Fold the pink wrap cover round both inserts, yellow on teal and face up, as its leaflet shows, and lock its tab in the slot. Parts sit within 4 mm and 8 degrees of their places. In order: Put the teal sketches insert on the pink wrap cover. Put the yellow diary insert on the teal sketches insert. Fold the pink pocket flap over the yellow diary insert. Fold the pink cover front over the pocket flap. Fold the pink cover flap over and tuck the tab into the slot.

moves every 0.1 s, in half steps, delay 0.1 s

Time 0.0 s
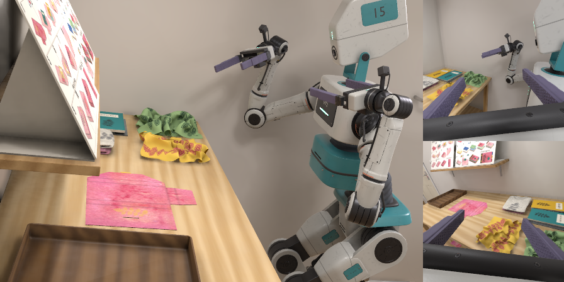C517 R532598788432530433440530574128e571652845 L604585702450507586584480550128e630656642

hold
R500494500 L500494500
R500482500e500482500 L500482500e500482500
R500468500e503468500 L500468500e500468503
R500456500e500456500 L500456500e500456500
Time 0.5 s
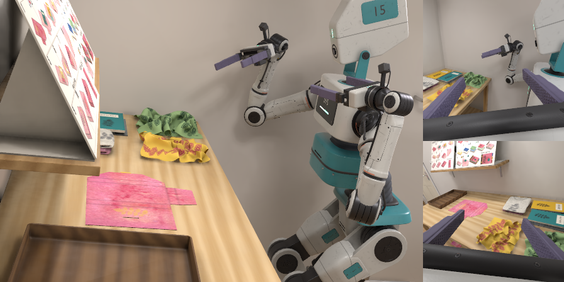C517 R532594788432529433440530574128e571648845 L604581702450507586584480550128e630651642

R500448500e494448500 L500448500e502448493
R500450500e494450500 L500452500e502450493
R500460500e500460500 L500462500e500460500
R500462500e501462501 L500462500e499462501
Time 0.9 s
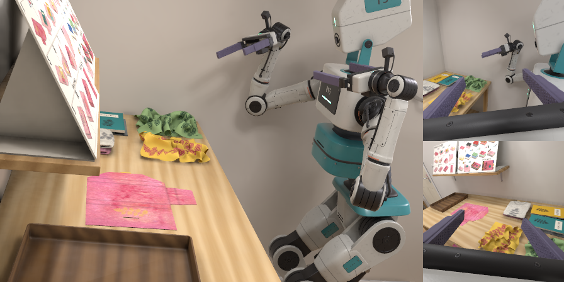C517 R532583788432530433440530574128e570637845 L604571702450507586584480550128e631641641

R500462500e501462501 L500462500e499462501
R500464500e503466500 L500464500e500464503
R500474500e507476499 L500474500e498474510
L500488500
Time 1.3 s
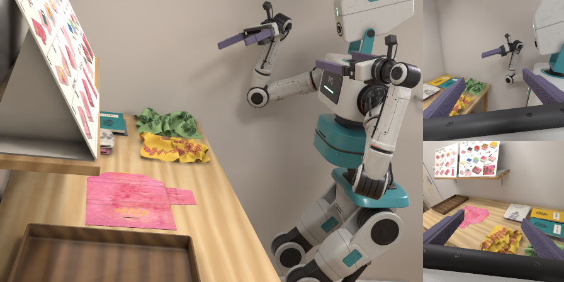C517 R532576788432530433440530574128e571630845 L604563702450507586584480550128e630633641

hold
hold
hold
hold
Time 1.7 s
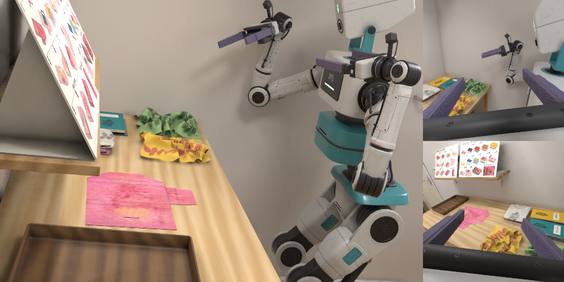C517 R532576788432529433440530574128e571630845 L604563702450507586584480550128e630633642

R500498500 B501500501
L500500500 B505500507
B513500518
B523501531
R497502497 B532501544
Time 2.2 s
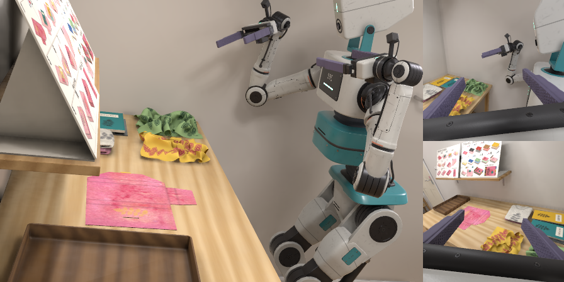C517 R528575783434529431437530572128e561630840 L603563700447507584582480553128e631633640

B540502554
B546502562
R497500497 L500500497 B550503568
B552504572
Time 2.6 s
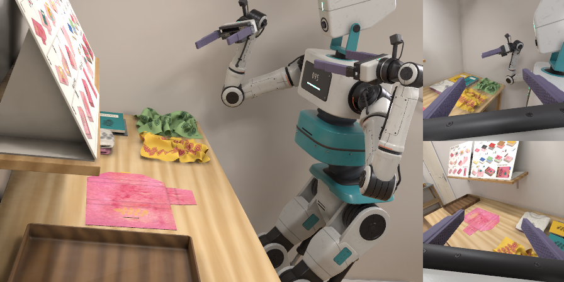C517 R509576757447529420426530560128e530630817 L597563688433507574572480567128e636633634

L501500499 B553504573
B552503572
B550503568
B545503562
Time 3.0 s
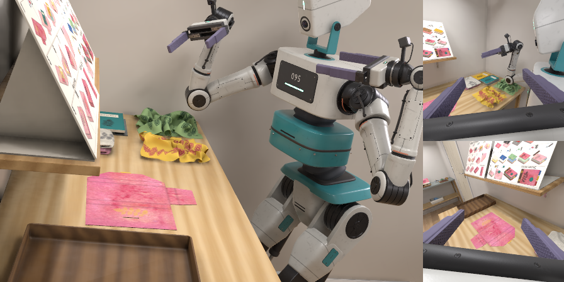C517 R491576719467530410414530542128e499629783 L593563672418507557555480581128e643633628

B539502554
L501500501 B532502544
B523501532
B514500519
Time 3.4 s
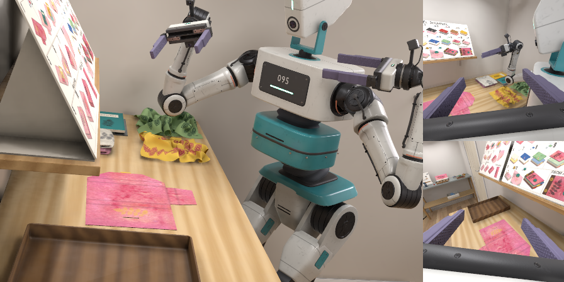C517 R484576691481530406409530528128e484629758 L592563660410507544541480589128e648633625

R501498504 B505500507
R500498506 L500498503
hold
hold
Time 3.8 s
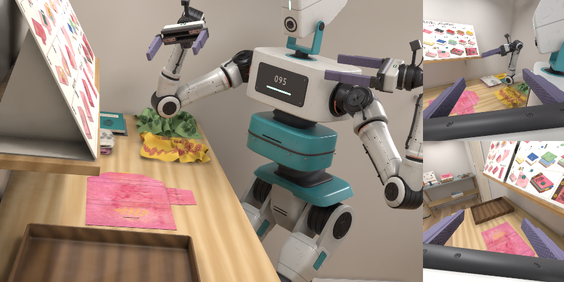C517 R484575687483529406408530526128e483629756 L592563659409507542540480590128e649633625

hold
hold
R499502501501502499500 L497502497
R485516511507508496500e490498525 L481510479499500496500
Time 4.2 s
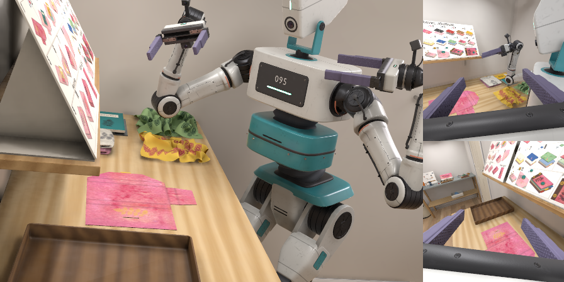C517 R484576687483530406408530527128e483629756 L592563659409507542540480590128e649633625

R471532518512514492500e481494554 L465520458495498491500
R459546526516520488500e478490571 L450528448492498488500
R454552533519526485500e477484580 L444534443494498487500
R453552537519528485500e480478585 L439538441494496487500
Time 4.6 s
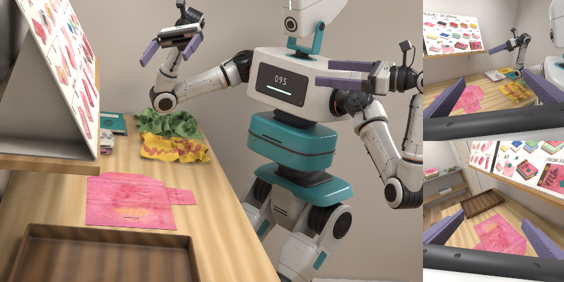C517 R476585693472542414417533544128e478627771 L582569648410516541538480591128e649633624

R453550540518528487500e484474587 L436540444492496488500
R452548543516528485500e490470582 L433540450492496488500
R455546546515530484500e493466579 L432542451492496488500
R456544547512530484500e499464576 L430544452493496490500
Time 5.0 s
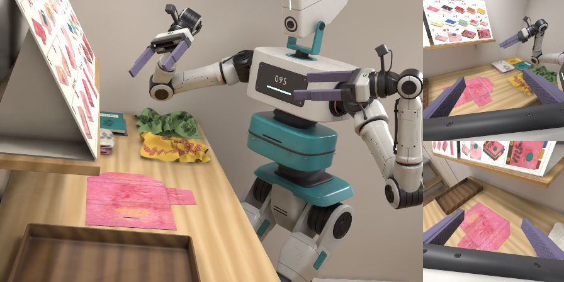C517 R465596702460556428433535565128e476620789 L567578637412527538535482592128e648631623

R456542547512530484500e500462569 L427548455493494490500
R456540547511532485500e504458564 L427548461492494488500
R456538547509532486500e507460556 L427552463491496487460
R458536549509532486500e508466544 L425554465492496488460
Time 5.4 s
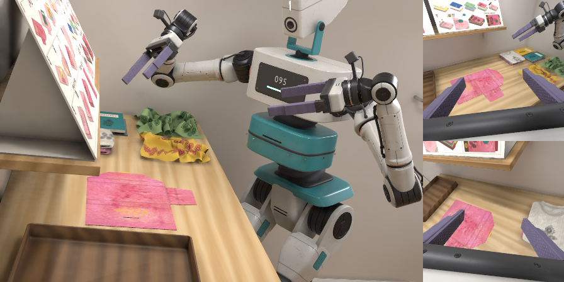C517 R456605713451567444455536582128e477612804 L551589628414537535531485594128e645628620

R461536549509532486500e508470539 L422558467494496487460
R461534549508532488500e507480529 L424562472492496485500
R461532549505534488500e506492519 L423564475491496487460
R462532550505534488500e506492519 L422566476489494485460
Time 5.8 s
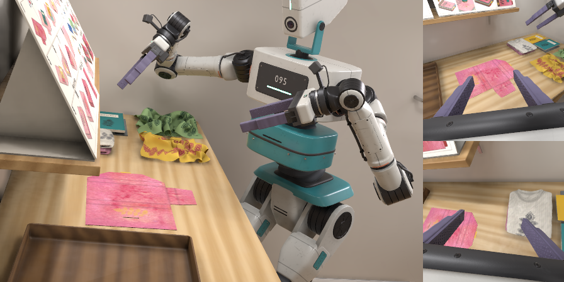C517 R447613724446575461482535592128e479608810 L534603622418548531528487595088e635627618

R463532549505534490500e507482523 L426568478489494485460
R463530549505536490500e504486513 L434564481491496487460
R462528548503536492500 L443558484491496487460
R463530549503536492500 L456552493491496487460
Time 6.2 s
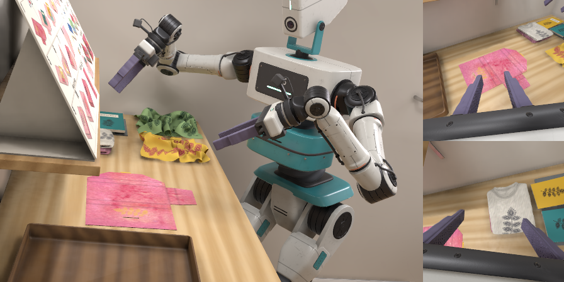C517 R438619735444580478510533594128e480605814 L519618618423559525524491597027e625627618

R465530550505536493500 L469548504492496488473
R468528548503534495500 L475548509493496490500
R468528548503534495500e502490509 L478550509494496487500
R470528551505536493500e500490503 L477548502494498487500
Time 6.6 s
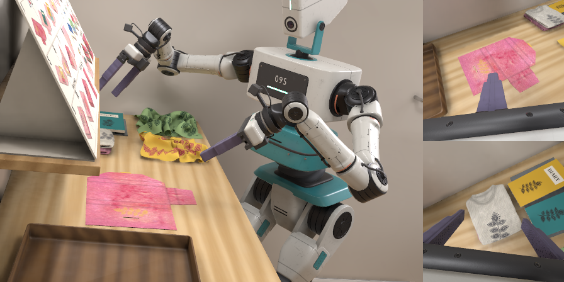C517 R431626746445583495537529588128e480605815 L513629619429568520521494598000e620628619

R473526551504536496500e499500496 L472544490492498488500
R476528548504536496500e499506496 L462544478492496488500
R479528548506536495500e497498497 L455542471491496487500
R483526550507536496500e496490496 L456538469494498487500
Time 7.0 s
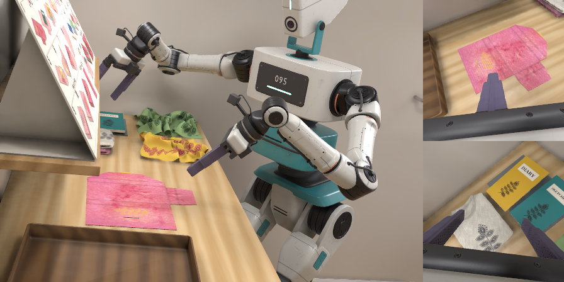C517 R426632757450586513561524575128e480604814 L505639615436575514519498598000e611627619

R489524550507534496500e497490497 L463532471493498490500
R495524548509534495500e496490496 L480518483
R498524545509534495500e496492496
R503524543507532493500e496488496
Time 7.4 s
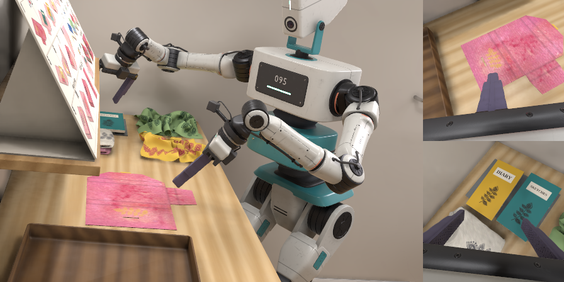C517 R424638768459586531580517557128e479602813 L499643612439579511518500598000e605625620

R510524542509532492500e496474498
R516524539509532492500e495464497 L500500500
R519522534508530490500e495464497
R524522530506530489500e496468496 Le500502500
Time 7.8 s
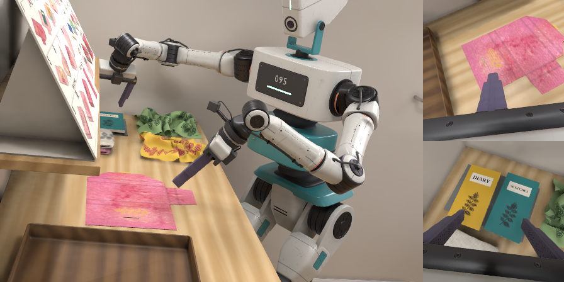C517 R427643777474586545593508537128e478596813 L499643612439579511518500598000e605625620

R528522526506530489500e493474493
R526520520505526490500e495478491 Le500498500
R520516514505520493500e498486491
R511508506502510496500e499494496
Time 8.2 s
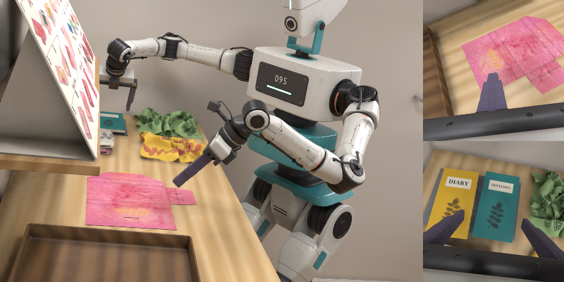C517 R433648781490585552598501518128e477591811 L499643612439579511518500598000e605625620

hold
R500498500500500500500
hold
R500504503
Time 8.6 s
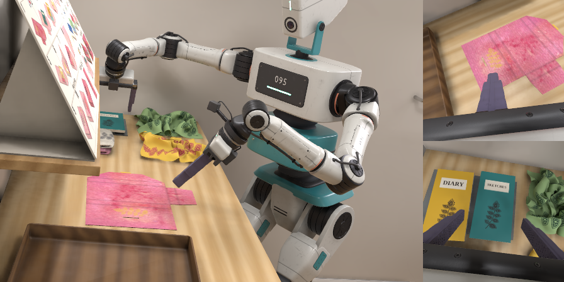C517 R433648781491585552599500516128e477591811 L500643612439579511518500598000e605625620

R499520520
R498538540
R496552552
R494556554
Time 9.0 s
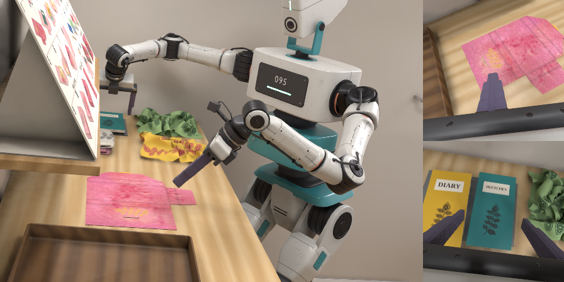C517 R433655789491585552599500516128e480593816 L499643612439578511518500598000e605625620

R495550542
R497540527
R498522513
R498506504
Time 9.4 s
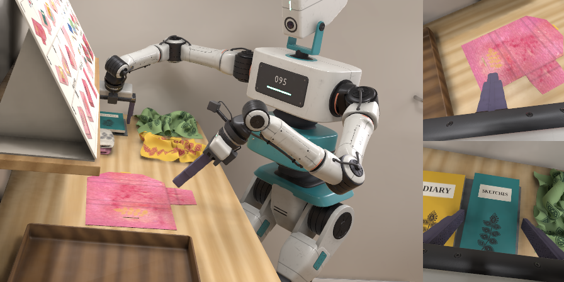C517 R432664796491585552599500517128e482594820 L499643612439578511518500598000e605625620

hold
R500500500500500500472
hold
hold
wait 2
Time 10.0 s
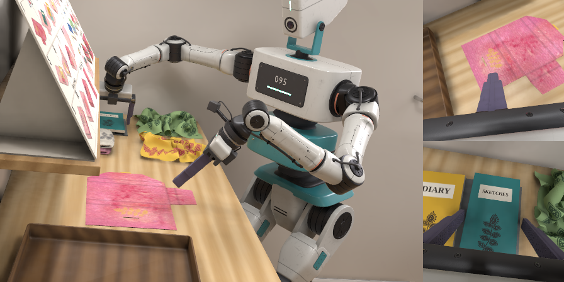C517 R432664796491585552599500517115e482594820 L500643612439579511518500598000e605625620

hold
hold
hold
R500470500
R500442500
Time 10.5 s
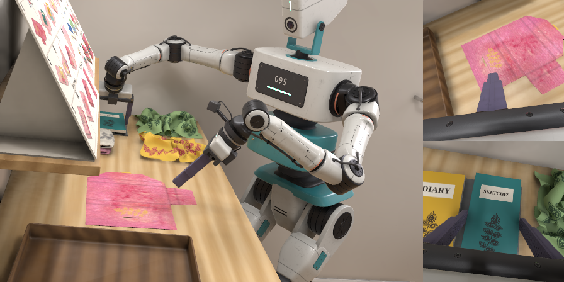C517 R432662796491585552599500517115e482594820 L499643612439579511518500598000e605625620

R502438496500498500500
R503448489500496500500
R506464476500494500500
R511478461500488500500
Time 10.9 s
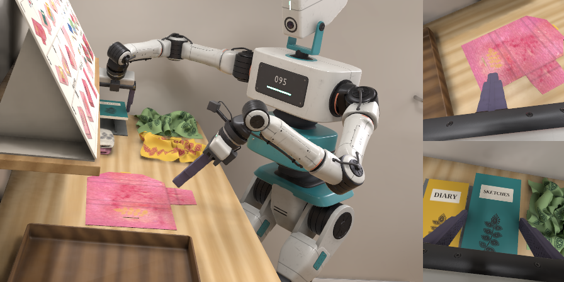C517 R433650793490585551598500519115e482592820 L499643612439579511518500598000e605625620

R518490436503480500500
R523496412501472499500e480492459
R528500400500470500500
R530500398500470500500
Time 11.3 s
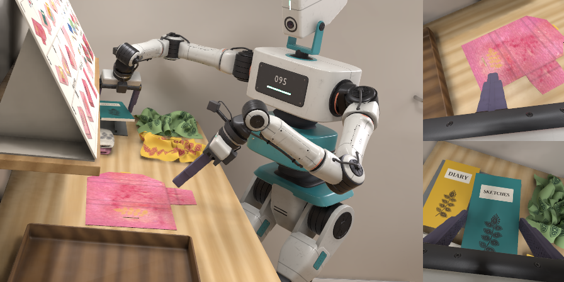C517 R437649775480585549592500538115e478591812 L499643612439579511518500598000e605625620

R528500397499468499500
R528500394499468499500e478482436
R530500395500468500500e480462430
R530498395500468500500e484456426
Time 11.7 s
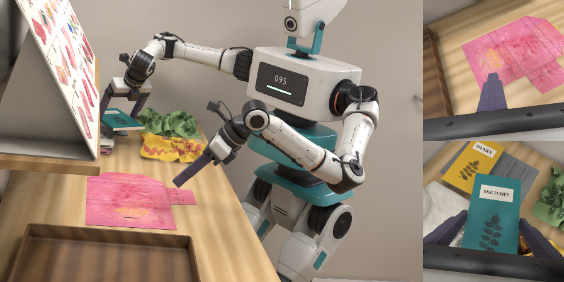C517 R443649752469585543580500560115e472587798 L499643612439579511518500598000e605625620

R530498395499468499500e490458426
R530498395499468499500e494464422
R530498395499468501500e497478422
R530500395499468501500e501486424
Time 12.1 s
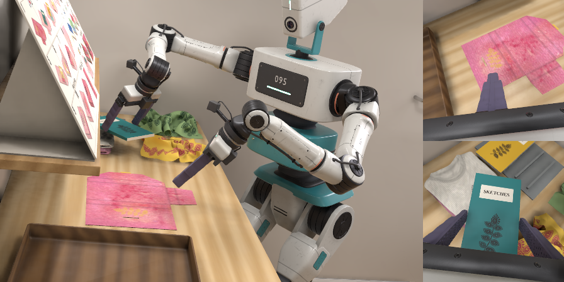C517 R450649728459585533563500578115e471580780 L499643612439579511518500598000e605625620

R530500395499468499500e504496424
R530498395499466499500e508498425
R531498394499466501500e513496424
R531500394499468501500e517500423
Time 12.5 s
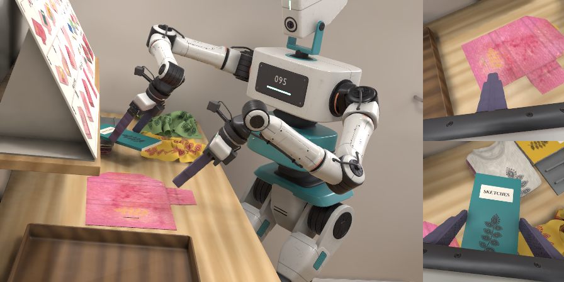C517 R456649705452585522541500591115e472579762 L499643612439579511518500598000e605625620

R531500394500468500500e521500427
R531500394500468500500e523500433
R531498394499468501500e528500432
R534498394497468500500
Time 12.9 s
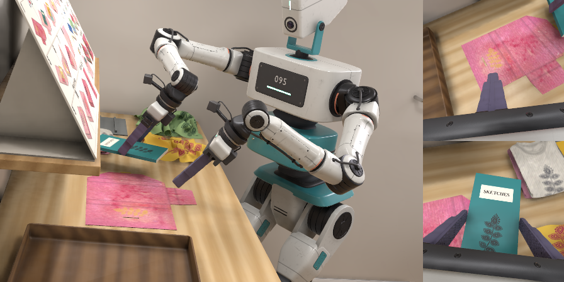C517 R463649681448585510518499598115e478579745 L499643612439579511518500598000e605625620

R534500394497466500500
R531500397499468501500
R526506407499472501500
R521514422497476500500
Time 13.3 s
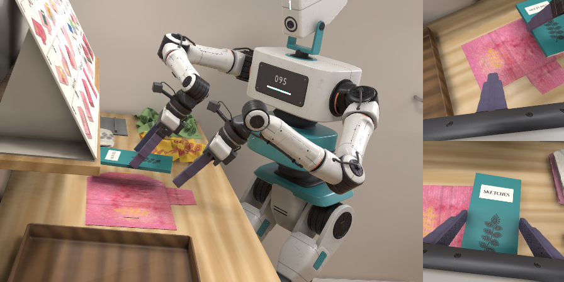C517 R470650658448585498495499600115e486581731 L500643612439579511518500598000e605625620

R512526441497482500500
R504534459500486500500
R496542477500492500500
R492542488
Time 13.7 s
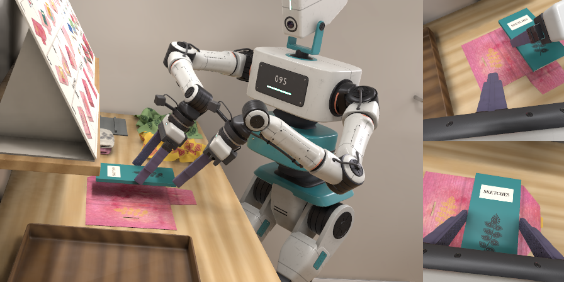C517 R471657648449585492484499599115e490586726 L500643612439579511518500598000e605625620

R496526496
hold
hold
hold
hold
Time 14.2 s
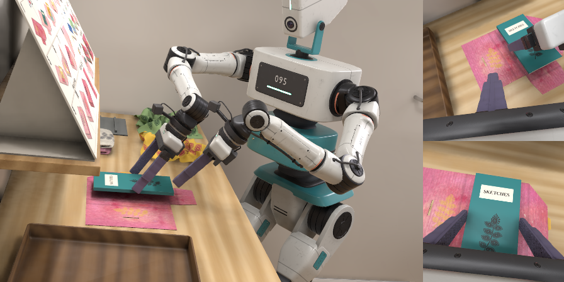C517 R471661648449585492484500599115e490588725 L499643612439578511518500598000e605625620

hold
R489512499
R482526498
R486530499
R493522498499498501513
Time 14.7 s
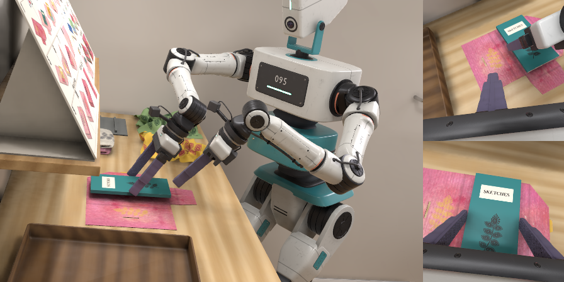C517 R468665648449585492484500599115e490591725 L499643612439579511518500598000e605625620

R500512500
hold
R500500500
hold
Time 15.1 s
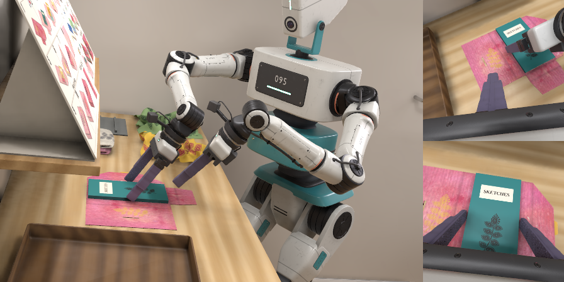C517 R468667648448585491483500599128e490592725 L500643612439578511518500598000e605625620

hold
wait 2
R507472502
R513442502
R512432505
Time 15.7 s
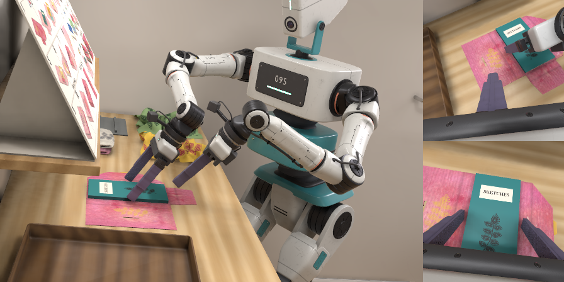C517 R469663648448585491483500599128e489588726 L499643612439579511518500598000e605625620

R509440510501502499500
R502454523501506499500
R495470537501510501500
R483486561501514501500
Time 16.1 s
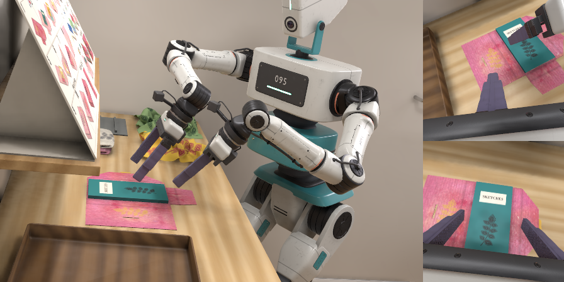C517 R470651652448585493486500599128e487582729 L500643612439578511518500598000e605625620

R471494585501520501500e466480552
R465498599500524500500
R465500604503526500500
R464500607503526500500
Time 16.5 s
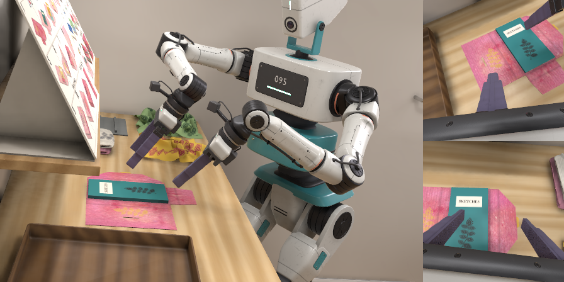C517 R464649671447585500501500600128e479579743 L500643612439578511518500598000e605625620

R463500608503526500500
R463500608501526501500
R463502608501526501500
R463500608503526500500
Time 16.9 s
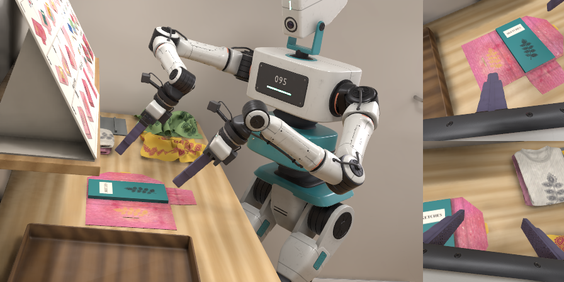C517 R456649695447584511520500598128e473579761 L499643612439578511518500598000e605625620

R464500607503528500500
R463500606503528500500e492498575
R460500605503528500500e496500576
R458500603501528501500e500504572
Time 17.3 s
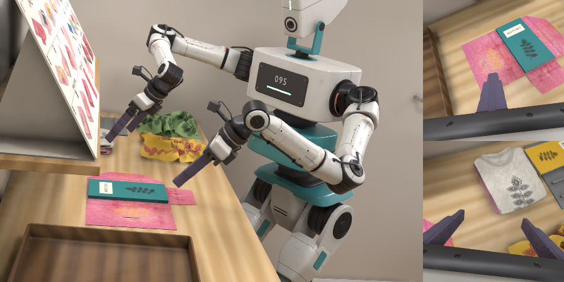C517 R448649718451584522540499592128e471579779 L499643612439578511518500598000e605625620

R453500601501530501500e503506570
R448498598501532501500e505510560
R444500596504534502500e507508553
R440500592504536502500e506510540
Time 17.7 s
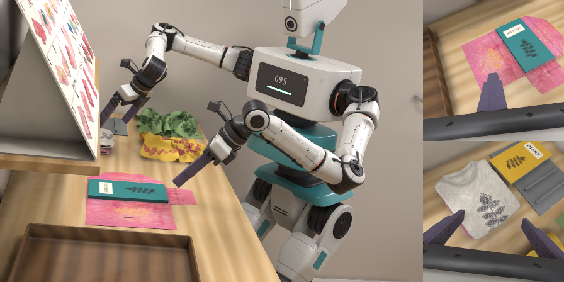C517 R438649741457583534561499580128e472581793 L500643612439578511518500598000e605625620

R436498584501536501500e507506534
R435500580501536501500
R434500573503536503500
R434500567503536503500
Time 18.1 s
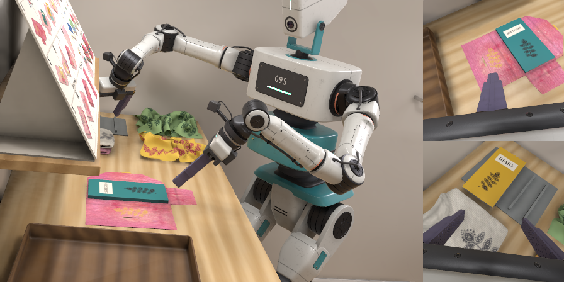C517 R424649760468583546580498559128e473583798 L500643612439578511518500598000e605625620

R432498561501536504500
R430498557501536504500
R431500551503534503500
R441500539503528503500
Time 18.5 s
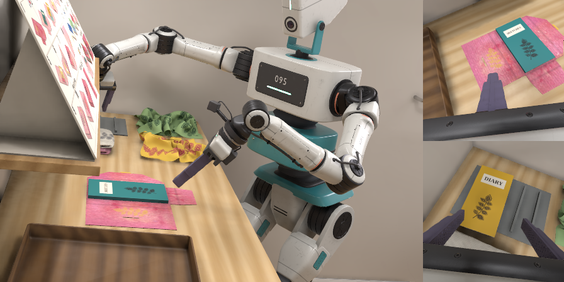C517 R409649774481582554594499534128e471585790 L500643612439579511518500598000e605625620

R456500529500520503500
R477500513500510503500
R493500501
hold
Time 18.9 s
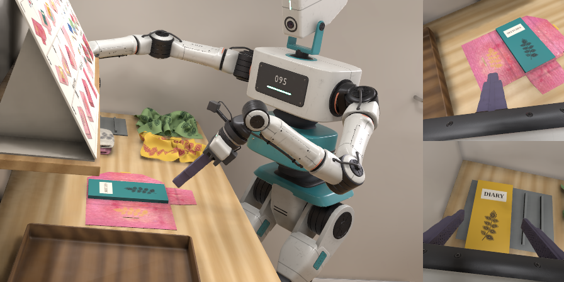C517 R401649780489581557598499521128e470586784 L499643612439579511518500598000e605625620

hold
R497520505
R495540512
R493552519
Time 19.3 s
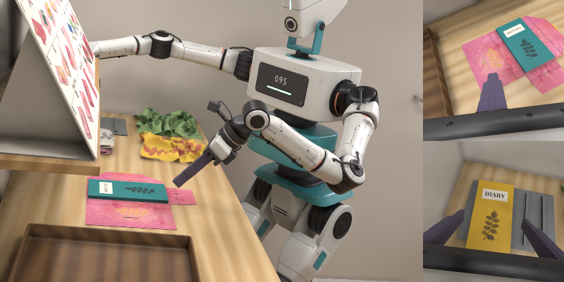C517 R401652781488581557598500521128e470588785 L500643612439578511518500598000e605625620

R492554524
R494544524
R495530518
R498514510
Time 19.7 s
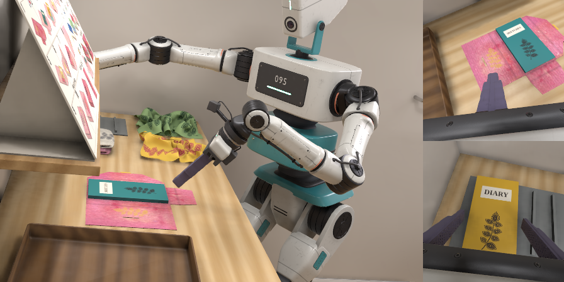C517 R399662786488581557598500521128e470592786 L499643612439579511518500598000e605625620

R500504503
hold
R500500500500500500472
hold
hold
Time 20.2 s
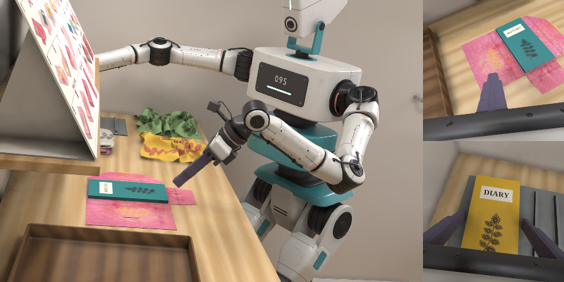C517 R399664786487581557598500522128e470592786 L499643612439578511518500598000e605625620

hold
hold
hold
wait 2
R500472500
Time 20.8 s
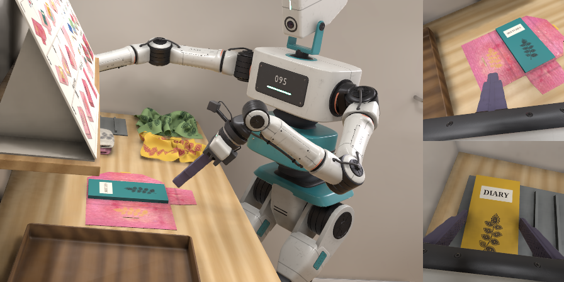C517 R399664786488581557598500522115e470592786 L499643612439579511518500598000e605625620

R500444500
R501436499500498500500e502464509
R506448495e505472512
R514466485500494500500e503480516
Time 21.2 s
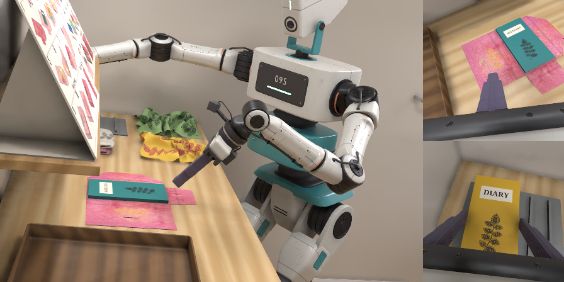C517 R399653786487581557597500523115e471586788 L499643612439578511518500598000e605625620

R524480476500486500500
R542490460500478500500
R555496445500470500500
R563500438501466499500
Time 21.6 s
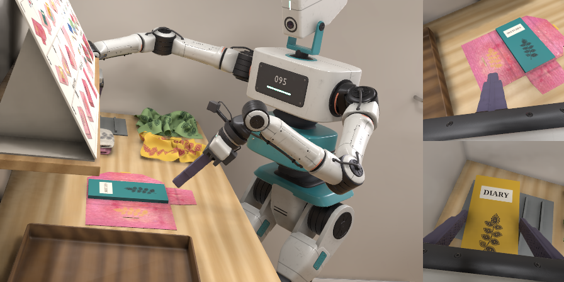C517 R406649779479581554593501536115e473584797 L499643612439579511518500598000e605625620

R566500436501466499500
R563500430500466497500
R564500424500466497500
R563500417499466499500
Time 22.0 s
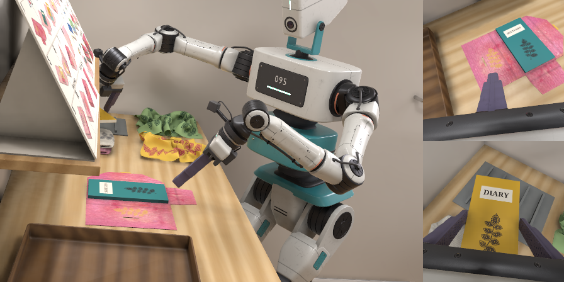C517 R420649764465581547580500560115e473583800 L499643612439579511518500598000e605625620

R560500411499468499500e493488468
R555500408501470499500e491482454
R552500405500470500500
R551500404499470499500
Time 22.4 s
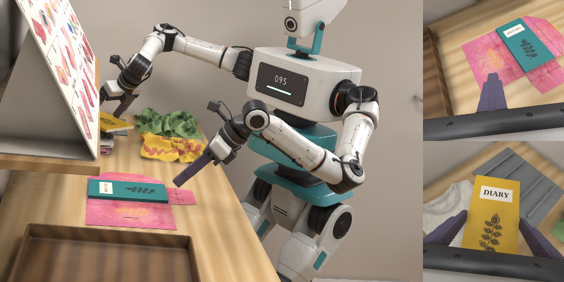C517 R433649744454581537563500578115e472580791 L499643612439579511518500598000e605625620

R548500403499472499500
R544500402500474500500
R542500400500474500500
R542500400500474500500e506490422
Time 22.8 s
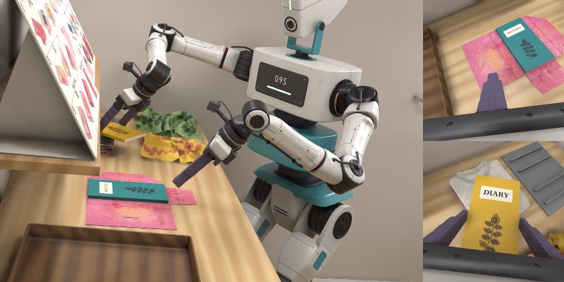C517 R443649722448581527545500589115e471580775 L499643612439579511518500598000e605625620

R542498400500474500500
R541498399500476500500
R542500400499476499500
R542500400497474500500
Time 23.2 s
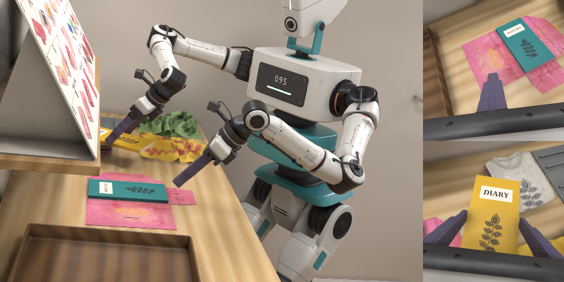C517 R452649699444581517528499596115e473579758 L499643612439579511518500598000e605625620

R541498399499474501500
R542498400499474501500
R544500399499474501500e533496432
R542498400500474500500
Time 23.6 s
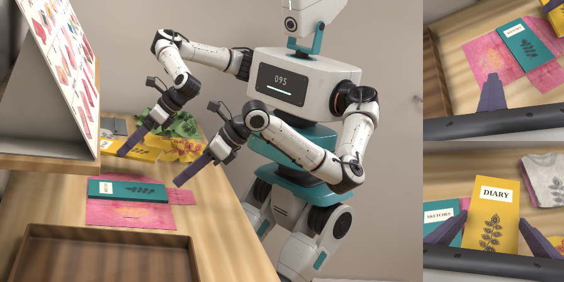C517 R462649677442581505508500600115e480579742 L499643612439579511518500598000e605625620

R541498402500476500500
R537504410497478500500
R531508424497480500500
R520516442497484500500
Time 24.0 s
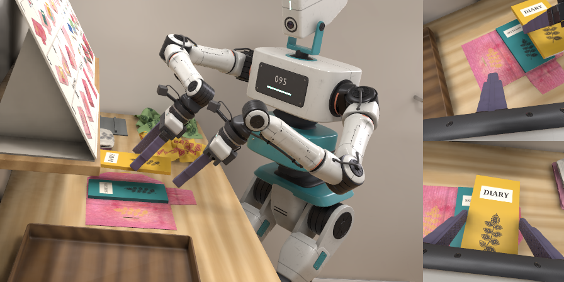C517 R470650656442581495491499600115e488581729 L499643612439579511518500598000e605625620

R509526459499490501500
R498534477499494501500
R494536487
R493522495
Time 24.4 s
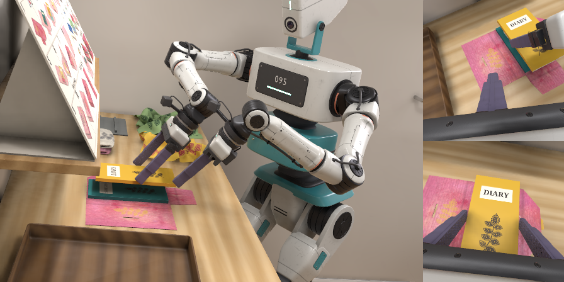C517 R472657648442581491484500599115e490586725 L499643612439579511518500598000e605625620

R499506499
hold
hold
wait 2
R490512501
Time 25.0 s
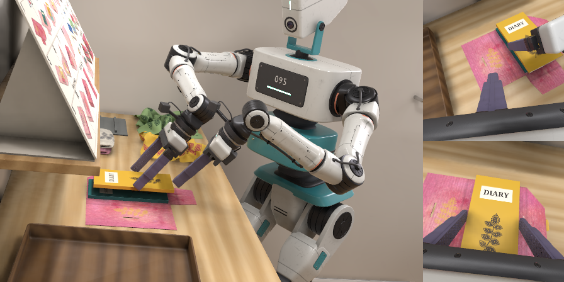C517 R471658648442581490484500599115e490587725 L499643612439579511518500598000e605625620

R484524501
R487528501
R494522500500500500513
hold
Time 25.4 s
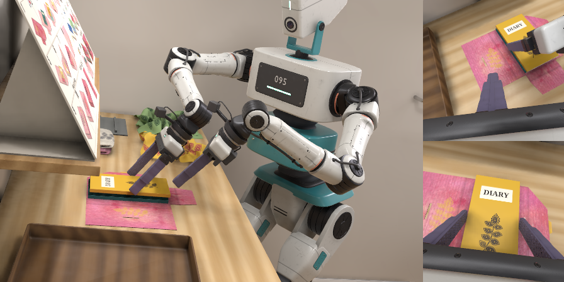C517 R469663648443581490484500599115e490590725 L499643612439579511518500598000e605625620

hold
hold
hold
hold
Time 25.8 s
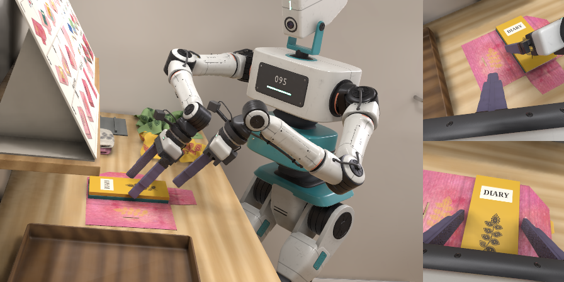C517 R469664648442581490484500599128e490590725 L500643612439579511518500598000e605625620

hold
R499502499
hold
R500500500
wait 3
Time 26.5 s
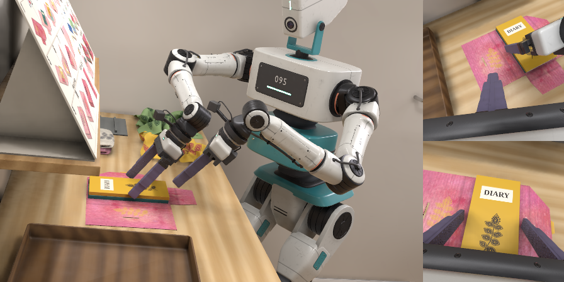C517 R468664648442581490484500599128e490590725 L500643612439578511518500598000e605625620

R510476502
R518454502500500500460
R524454506497498497460
R529468509495498491460 L496502501501498499500
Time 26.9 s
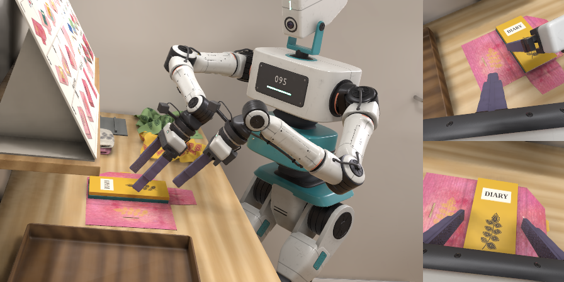C517 R472657648443582489483501599128e490586726 L500643612439578511518500598000e605625620

R539484513491496484500 L475506517509494498500
R550494517486494478500 L453512537516490499500
R556500520483494472460 L432516550524486500500
R558504520482494471460 L420520558528482499500
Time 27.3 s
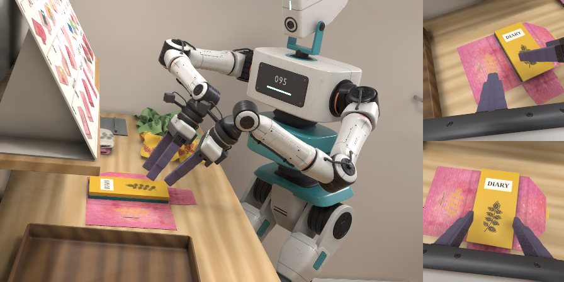C517 R483654652457588478480515597088e483584735 L490646619439578516511488599000e597625624

R561506520482492471460e466508555 L416522562528480499500
R563506522482492471460 L417522564528480502500
R563504522482492471460 L419520562528480502500e439508546
R561504520483492469460 L419520559528480499500e438502550
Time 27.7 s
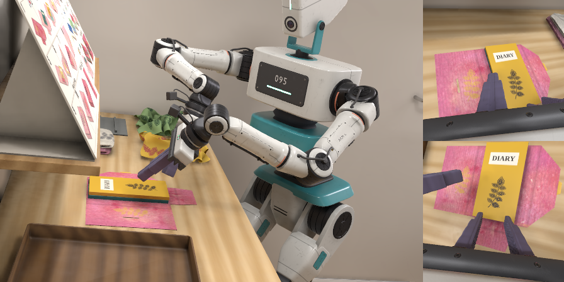C517 R496655656478590463480533592040e476588747 L472651633437574524496466594000e583626633

R561500520483492469460 L423518555526482499500
R560502522482492471500 L435518545521486500500
R557506521482492474500 L454526533514490501500
R551508518484494476500 L468532521507494502500
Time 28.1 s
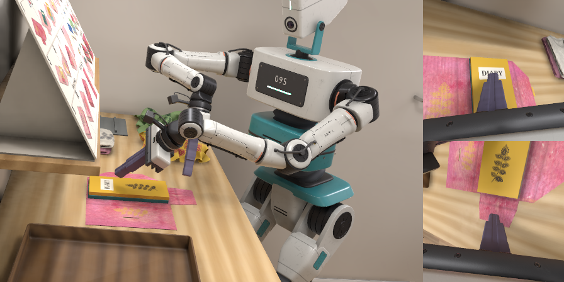C517 R510656661500586449484550585000e472595760 L458656643435570530486451586000e573624642

R542518514488496481500 L482538510
R532530509492496485500 L494536503
R521542505e499524511 L501534499
R511546503497498497500e503520503 L504530499
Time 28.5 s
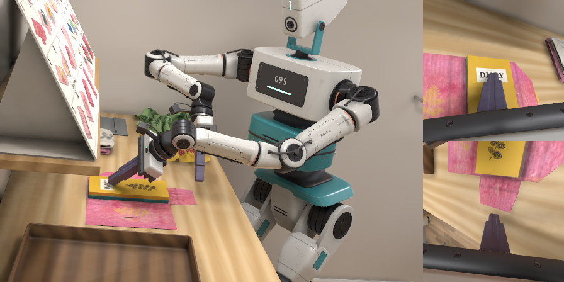C517 R517662663510582444487557581000e471601765 L455661645433569530486450585000e572626644

R506530500e503516500 L506534497
hold
R497502500
R497502500
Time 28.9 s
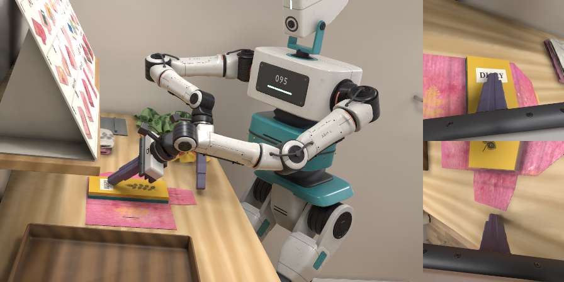C517 R518666663511582443487558581000e471603765 L455661645432567530487449585000e572627644

hold
hold
R497502497
R496502496
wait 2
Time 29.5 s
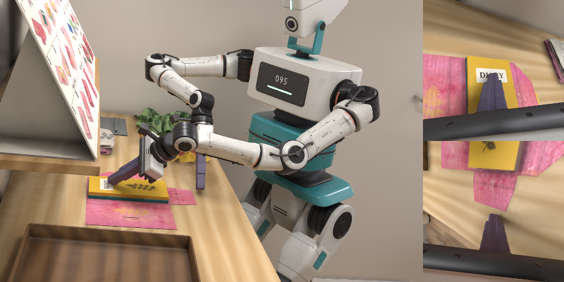C517 R518666663511582443487558581000e471603765 L455661645432567530487449585000e572627644

hold
R494510500501502499500
R492516500
R493516498
R493510498
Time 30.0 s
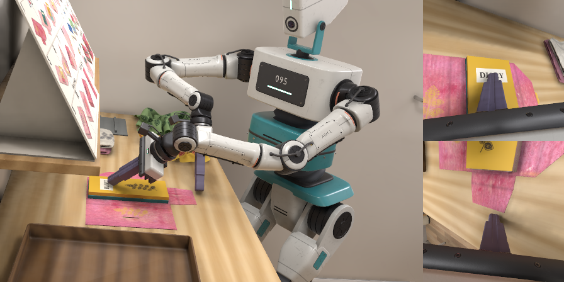C517 R517668663511582444488557581000e472604765 L455661645432567530487449585000e572627644

R490506498
R483504496
R483504496
R489500497
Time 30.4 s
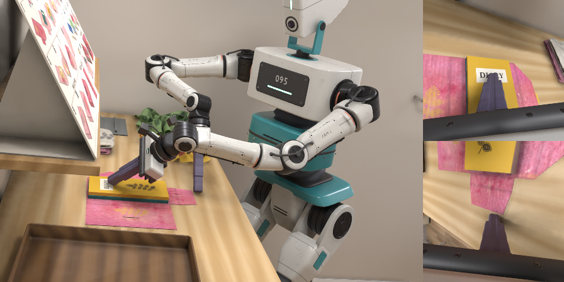C517 R515668663511582444488558581000e471604766 L455661645432567530487449585000e572627644

R492496497
R492490497
R489482497
R488476495
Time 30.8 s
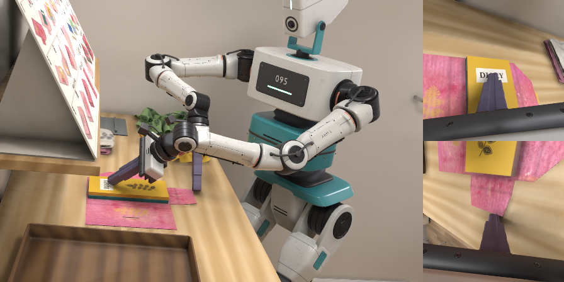C517 R515666663512582444488557581000e471603766 L455661645432567530487449585000e572627644

R482470495
R476464494
R469464493
R466470493e498476504
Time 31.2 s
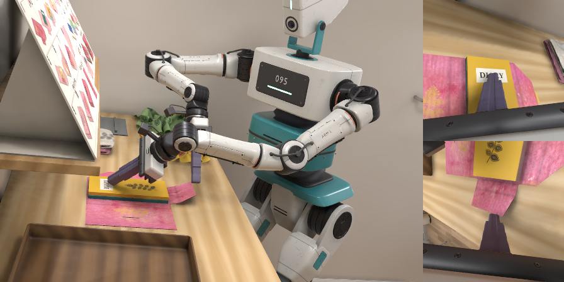C517 R513659663512582444488557581000e471599767 L455661645432567530487449585000e572627644

R486480496500500506500
R513494499498500510500
R532520503498500513500
R534542505498500515500
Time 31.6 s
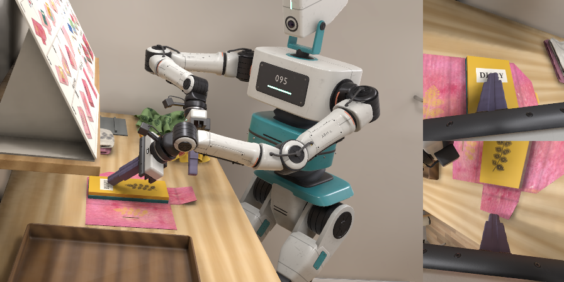C517 R513655662507582443485557581000e471597765 L455661645432567530487449585000e572627644

R522554504498498515500
R508552500496498514500
R501534499
Re500500497
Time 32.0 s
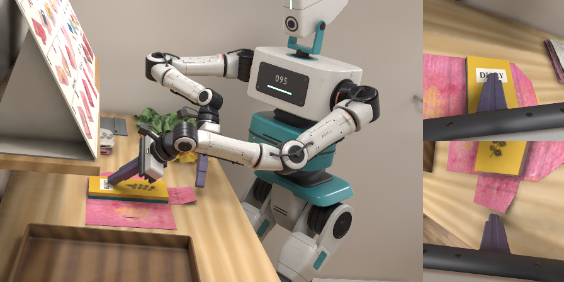C517 R517666663499581442478556579000e472604761 L455661645432567530487449585000e572627644

hold
hold
hold
hold
R487506498501500499500
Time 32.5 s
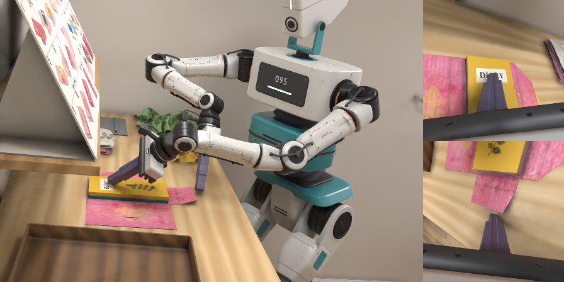C517 R517666663499581442478557579000e472603761 L455661645432567530487449585000e572627644

R479506497
R478488496498500513500
R476470494494498529500
R466468493495496537500
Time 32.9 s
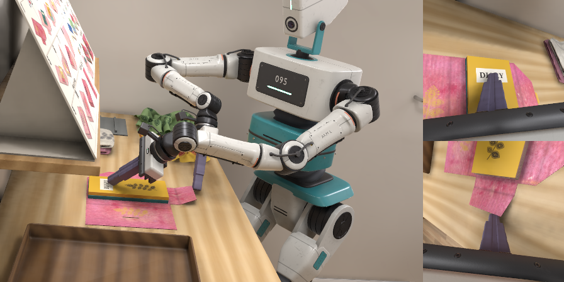C517 R514665663494580441474556579000e472601761 L455661645432567530487449585000e572627644

R466478493495496537500
R466504493494498538500e509496471
R471524494495498534500
R471506494500500506500
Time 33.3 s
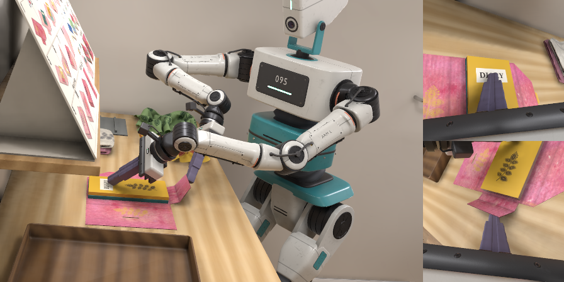C517 R507662662473573438456549576000e473600755 L455661645432567530487449585000e572627644

R468480494504502475500
R458470492506504462500
R451474490506504462500
R447486489505504461500
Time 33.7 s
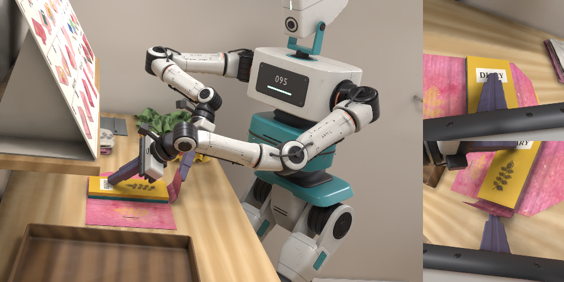C517 R500658661484579440466553578000e471595765 L455661645432567530487449585000e572627644

R450496489505504461500
R461506492505504461500
R473514494506502462500
R482518495508502464500
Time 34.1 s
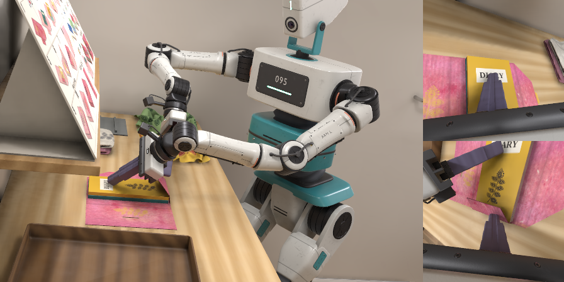C517 R491658659507582444485557581000e470597770 L455661645432567530487449585000e572627644

R489518497505502466500e502518496
R497516497501500477500
R504514499502500490500
R506516500
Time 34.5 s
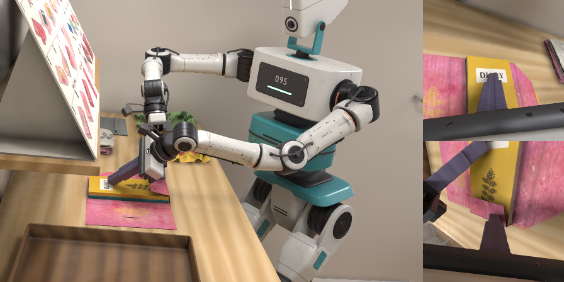C517 R489661659524580446497557582000e470600770 L455661645432567530487449585000e572627644

R504520499
R503518500
R503516500501500499500
hold
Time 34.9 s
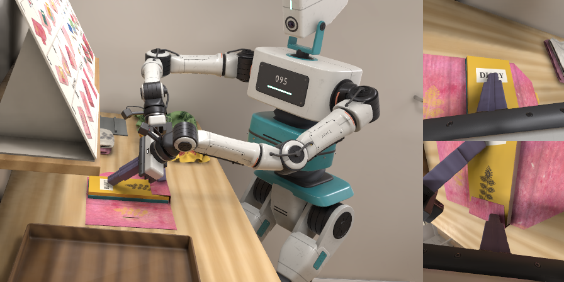C517 R490662659524580445497557582000e470600770 L455661645432567530487449585000e572627644

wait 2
R503516503
hold
L506532497
R504522504 L503518500
R504528504 L500500500
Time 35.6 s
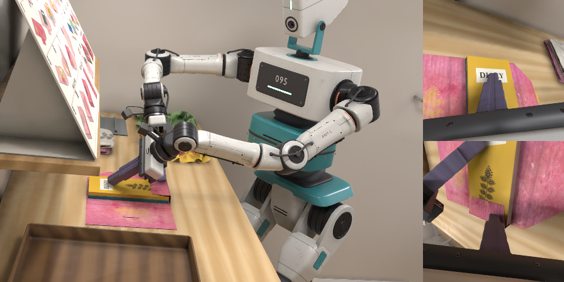C517 R490662659524580445497557582000e470600770 L455661645433568530487450585000e572626644

R505534506 L505484493
R507538507 L511468485
R507538507 L518472473496500498500
L526484460492500497500
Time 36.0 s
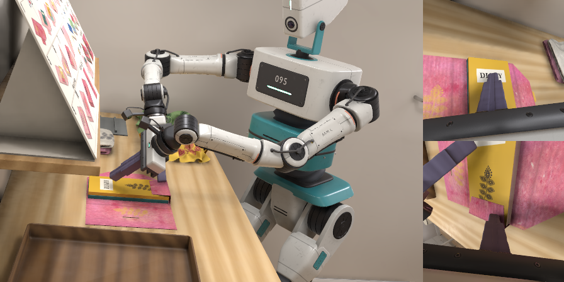C517 R490662659524579443497559581000e470601771 L458656642434570528486451586000e573624642

L539496441485500495500
R507538507 L551506422476500494500e536506468
L560510411472502493500e543508467
L563510409471502491500
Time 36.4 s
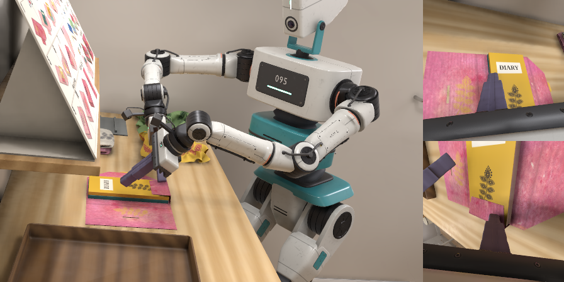C517 R490662659524579443497559581000e470601771 L469656626437576516484467593000e581625634

L562512407471500491500
L562512407471500491500
L560510411472500493500
L554510417475500493500
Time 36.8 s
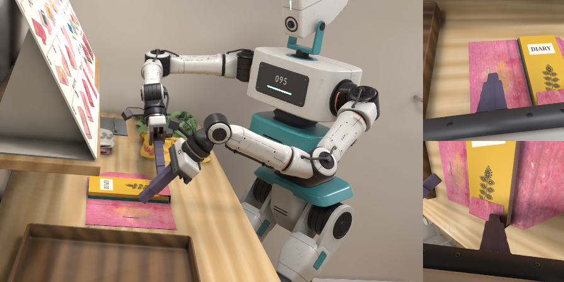C517 R490662659524579443497559581000e470601771 L482657606441581498483490598000e591625626

L543516434481500493500
L530524452488500495500
L520534469
L513538478497500500500
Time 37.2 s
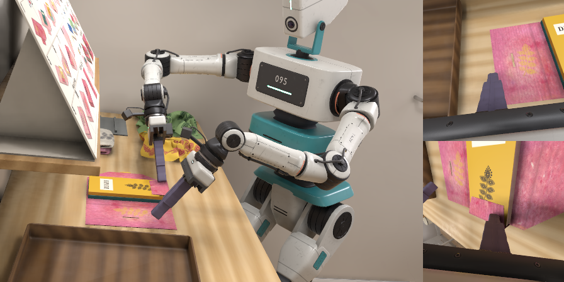C517 R490662659524579443497559581000e470601771 L490662595443582490483501599000e597626624

L505528488
hold
hold
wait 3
L496506498
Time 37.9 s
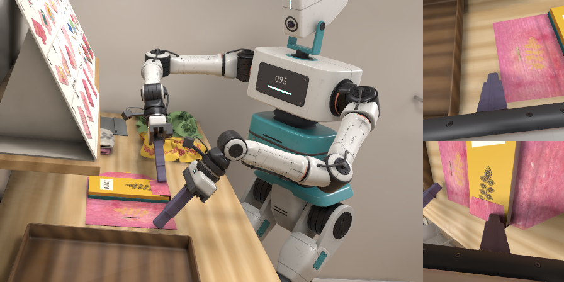C517 R490662659524579443497559581000e470601771 L491665593443582489483502599000e599627624

hold
hold
hold
L499510501
L499518501501500499500
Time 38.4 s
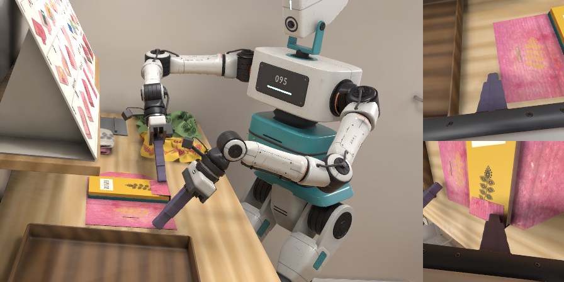C517 R490662659524579443497559581000e470601771 L491665593443582489483502599000e598627624

L499518501
L497512503
L497508505
L497506511
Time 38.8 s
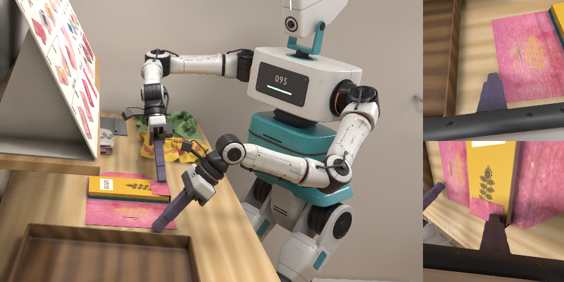C517 R490662659524579443497559581000e470601771 L491668594444582489483502599000e598628624

L495504510
L497500505
L497496505
L497490505e494500503
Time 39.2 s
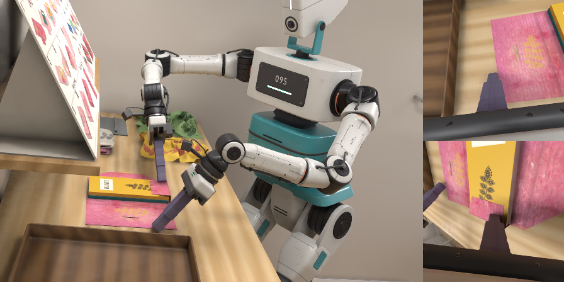C517 R490662659524579443497559581000e470601771 L491667595444582488483502598000e599628624

L497480505
L497470508
L495456512
L493446519
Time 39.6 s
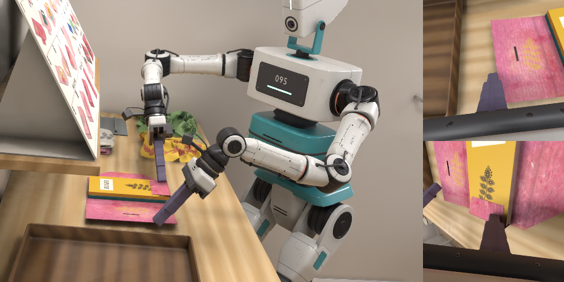C517 R490662659524579443497559581000e470601771 L491661595444582488483502598000e597626624

L491438529
L489434539
L489436550
L487446549
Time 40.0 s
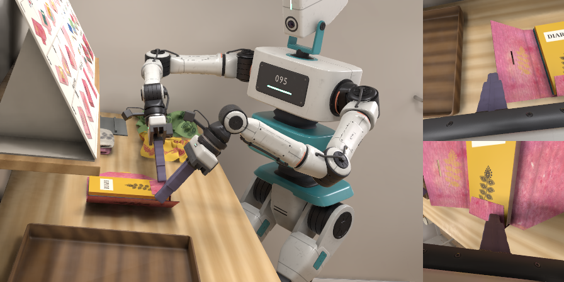C517 R490662659524579443497559581000e470601771 L489647602444582488483502599000e595620623

L495474512506502500500
L502502469508502500500
L507538445510500502500
L507566442511500503500
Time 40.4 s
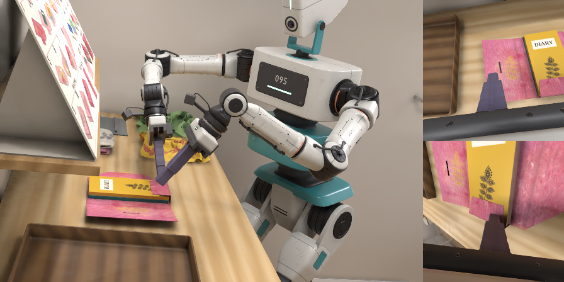C517 R490662659524579443497559581000e470601771 L489643602444582492484498599000e594619622

L507584451510500502500
L505588466510500502500e505532512
L501578483510500502500
L499560493507498502500
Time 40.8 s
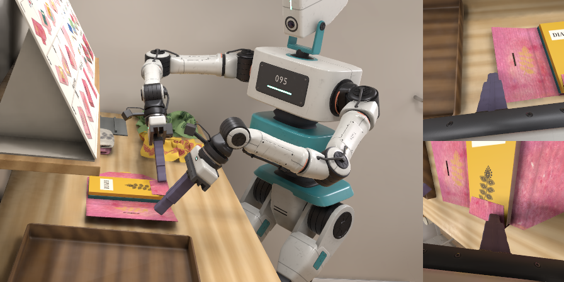C517 R490662659524579443497559581000e470601771 L491661593442582499484490598000e596625624

L500532497504498502500
hold
hold
hold
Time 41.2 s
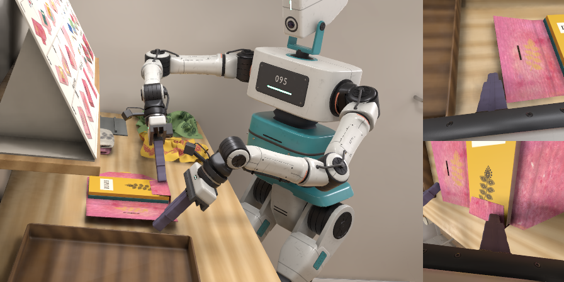C517 R490662659524579443497559581000e470601771 L491666593441581501484487598000e596626625

L495502510514500501500
L492496521531500505500
L493474522538500506500
L494450524538500506500
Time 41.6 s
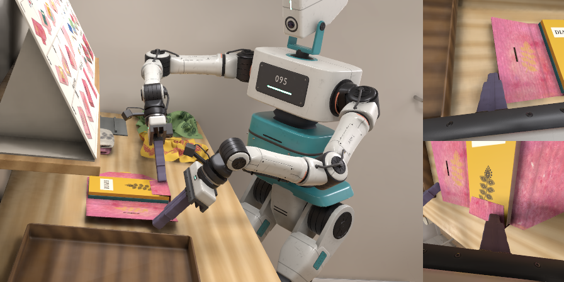C517 R490662659524579443497559581000e470601771 L490665596440579513484472595000e594624625

L492436536538502506500
L490434549538502506500
L487444555538500506500
L487462555537500505500
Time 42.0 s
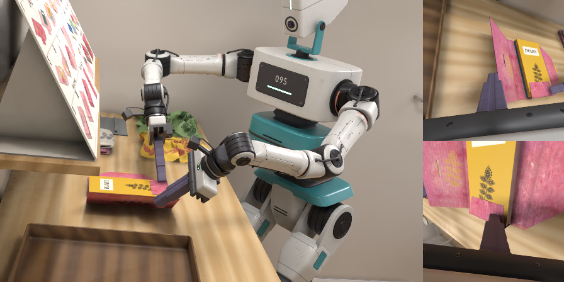C517 R490662659524579443497559581000e470601771 L489650605436568535487445583000e591620624

L489512550524500503500
L489560548511500501500
L490580546
L491574541501500501500e510552526
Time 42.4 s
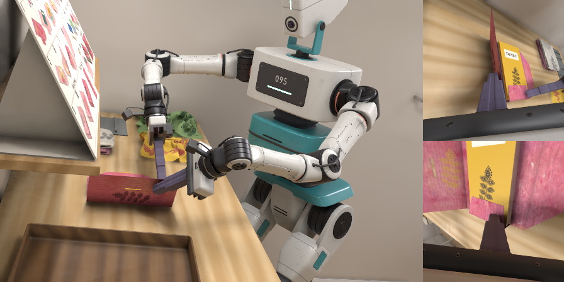C517 R490662659524579443497559581000e470601771 L487655616435561545487433573000e592628628

L493556528
L495530518
L495498515
L495476518
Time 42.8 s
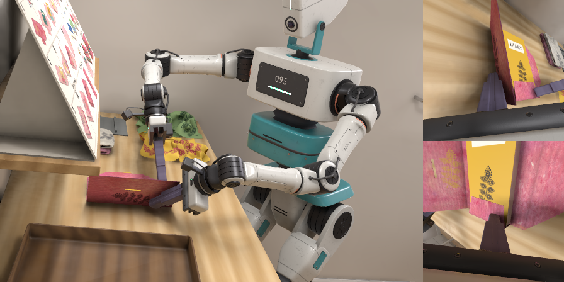C517 R490662659524579443497559581000e470601771 L486664622434561545488433573000e593634631

L493470528
L493470534
L491470535
L493470534
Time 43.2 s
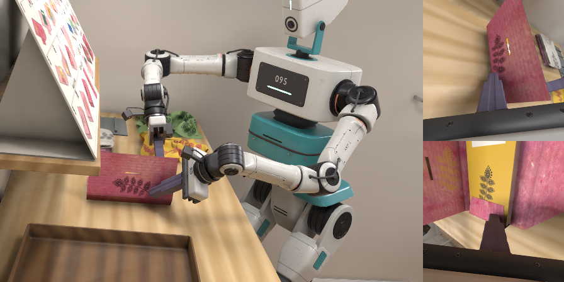C517 R490662659524579443497559581000e470601771 L485657629434561544487433574000e594635631

L493472534
L493478528
L493490517
hold
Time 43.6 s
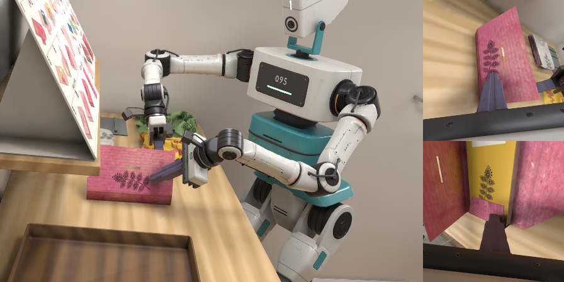C517 R490662659524579443497559581000e470601771 L484651636434561544487433573000e594635631

L497502500
hold
L497504500
R503530506 L497508508
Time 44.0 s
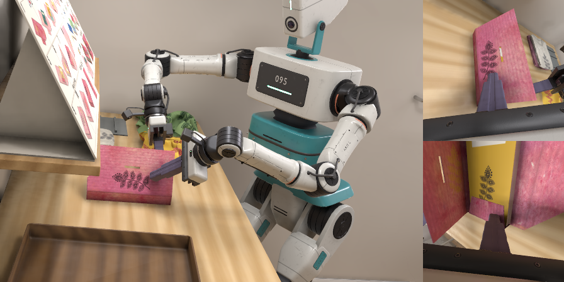C517 R490662659524579443497559581000e470601771 L484651636434561545488433573000e594635632

R500520503 L495514515
R499512501 L495518518
R499502501507500502500 L496518517
R499490511514500512500 L498518515
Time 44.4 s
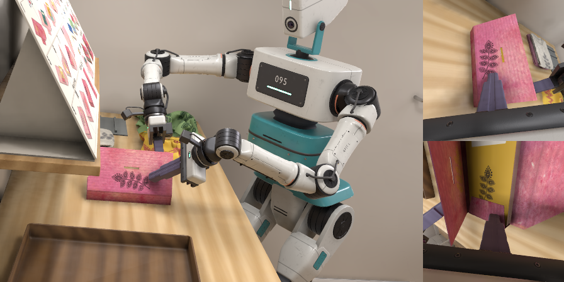C517 R490661659524581446497556583000e470600770 L483654640434561545488433573000e594637633

R500478527520500522500 L499516511
R494472551523500528500 L498514510
R488476570523500528500 L498516510
R481488571524500527500 L498516507
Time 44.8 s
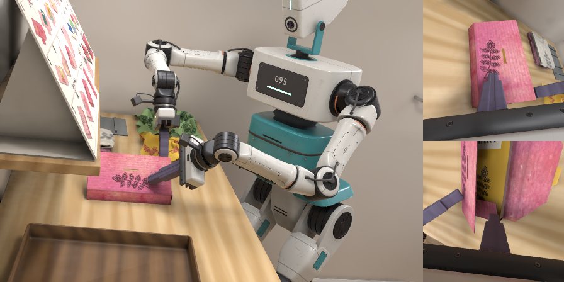C517 R489656669508591460488541590000e470590770 L482656642434561545488433573000e595639634

R473498562524500527500 L500512506
R462504556524500527500e503468497 L500508503
R450508553524500527500e503472495
R451514544524500527500
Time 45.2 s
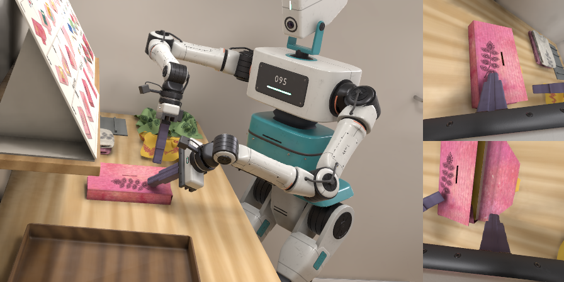C517 R481657682488597477482521596000e470583770 L482658643434561545488433573000e595639635

R454516536524500527500
R457518530524500530500
R461518522524500530500
R464518514524500527500
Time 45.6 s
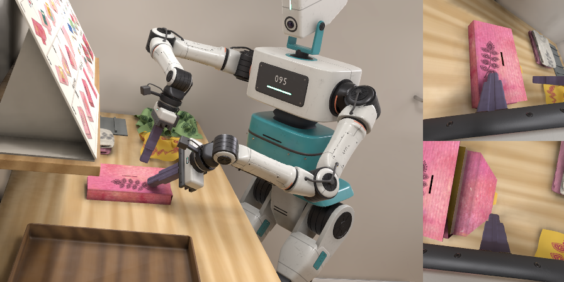C517 R471661689468595494479499598000e472581763 L482658643434561545488433573000e595639635

R466518507524500527500
R469514501523498528500
R472510498523498528500
R475508496523500528500
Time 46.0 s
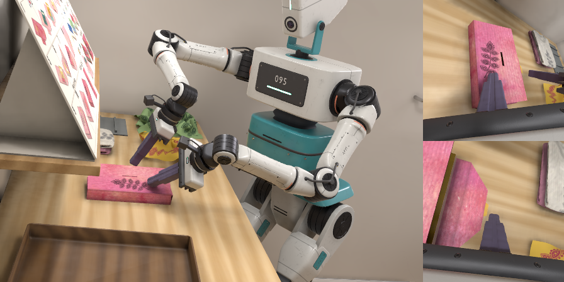C517 R464664690449585511481477595000e475582750 L482658643434561545488433573000e595639635

R478506493520500525500
R488504495512500516500
R496502498
hold
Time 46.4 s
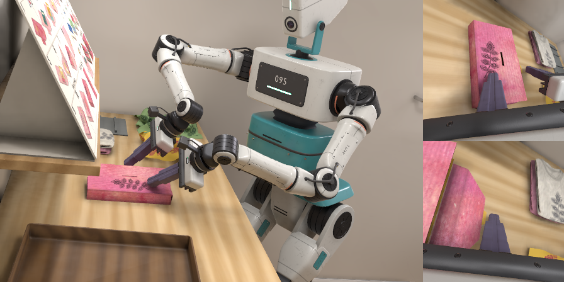C517 R461665689439577519485465593000e479583741 L482658643434561545488433573000e595639635

hold
R500500500
hold
R501500501
hold
R501500501
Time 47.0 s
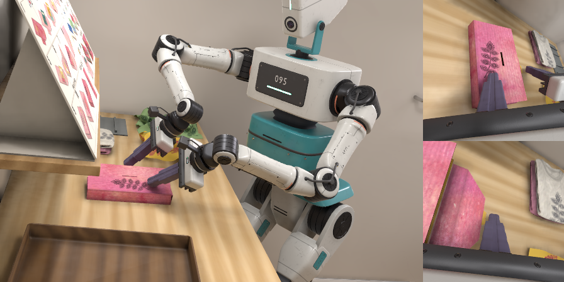C517 R461664689439577519485466593000e479583742 L482658643434561545488433573000e595639635

hold
hold
L500506497
R500500500 L502510493
hold
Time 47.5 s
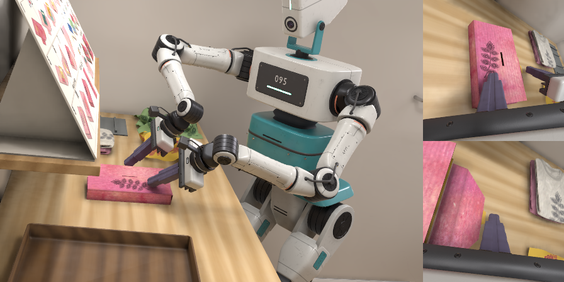C517 R461664690439577519485466593000e479583742 L482658643434561545488433573000e595640635

L502508496e497506505
R497508500500498500500e503498495 L502514496
R495514497 L502520496
R496514496 L503526495
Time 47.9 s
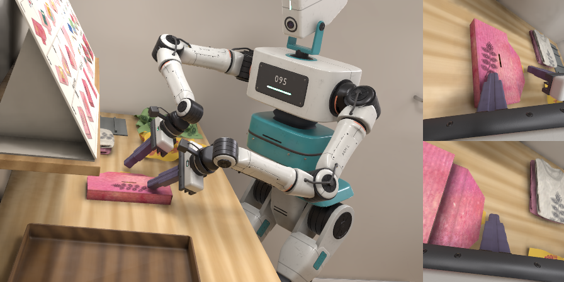C517 R461665689439577518484466593000e479583741 L483660642434560545488433573000e595641636

R499512499 L506534495
R502506493 L506534495
R502502487
R501500489
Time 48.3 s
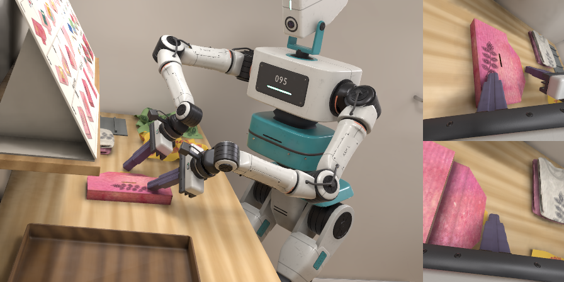C517 R461667688439577518484466593000e480584740 L483660642433558546490432572000e596641636

R499498493
R499496493
R499494493
R500494492
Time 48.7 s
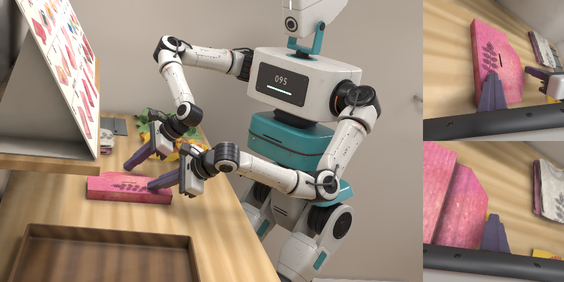C517 R461666688439577519484465592000e480584740 L483660642433558546490432572000e596641636

R499496490497498500500
R501500486487498498500
R501502483475500496500
R499506487471500494500
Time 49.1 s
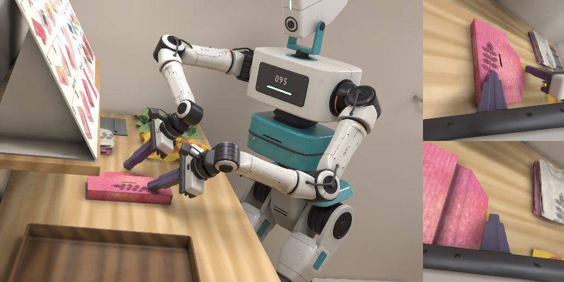C517 R461665686439578514484471594000e478583743 L483660642433558546490432572000e596641636

R499510493471500494500
R499512496471500494500
R499514499473500494500
R497510500486500496500
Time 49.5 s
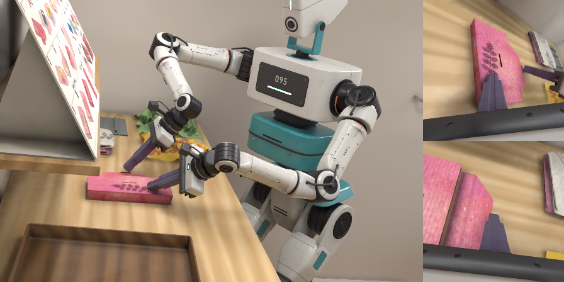C517 R462667685442581495483494598000e474584754 L483660641433558546490432572000e596641636

R497506503
R501496504
R505488509
R512486513
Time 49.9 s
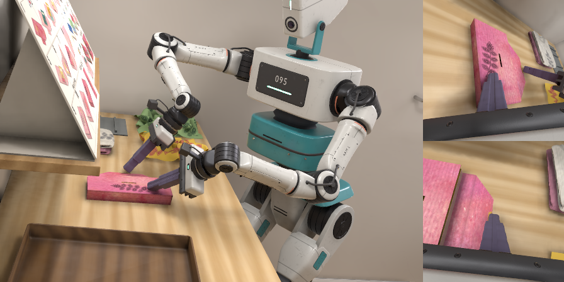C517 R462666686443582492483498599000e473583756 L483660641433558546490432572000e596641636

R519492518
R522502513
R518510505500500500500
hold
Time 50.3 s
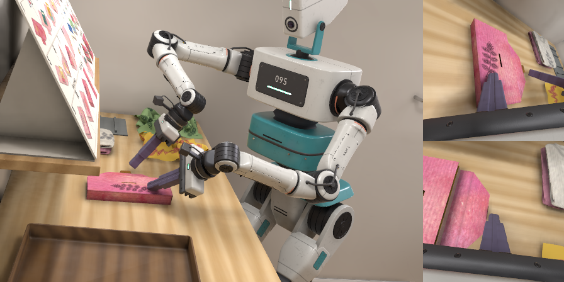C517 R466665689443582492483498599000e473583756 L483660641433558545490432572000e596641636

R501504499
hold
hold
hold
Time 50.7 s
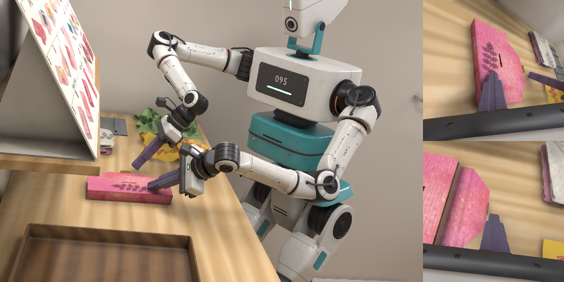C517 R467666689443582492483498599000e473583756 L483660641433558545490432572000e596641636

hold
R497504497
hold
R497504497
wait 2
R500508497
R500514497499500499500
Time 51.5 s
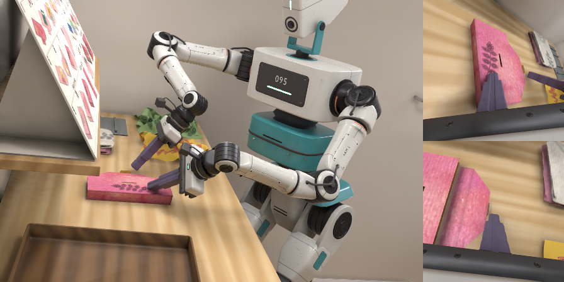C517 R467666689443582492483498599000e473584756 L483660641433558545490432572000e596641636

R499514496
R499510496
R500504492
R501504486e505492488
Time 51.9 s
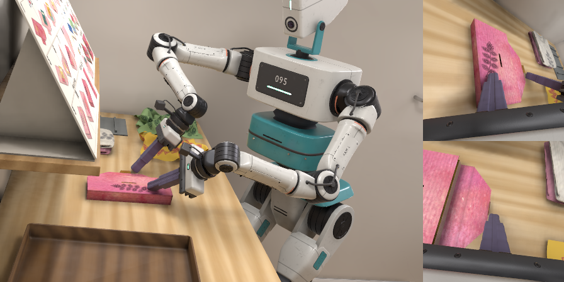C517 R467668688443582492483498599000e473585755 L483660641433558545490432572000e596641636

R501502489e503494492
R499500493
R499494493
R498488491
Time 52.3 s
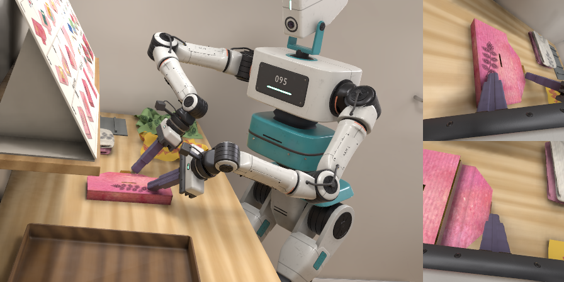C517 R467668688443582492483498599000e474584754 L483660641433558545490432572000e596641636

R499480490
R499472487
R501466480
R501460475
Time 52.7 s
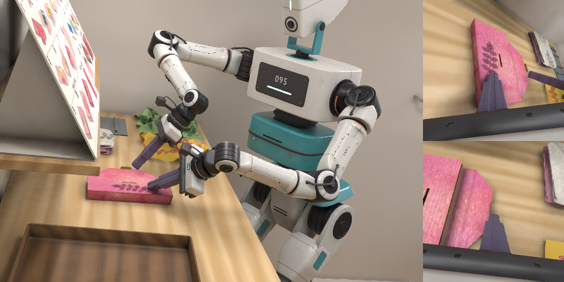C517 R468663687443582492483498599000e474581754 L483660641433558545490432572000e596641636

R503458468
R504464472
R499476493497500500500
R495496518493500498500
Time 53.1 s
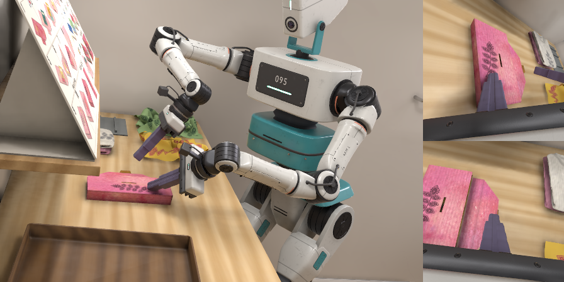C517 R469654681443582491483499599000e475577752 L483660641433558545490432572000e596641636

R490524533489500497500
R491550538486500496500e481520554
R494562527486500496500
R498558510487500498500
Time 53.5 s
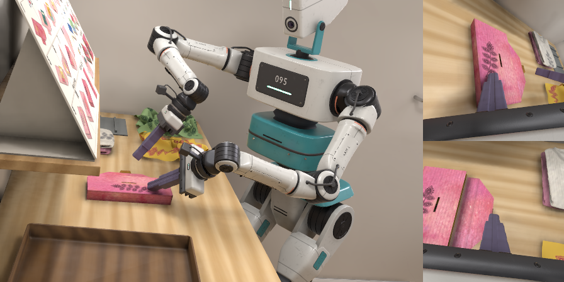C517 R467660688445582484483508598000e472582763 L483660641433558545490432572000e596641636

R499536501493500498500
hold
R499502499
R499502499500500500500
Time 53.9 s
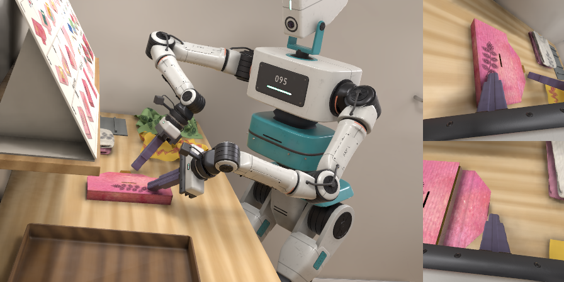C517 R467666689445581480483513598000e471585764 L483660641433558545490432572000e596641636

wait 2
R497504497510500502500
R497506497518500502500
R499506496520500504500
R499506496517500504500
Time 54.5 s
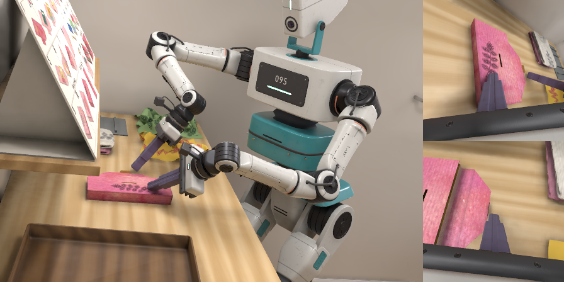C517 R467667689444582487483504598000e472584758 L483660641433558545490432572000e596641636

R500510497
R499510496503500500500
R500506492
R501506486
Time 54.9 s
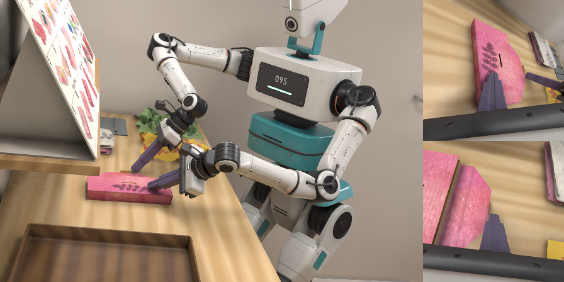C517 R467668688443582492483498599000e473584755 L483660641433558545490432573000e596641636

R501504486
R499500490
R499496490
R499488490
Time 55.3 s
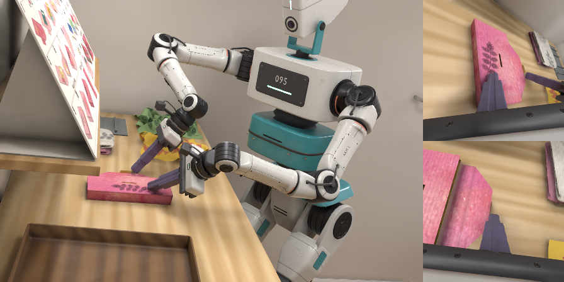C517 R467668687443582493483497599000e474584754 L483660641433558545490432573000e596641636

R499480487
R501472486e503478500
R501464480
R501460475
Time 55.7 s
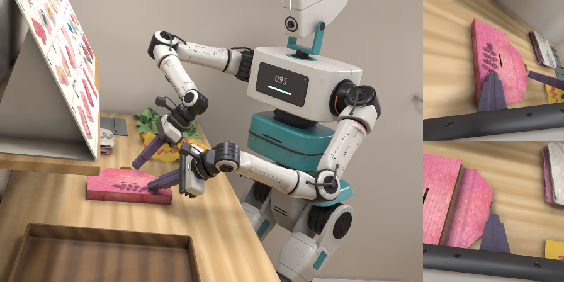C517 R467662686443582493483497599000e474581754 L483660641433558545490432573000e596641636

R505460466
R505464463
R501478486494500500500
R495494515490500498500
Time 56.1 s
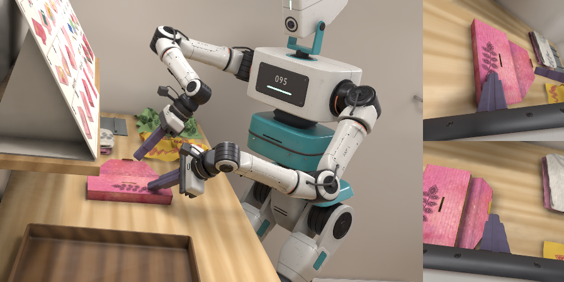C517 R469654681443582492483498599000e475577752 L483660641433558545490432572000e596641636

R490522533487500498500
R490550536486500496500
R493562525486498496500
R497558511487500498500e490528525
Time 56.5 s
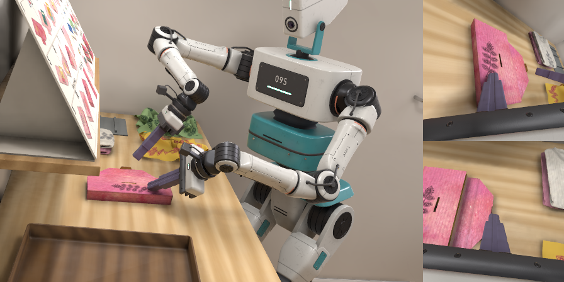C517 R467660688445582484483508598000e472583763 L483660641433558545490432572000e596641636

R499536501493500498500
hold
hold
hold
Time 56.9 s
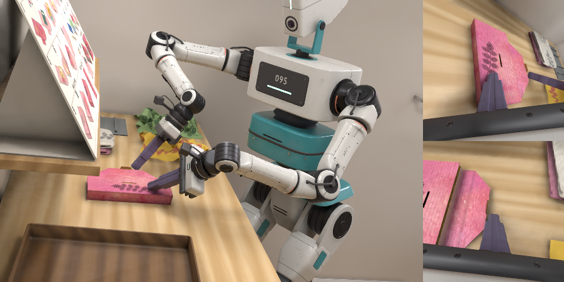C517 R467666689446581480483513598000e471584764 L483660641433558545490432572000e596641636

R499504490
R501504480497500500500
R504484475483500496500
R504462475468500494500
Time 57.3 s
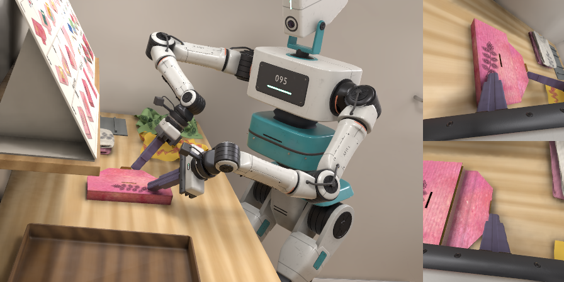C517 R467665686446581476484518597000e471585765 L483660641433558545490432572000e596641636

R505460466461500492500
R506474462461500492500
R505500466462500494500
R503516473465498494500
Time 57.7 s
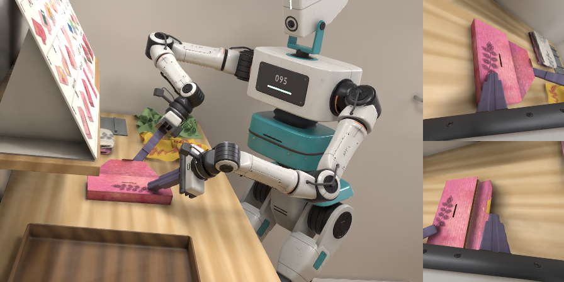C517 R469659679450573453485546588000e470589774 L483660641433558545490432573000e596641636

R503500470479498495500e499512511
R506474462e503482473
R509466447510500502500
R510472437522500504500
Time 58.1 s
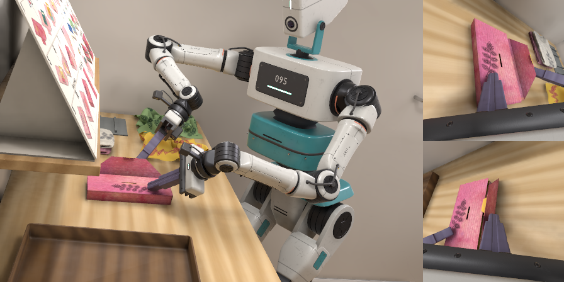C517 R470656671451570449486552584000e470587770 L483660641433558545490432573000e596641636

R511486428529500506500
R512502430529500506500
R510514445518500502500
R505520463
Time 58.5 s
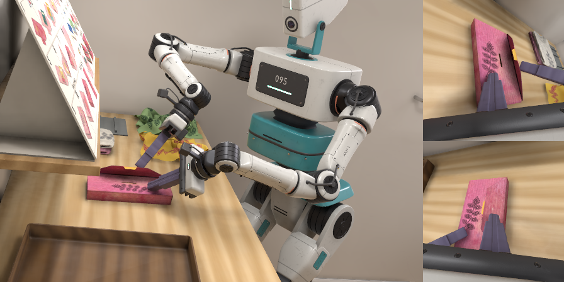C517 R472655657448577463484534593000e476584747 L483660641433558545490432572000e596641636

R501516480
hold
hold
hold
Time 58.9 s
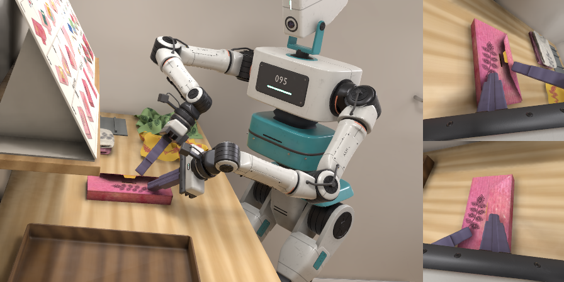C517 R473657655448577463484534593000e477585745 L483660641433558545490432573000e596641636

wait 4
R497504500
hold
hold
R499504499
R499506501
R497508503
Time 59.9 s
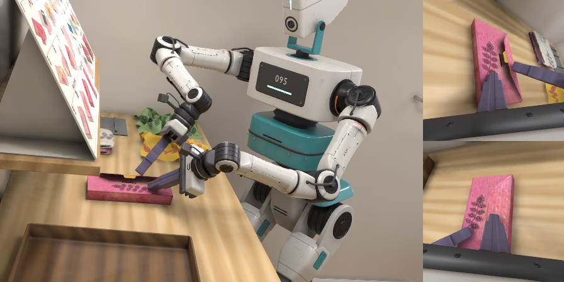C517 R473657655448577463484534593000e477585746 L483660641433558545490432573000e596641636

R497510503
R499510501
R499510499e500498500
R499510499e503496495
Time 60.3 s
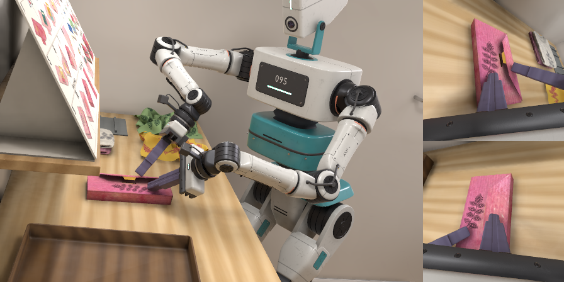C517 R473658656448577463484534593000e477586746 L483660641433558545490432573000e596641636

R497508497
R499510496
R499512496
R499512496
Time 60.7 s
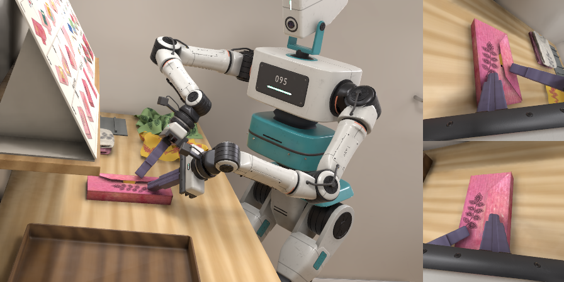C517 R473659655448577463484534593000e477586745 L483660641433559545490432573000e596641636

R499514496
hold
R497510497
R497504497
R499498499
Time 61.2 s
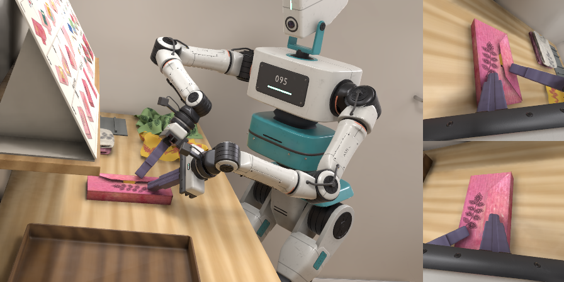C517 R473659655448577463484534593000e477586745 L483660641433558545490432573000e596641636

R497488500
R497488500
R499494499
hold
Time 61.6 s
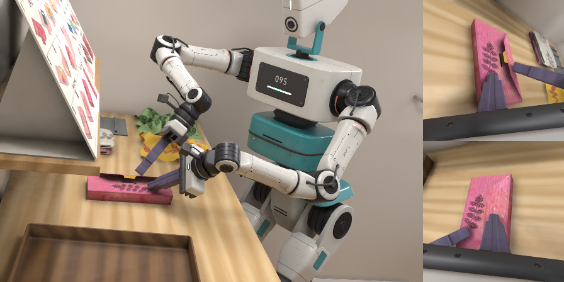C517 R473657656449577463484534593000e477584746 L483660641433558545490432573000e596641636

hold
hold
R497506497
R499508496
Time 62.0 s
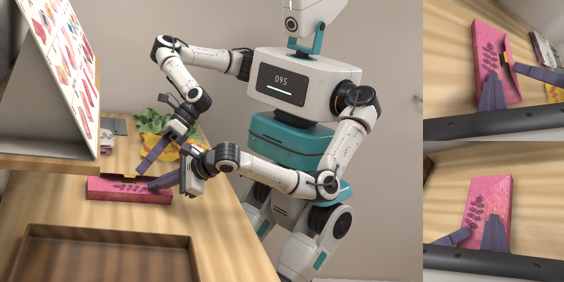C517 R473657656449577463484534593000e477585746 L483660641433558545490432573000e596641636

R499508496
R499508499
R497506500
R497504503
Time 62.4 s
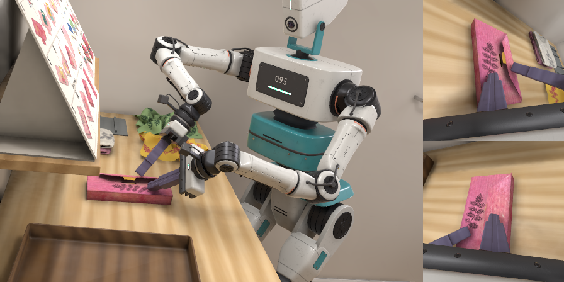C517 R473658655448577463484534593000e477585746 L483660641433558545490432573000e596641636

R497504503
R497504503
hold
hold
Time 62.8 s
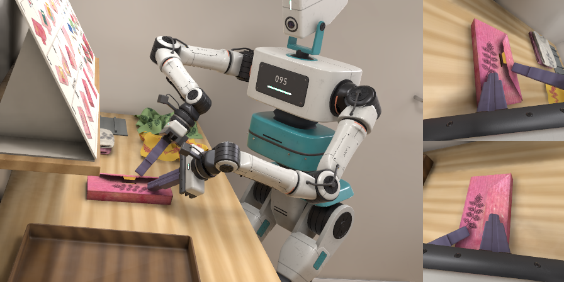C517 R473658656448577463484534593000e476585746 L483660641433558545490432573000e596641636

hold
R499506499
R499508499
R497508500
R497506503
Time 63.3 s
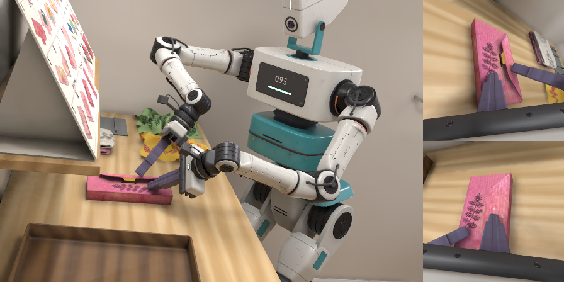C517 R473658656448577463484534593000e476585746 L483660641433558545490432573000e596641636

hold
R497504503
hold
hold
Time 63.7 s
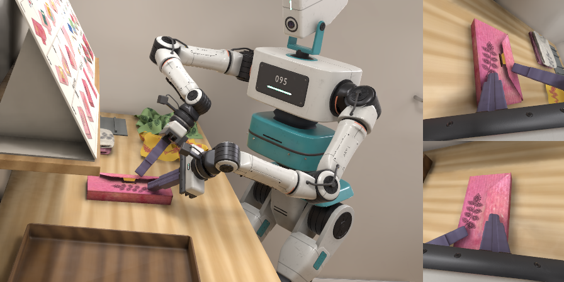C517 R472658657448577463484534593000e476585747 L483660641433558545490432573000e596641636

hold
R499506499
hold
R497508497
R499508496
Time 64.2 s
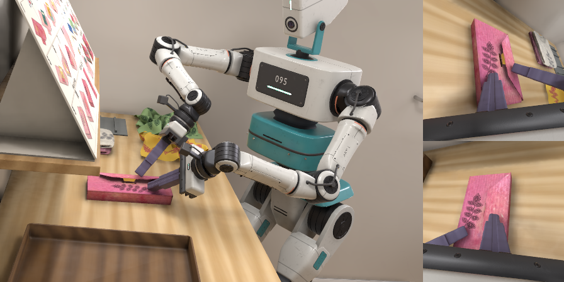C517 R472658657448577463484534593000e476586747 L483660641433558545490432573000e596641636

R497510497
R499510499
R499514499
R499516499
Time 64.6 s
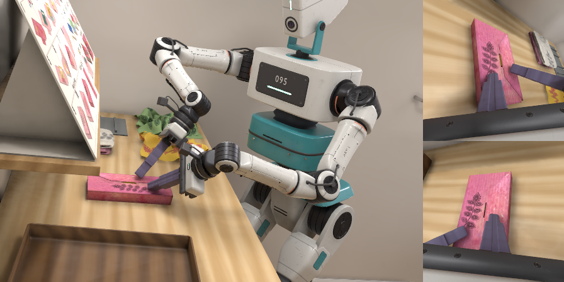C517 R473659656448577463484534593000e476586746 L483660641433558545490432573000e596641636

R499516499
hold
R497506500
R497498500
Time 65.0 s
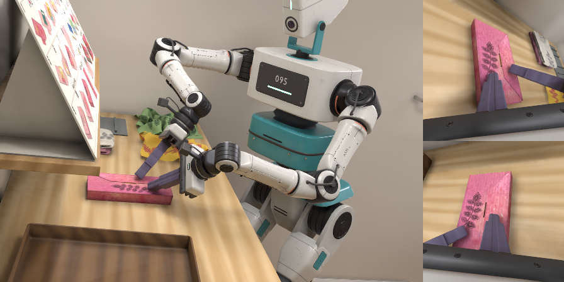C517 R473660656448577462484534593000e476587746 L483660641433558545490432573000e596641636

R499490501
R497486503
R497488500
hold
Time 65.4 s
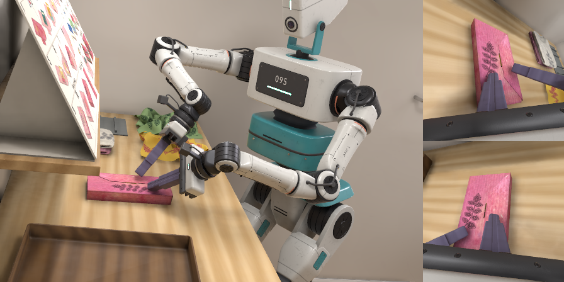C517 R472658657448577463484534593000e476585747 L483660641433558545490432573000e596641636

hold
hold
R505486506e501484501 L500514503
R515468514500498500540 L498498504
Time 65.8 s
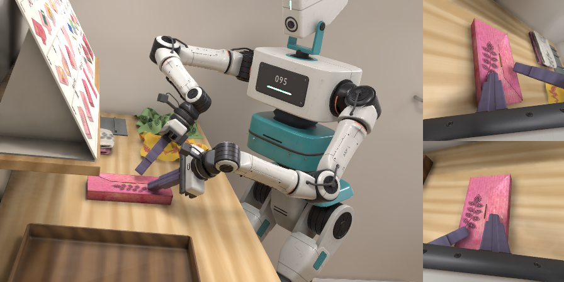C517 R473657657449577463484534593000e476584747 L483660641433559545489432573000e596641636

R521460527501494504540 L503480503
R528460537503492506540 L508464500497502497540
R536458549502490509540 L519456491494502500540
R539456556504488510540 L528460483489504502540
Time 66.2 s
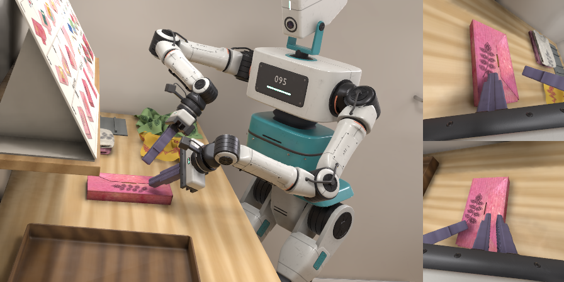C517 R478648664448576461479533592034e475578753 L484655641435561545488434574000e596638633

R542456559505486509538e497462535 L537466475481506503540
R541458557505486509500e500462533 L543470467474508504540
R531466547504488507500e501474526 L549472464471510504540
R521476532503492506500e500482518 L550470463470512503540
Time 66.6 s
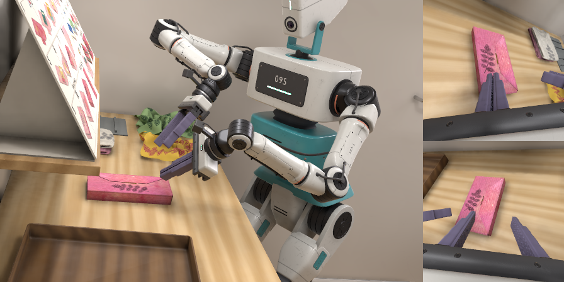C517 R487638676447573457466528590080e475571761 L493647635435566537493446584023e603635627

R512488516 L550470460469512504540
L549472462470510505527
R500502500 L540476470476508503500
L528482477483506502500
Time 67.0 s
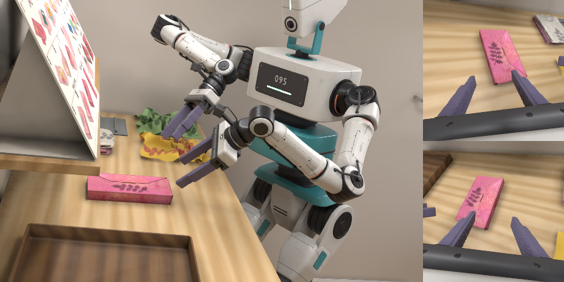C517 R490635679446572456463527589080e475569761 L504641626435571526502467594080e611632622

L515492487492504500500
hold
L500500500500500500500
hold
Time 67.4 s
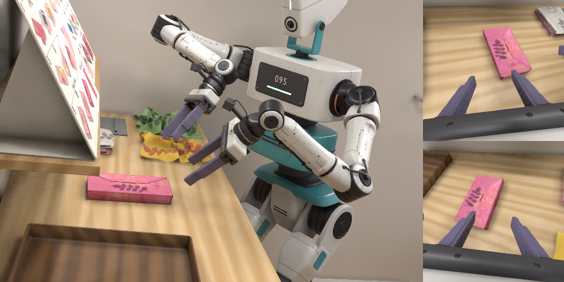C517 R489636679446572456464527589080e475570761 L507639624435573523504473596080e612631621

hold
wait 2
R501498501 L501500501
R503498500
hold
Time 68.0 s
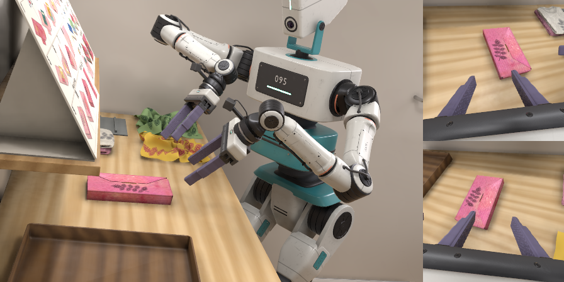C517 R490635680447572456464527589080e475569761 L507639624435572523504473596080e612631621

R500500500
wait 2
R512526486507504499460
R524554470516510499460
R535572458523514498460
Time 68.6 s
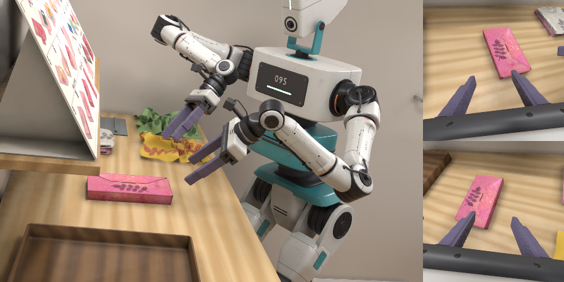C517 R492639678446574461466524591080e477571752 L507639624435573523504473596080e612631621

R539580454524516497500e550534382 L500500500
R541582453523516498460e557538393
R536576457521514497460
R523558466516510497460
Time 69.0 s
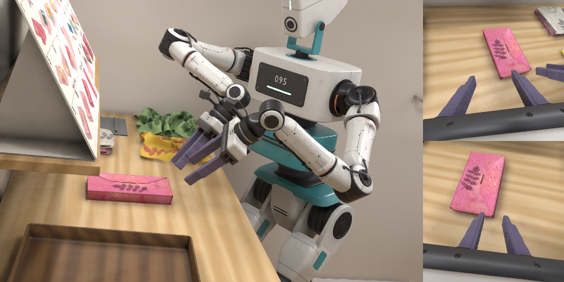C517 R500657667443581482478506597040e489580728 L507639624435573523504473596080e612631621

R506540476509506498500
R485526484503502500500
R474516486500500500500
R475508490
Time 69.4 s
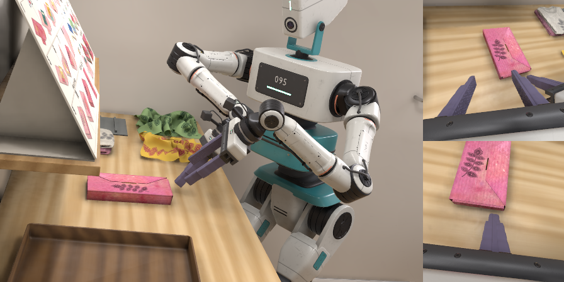C517 R499665662444582490483500598000e492585723 L507639624435572523504473596080e612631621

R483500496500500500540
R505494503500500500540
R522486513497498500540
R524474524493494501540
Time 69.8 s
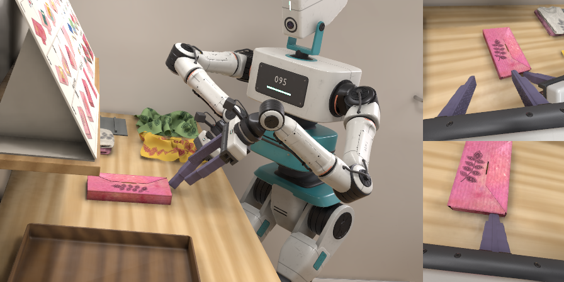C517 R498665662444582490483500598000e491584724 L507639624435572523504473596080e612631621

R514460536490492501540
R510442550489488502540
R510432556486486502538
R507440550487488501500
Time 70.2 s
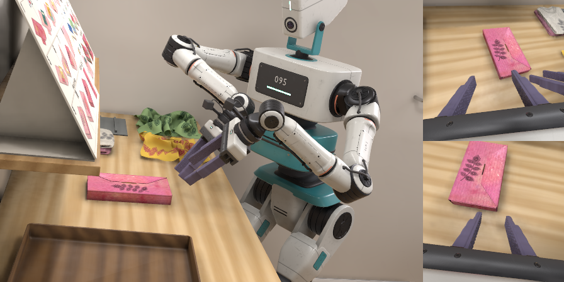C517 R502654671444580478474508596073e485576734 L507639624435572523504473596080e612631621

R505456539490492501500
R503476521496496501500
hold
hold
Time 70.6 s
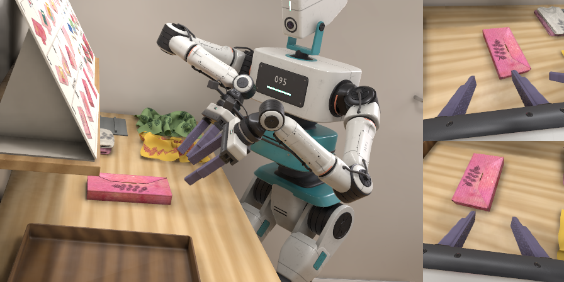C517 R503646678445578470469514594080e482573741 L507639624435572523504473596080e612631621

hold
hold
hold
hold
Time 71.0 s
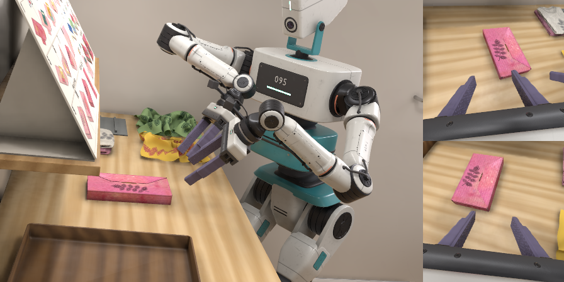C517 R503646678445578470469514594080e482573740 L507639624435572523504473596080e612631621

hold
hold
hold
hold
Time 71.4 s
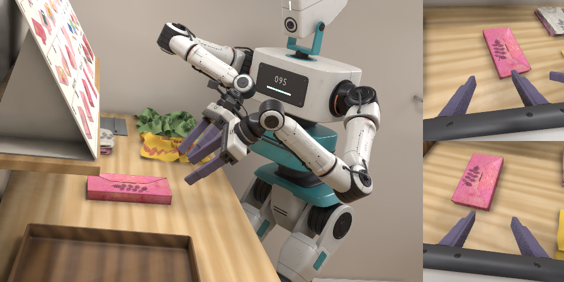C517 R503646678445578470469514594080e482573740 L507639624435572523504473596080e612631621

hold
hold
hold
hold
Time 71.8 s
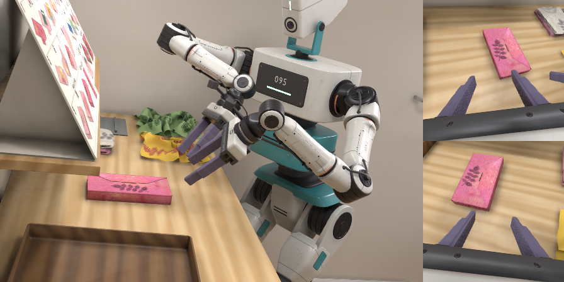C517 R503646678445578470469514594080e482573740 L507639624435572523504473596080e612631621

done
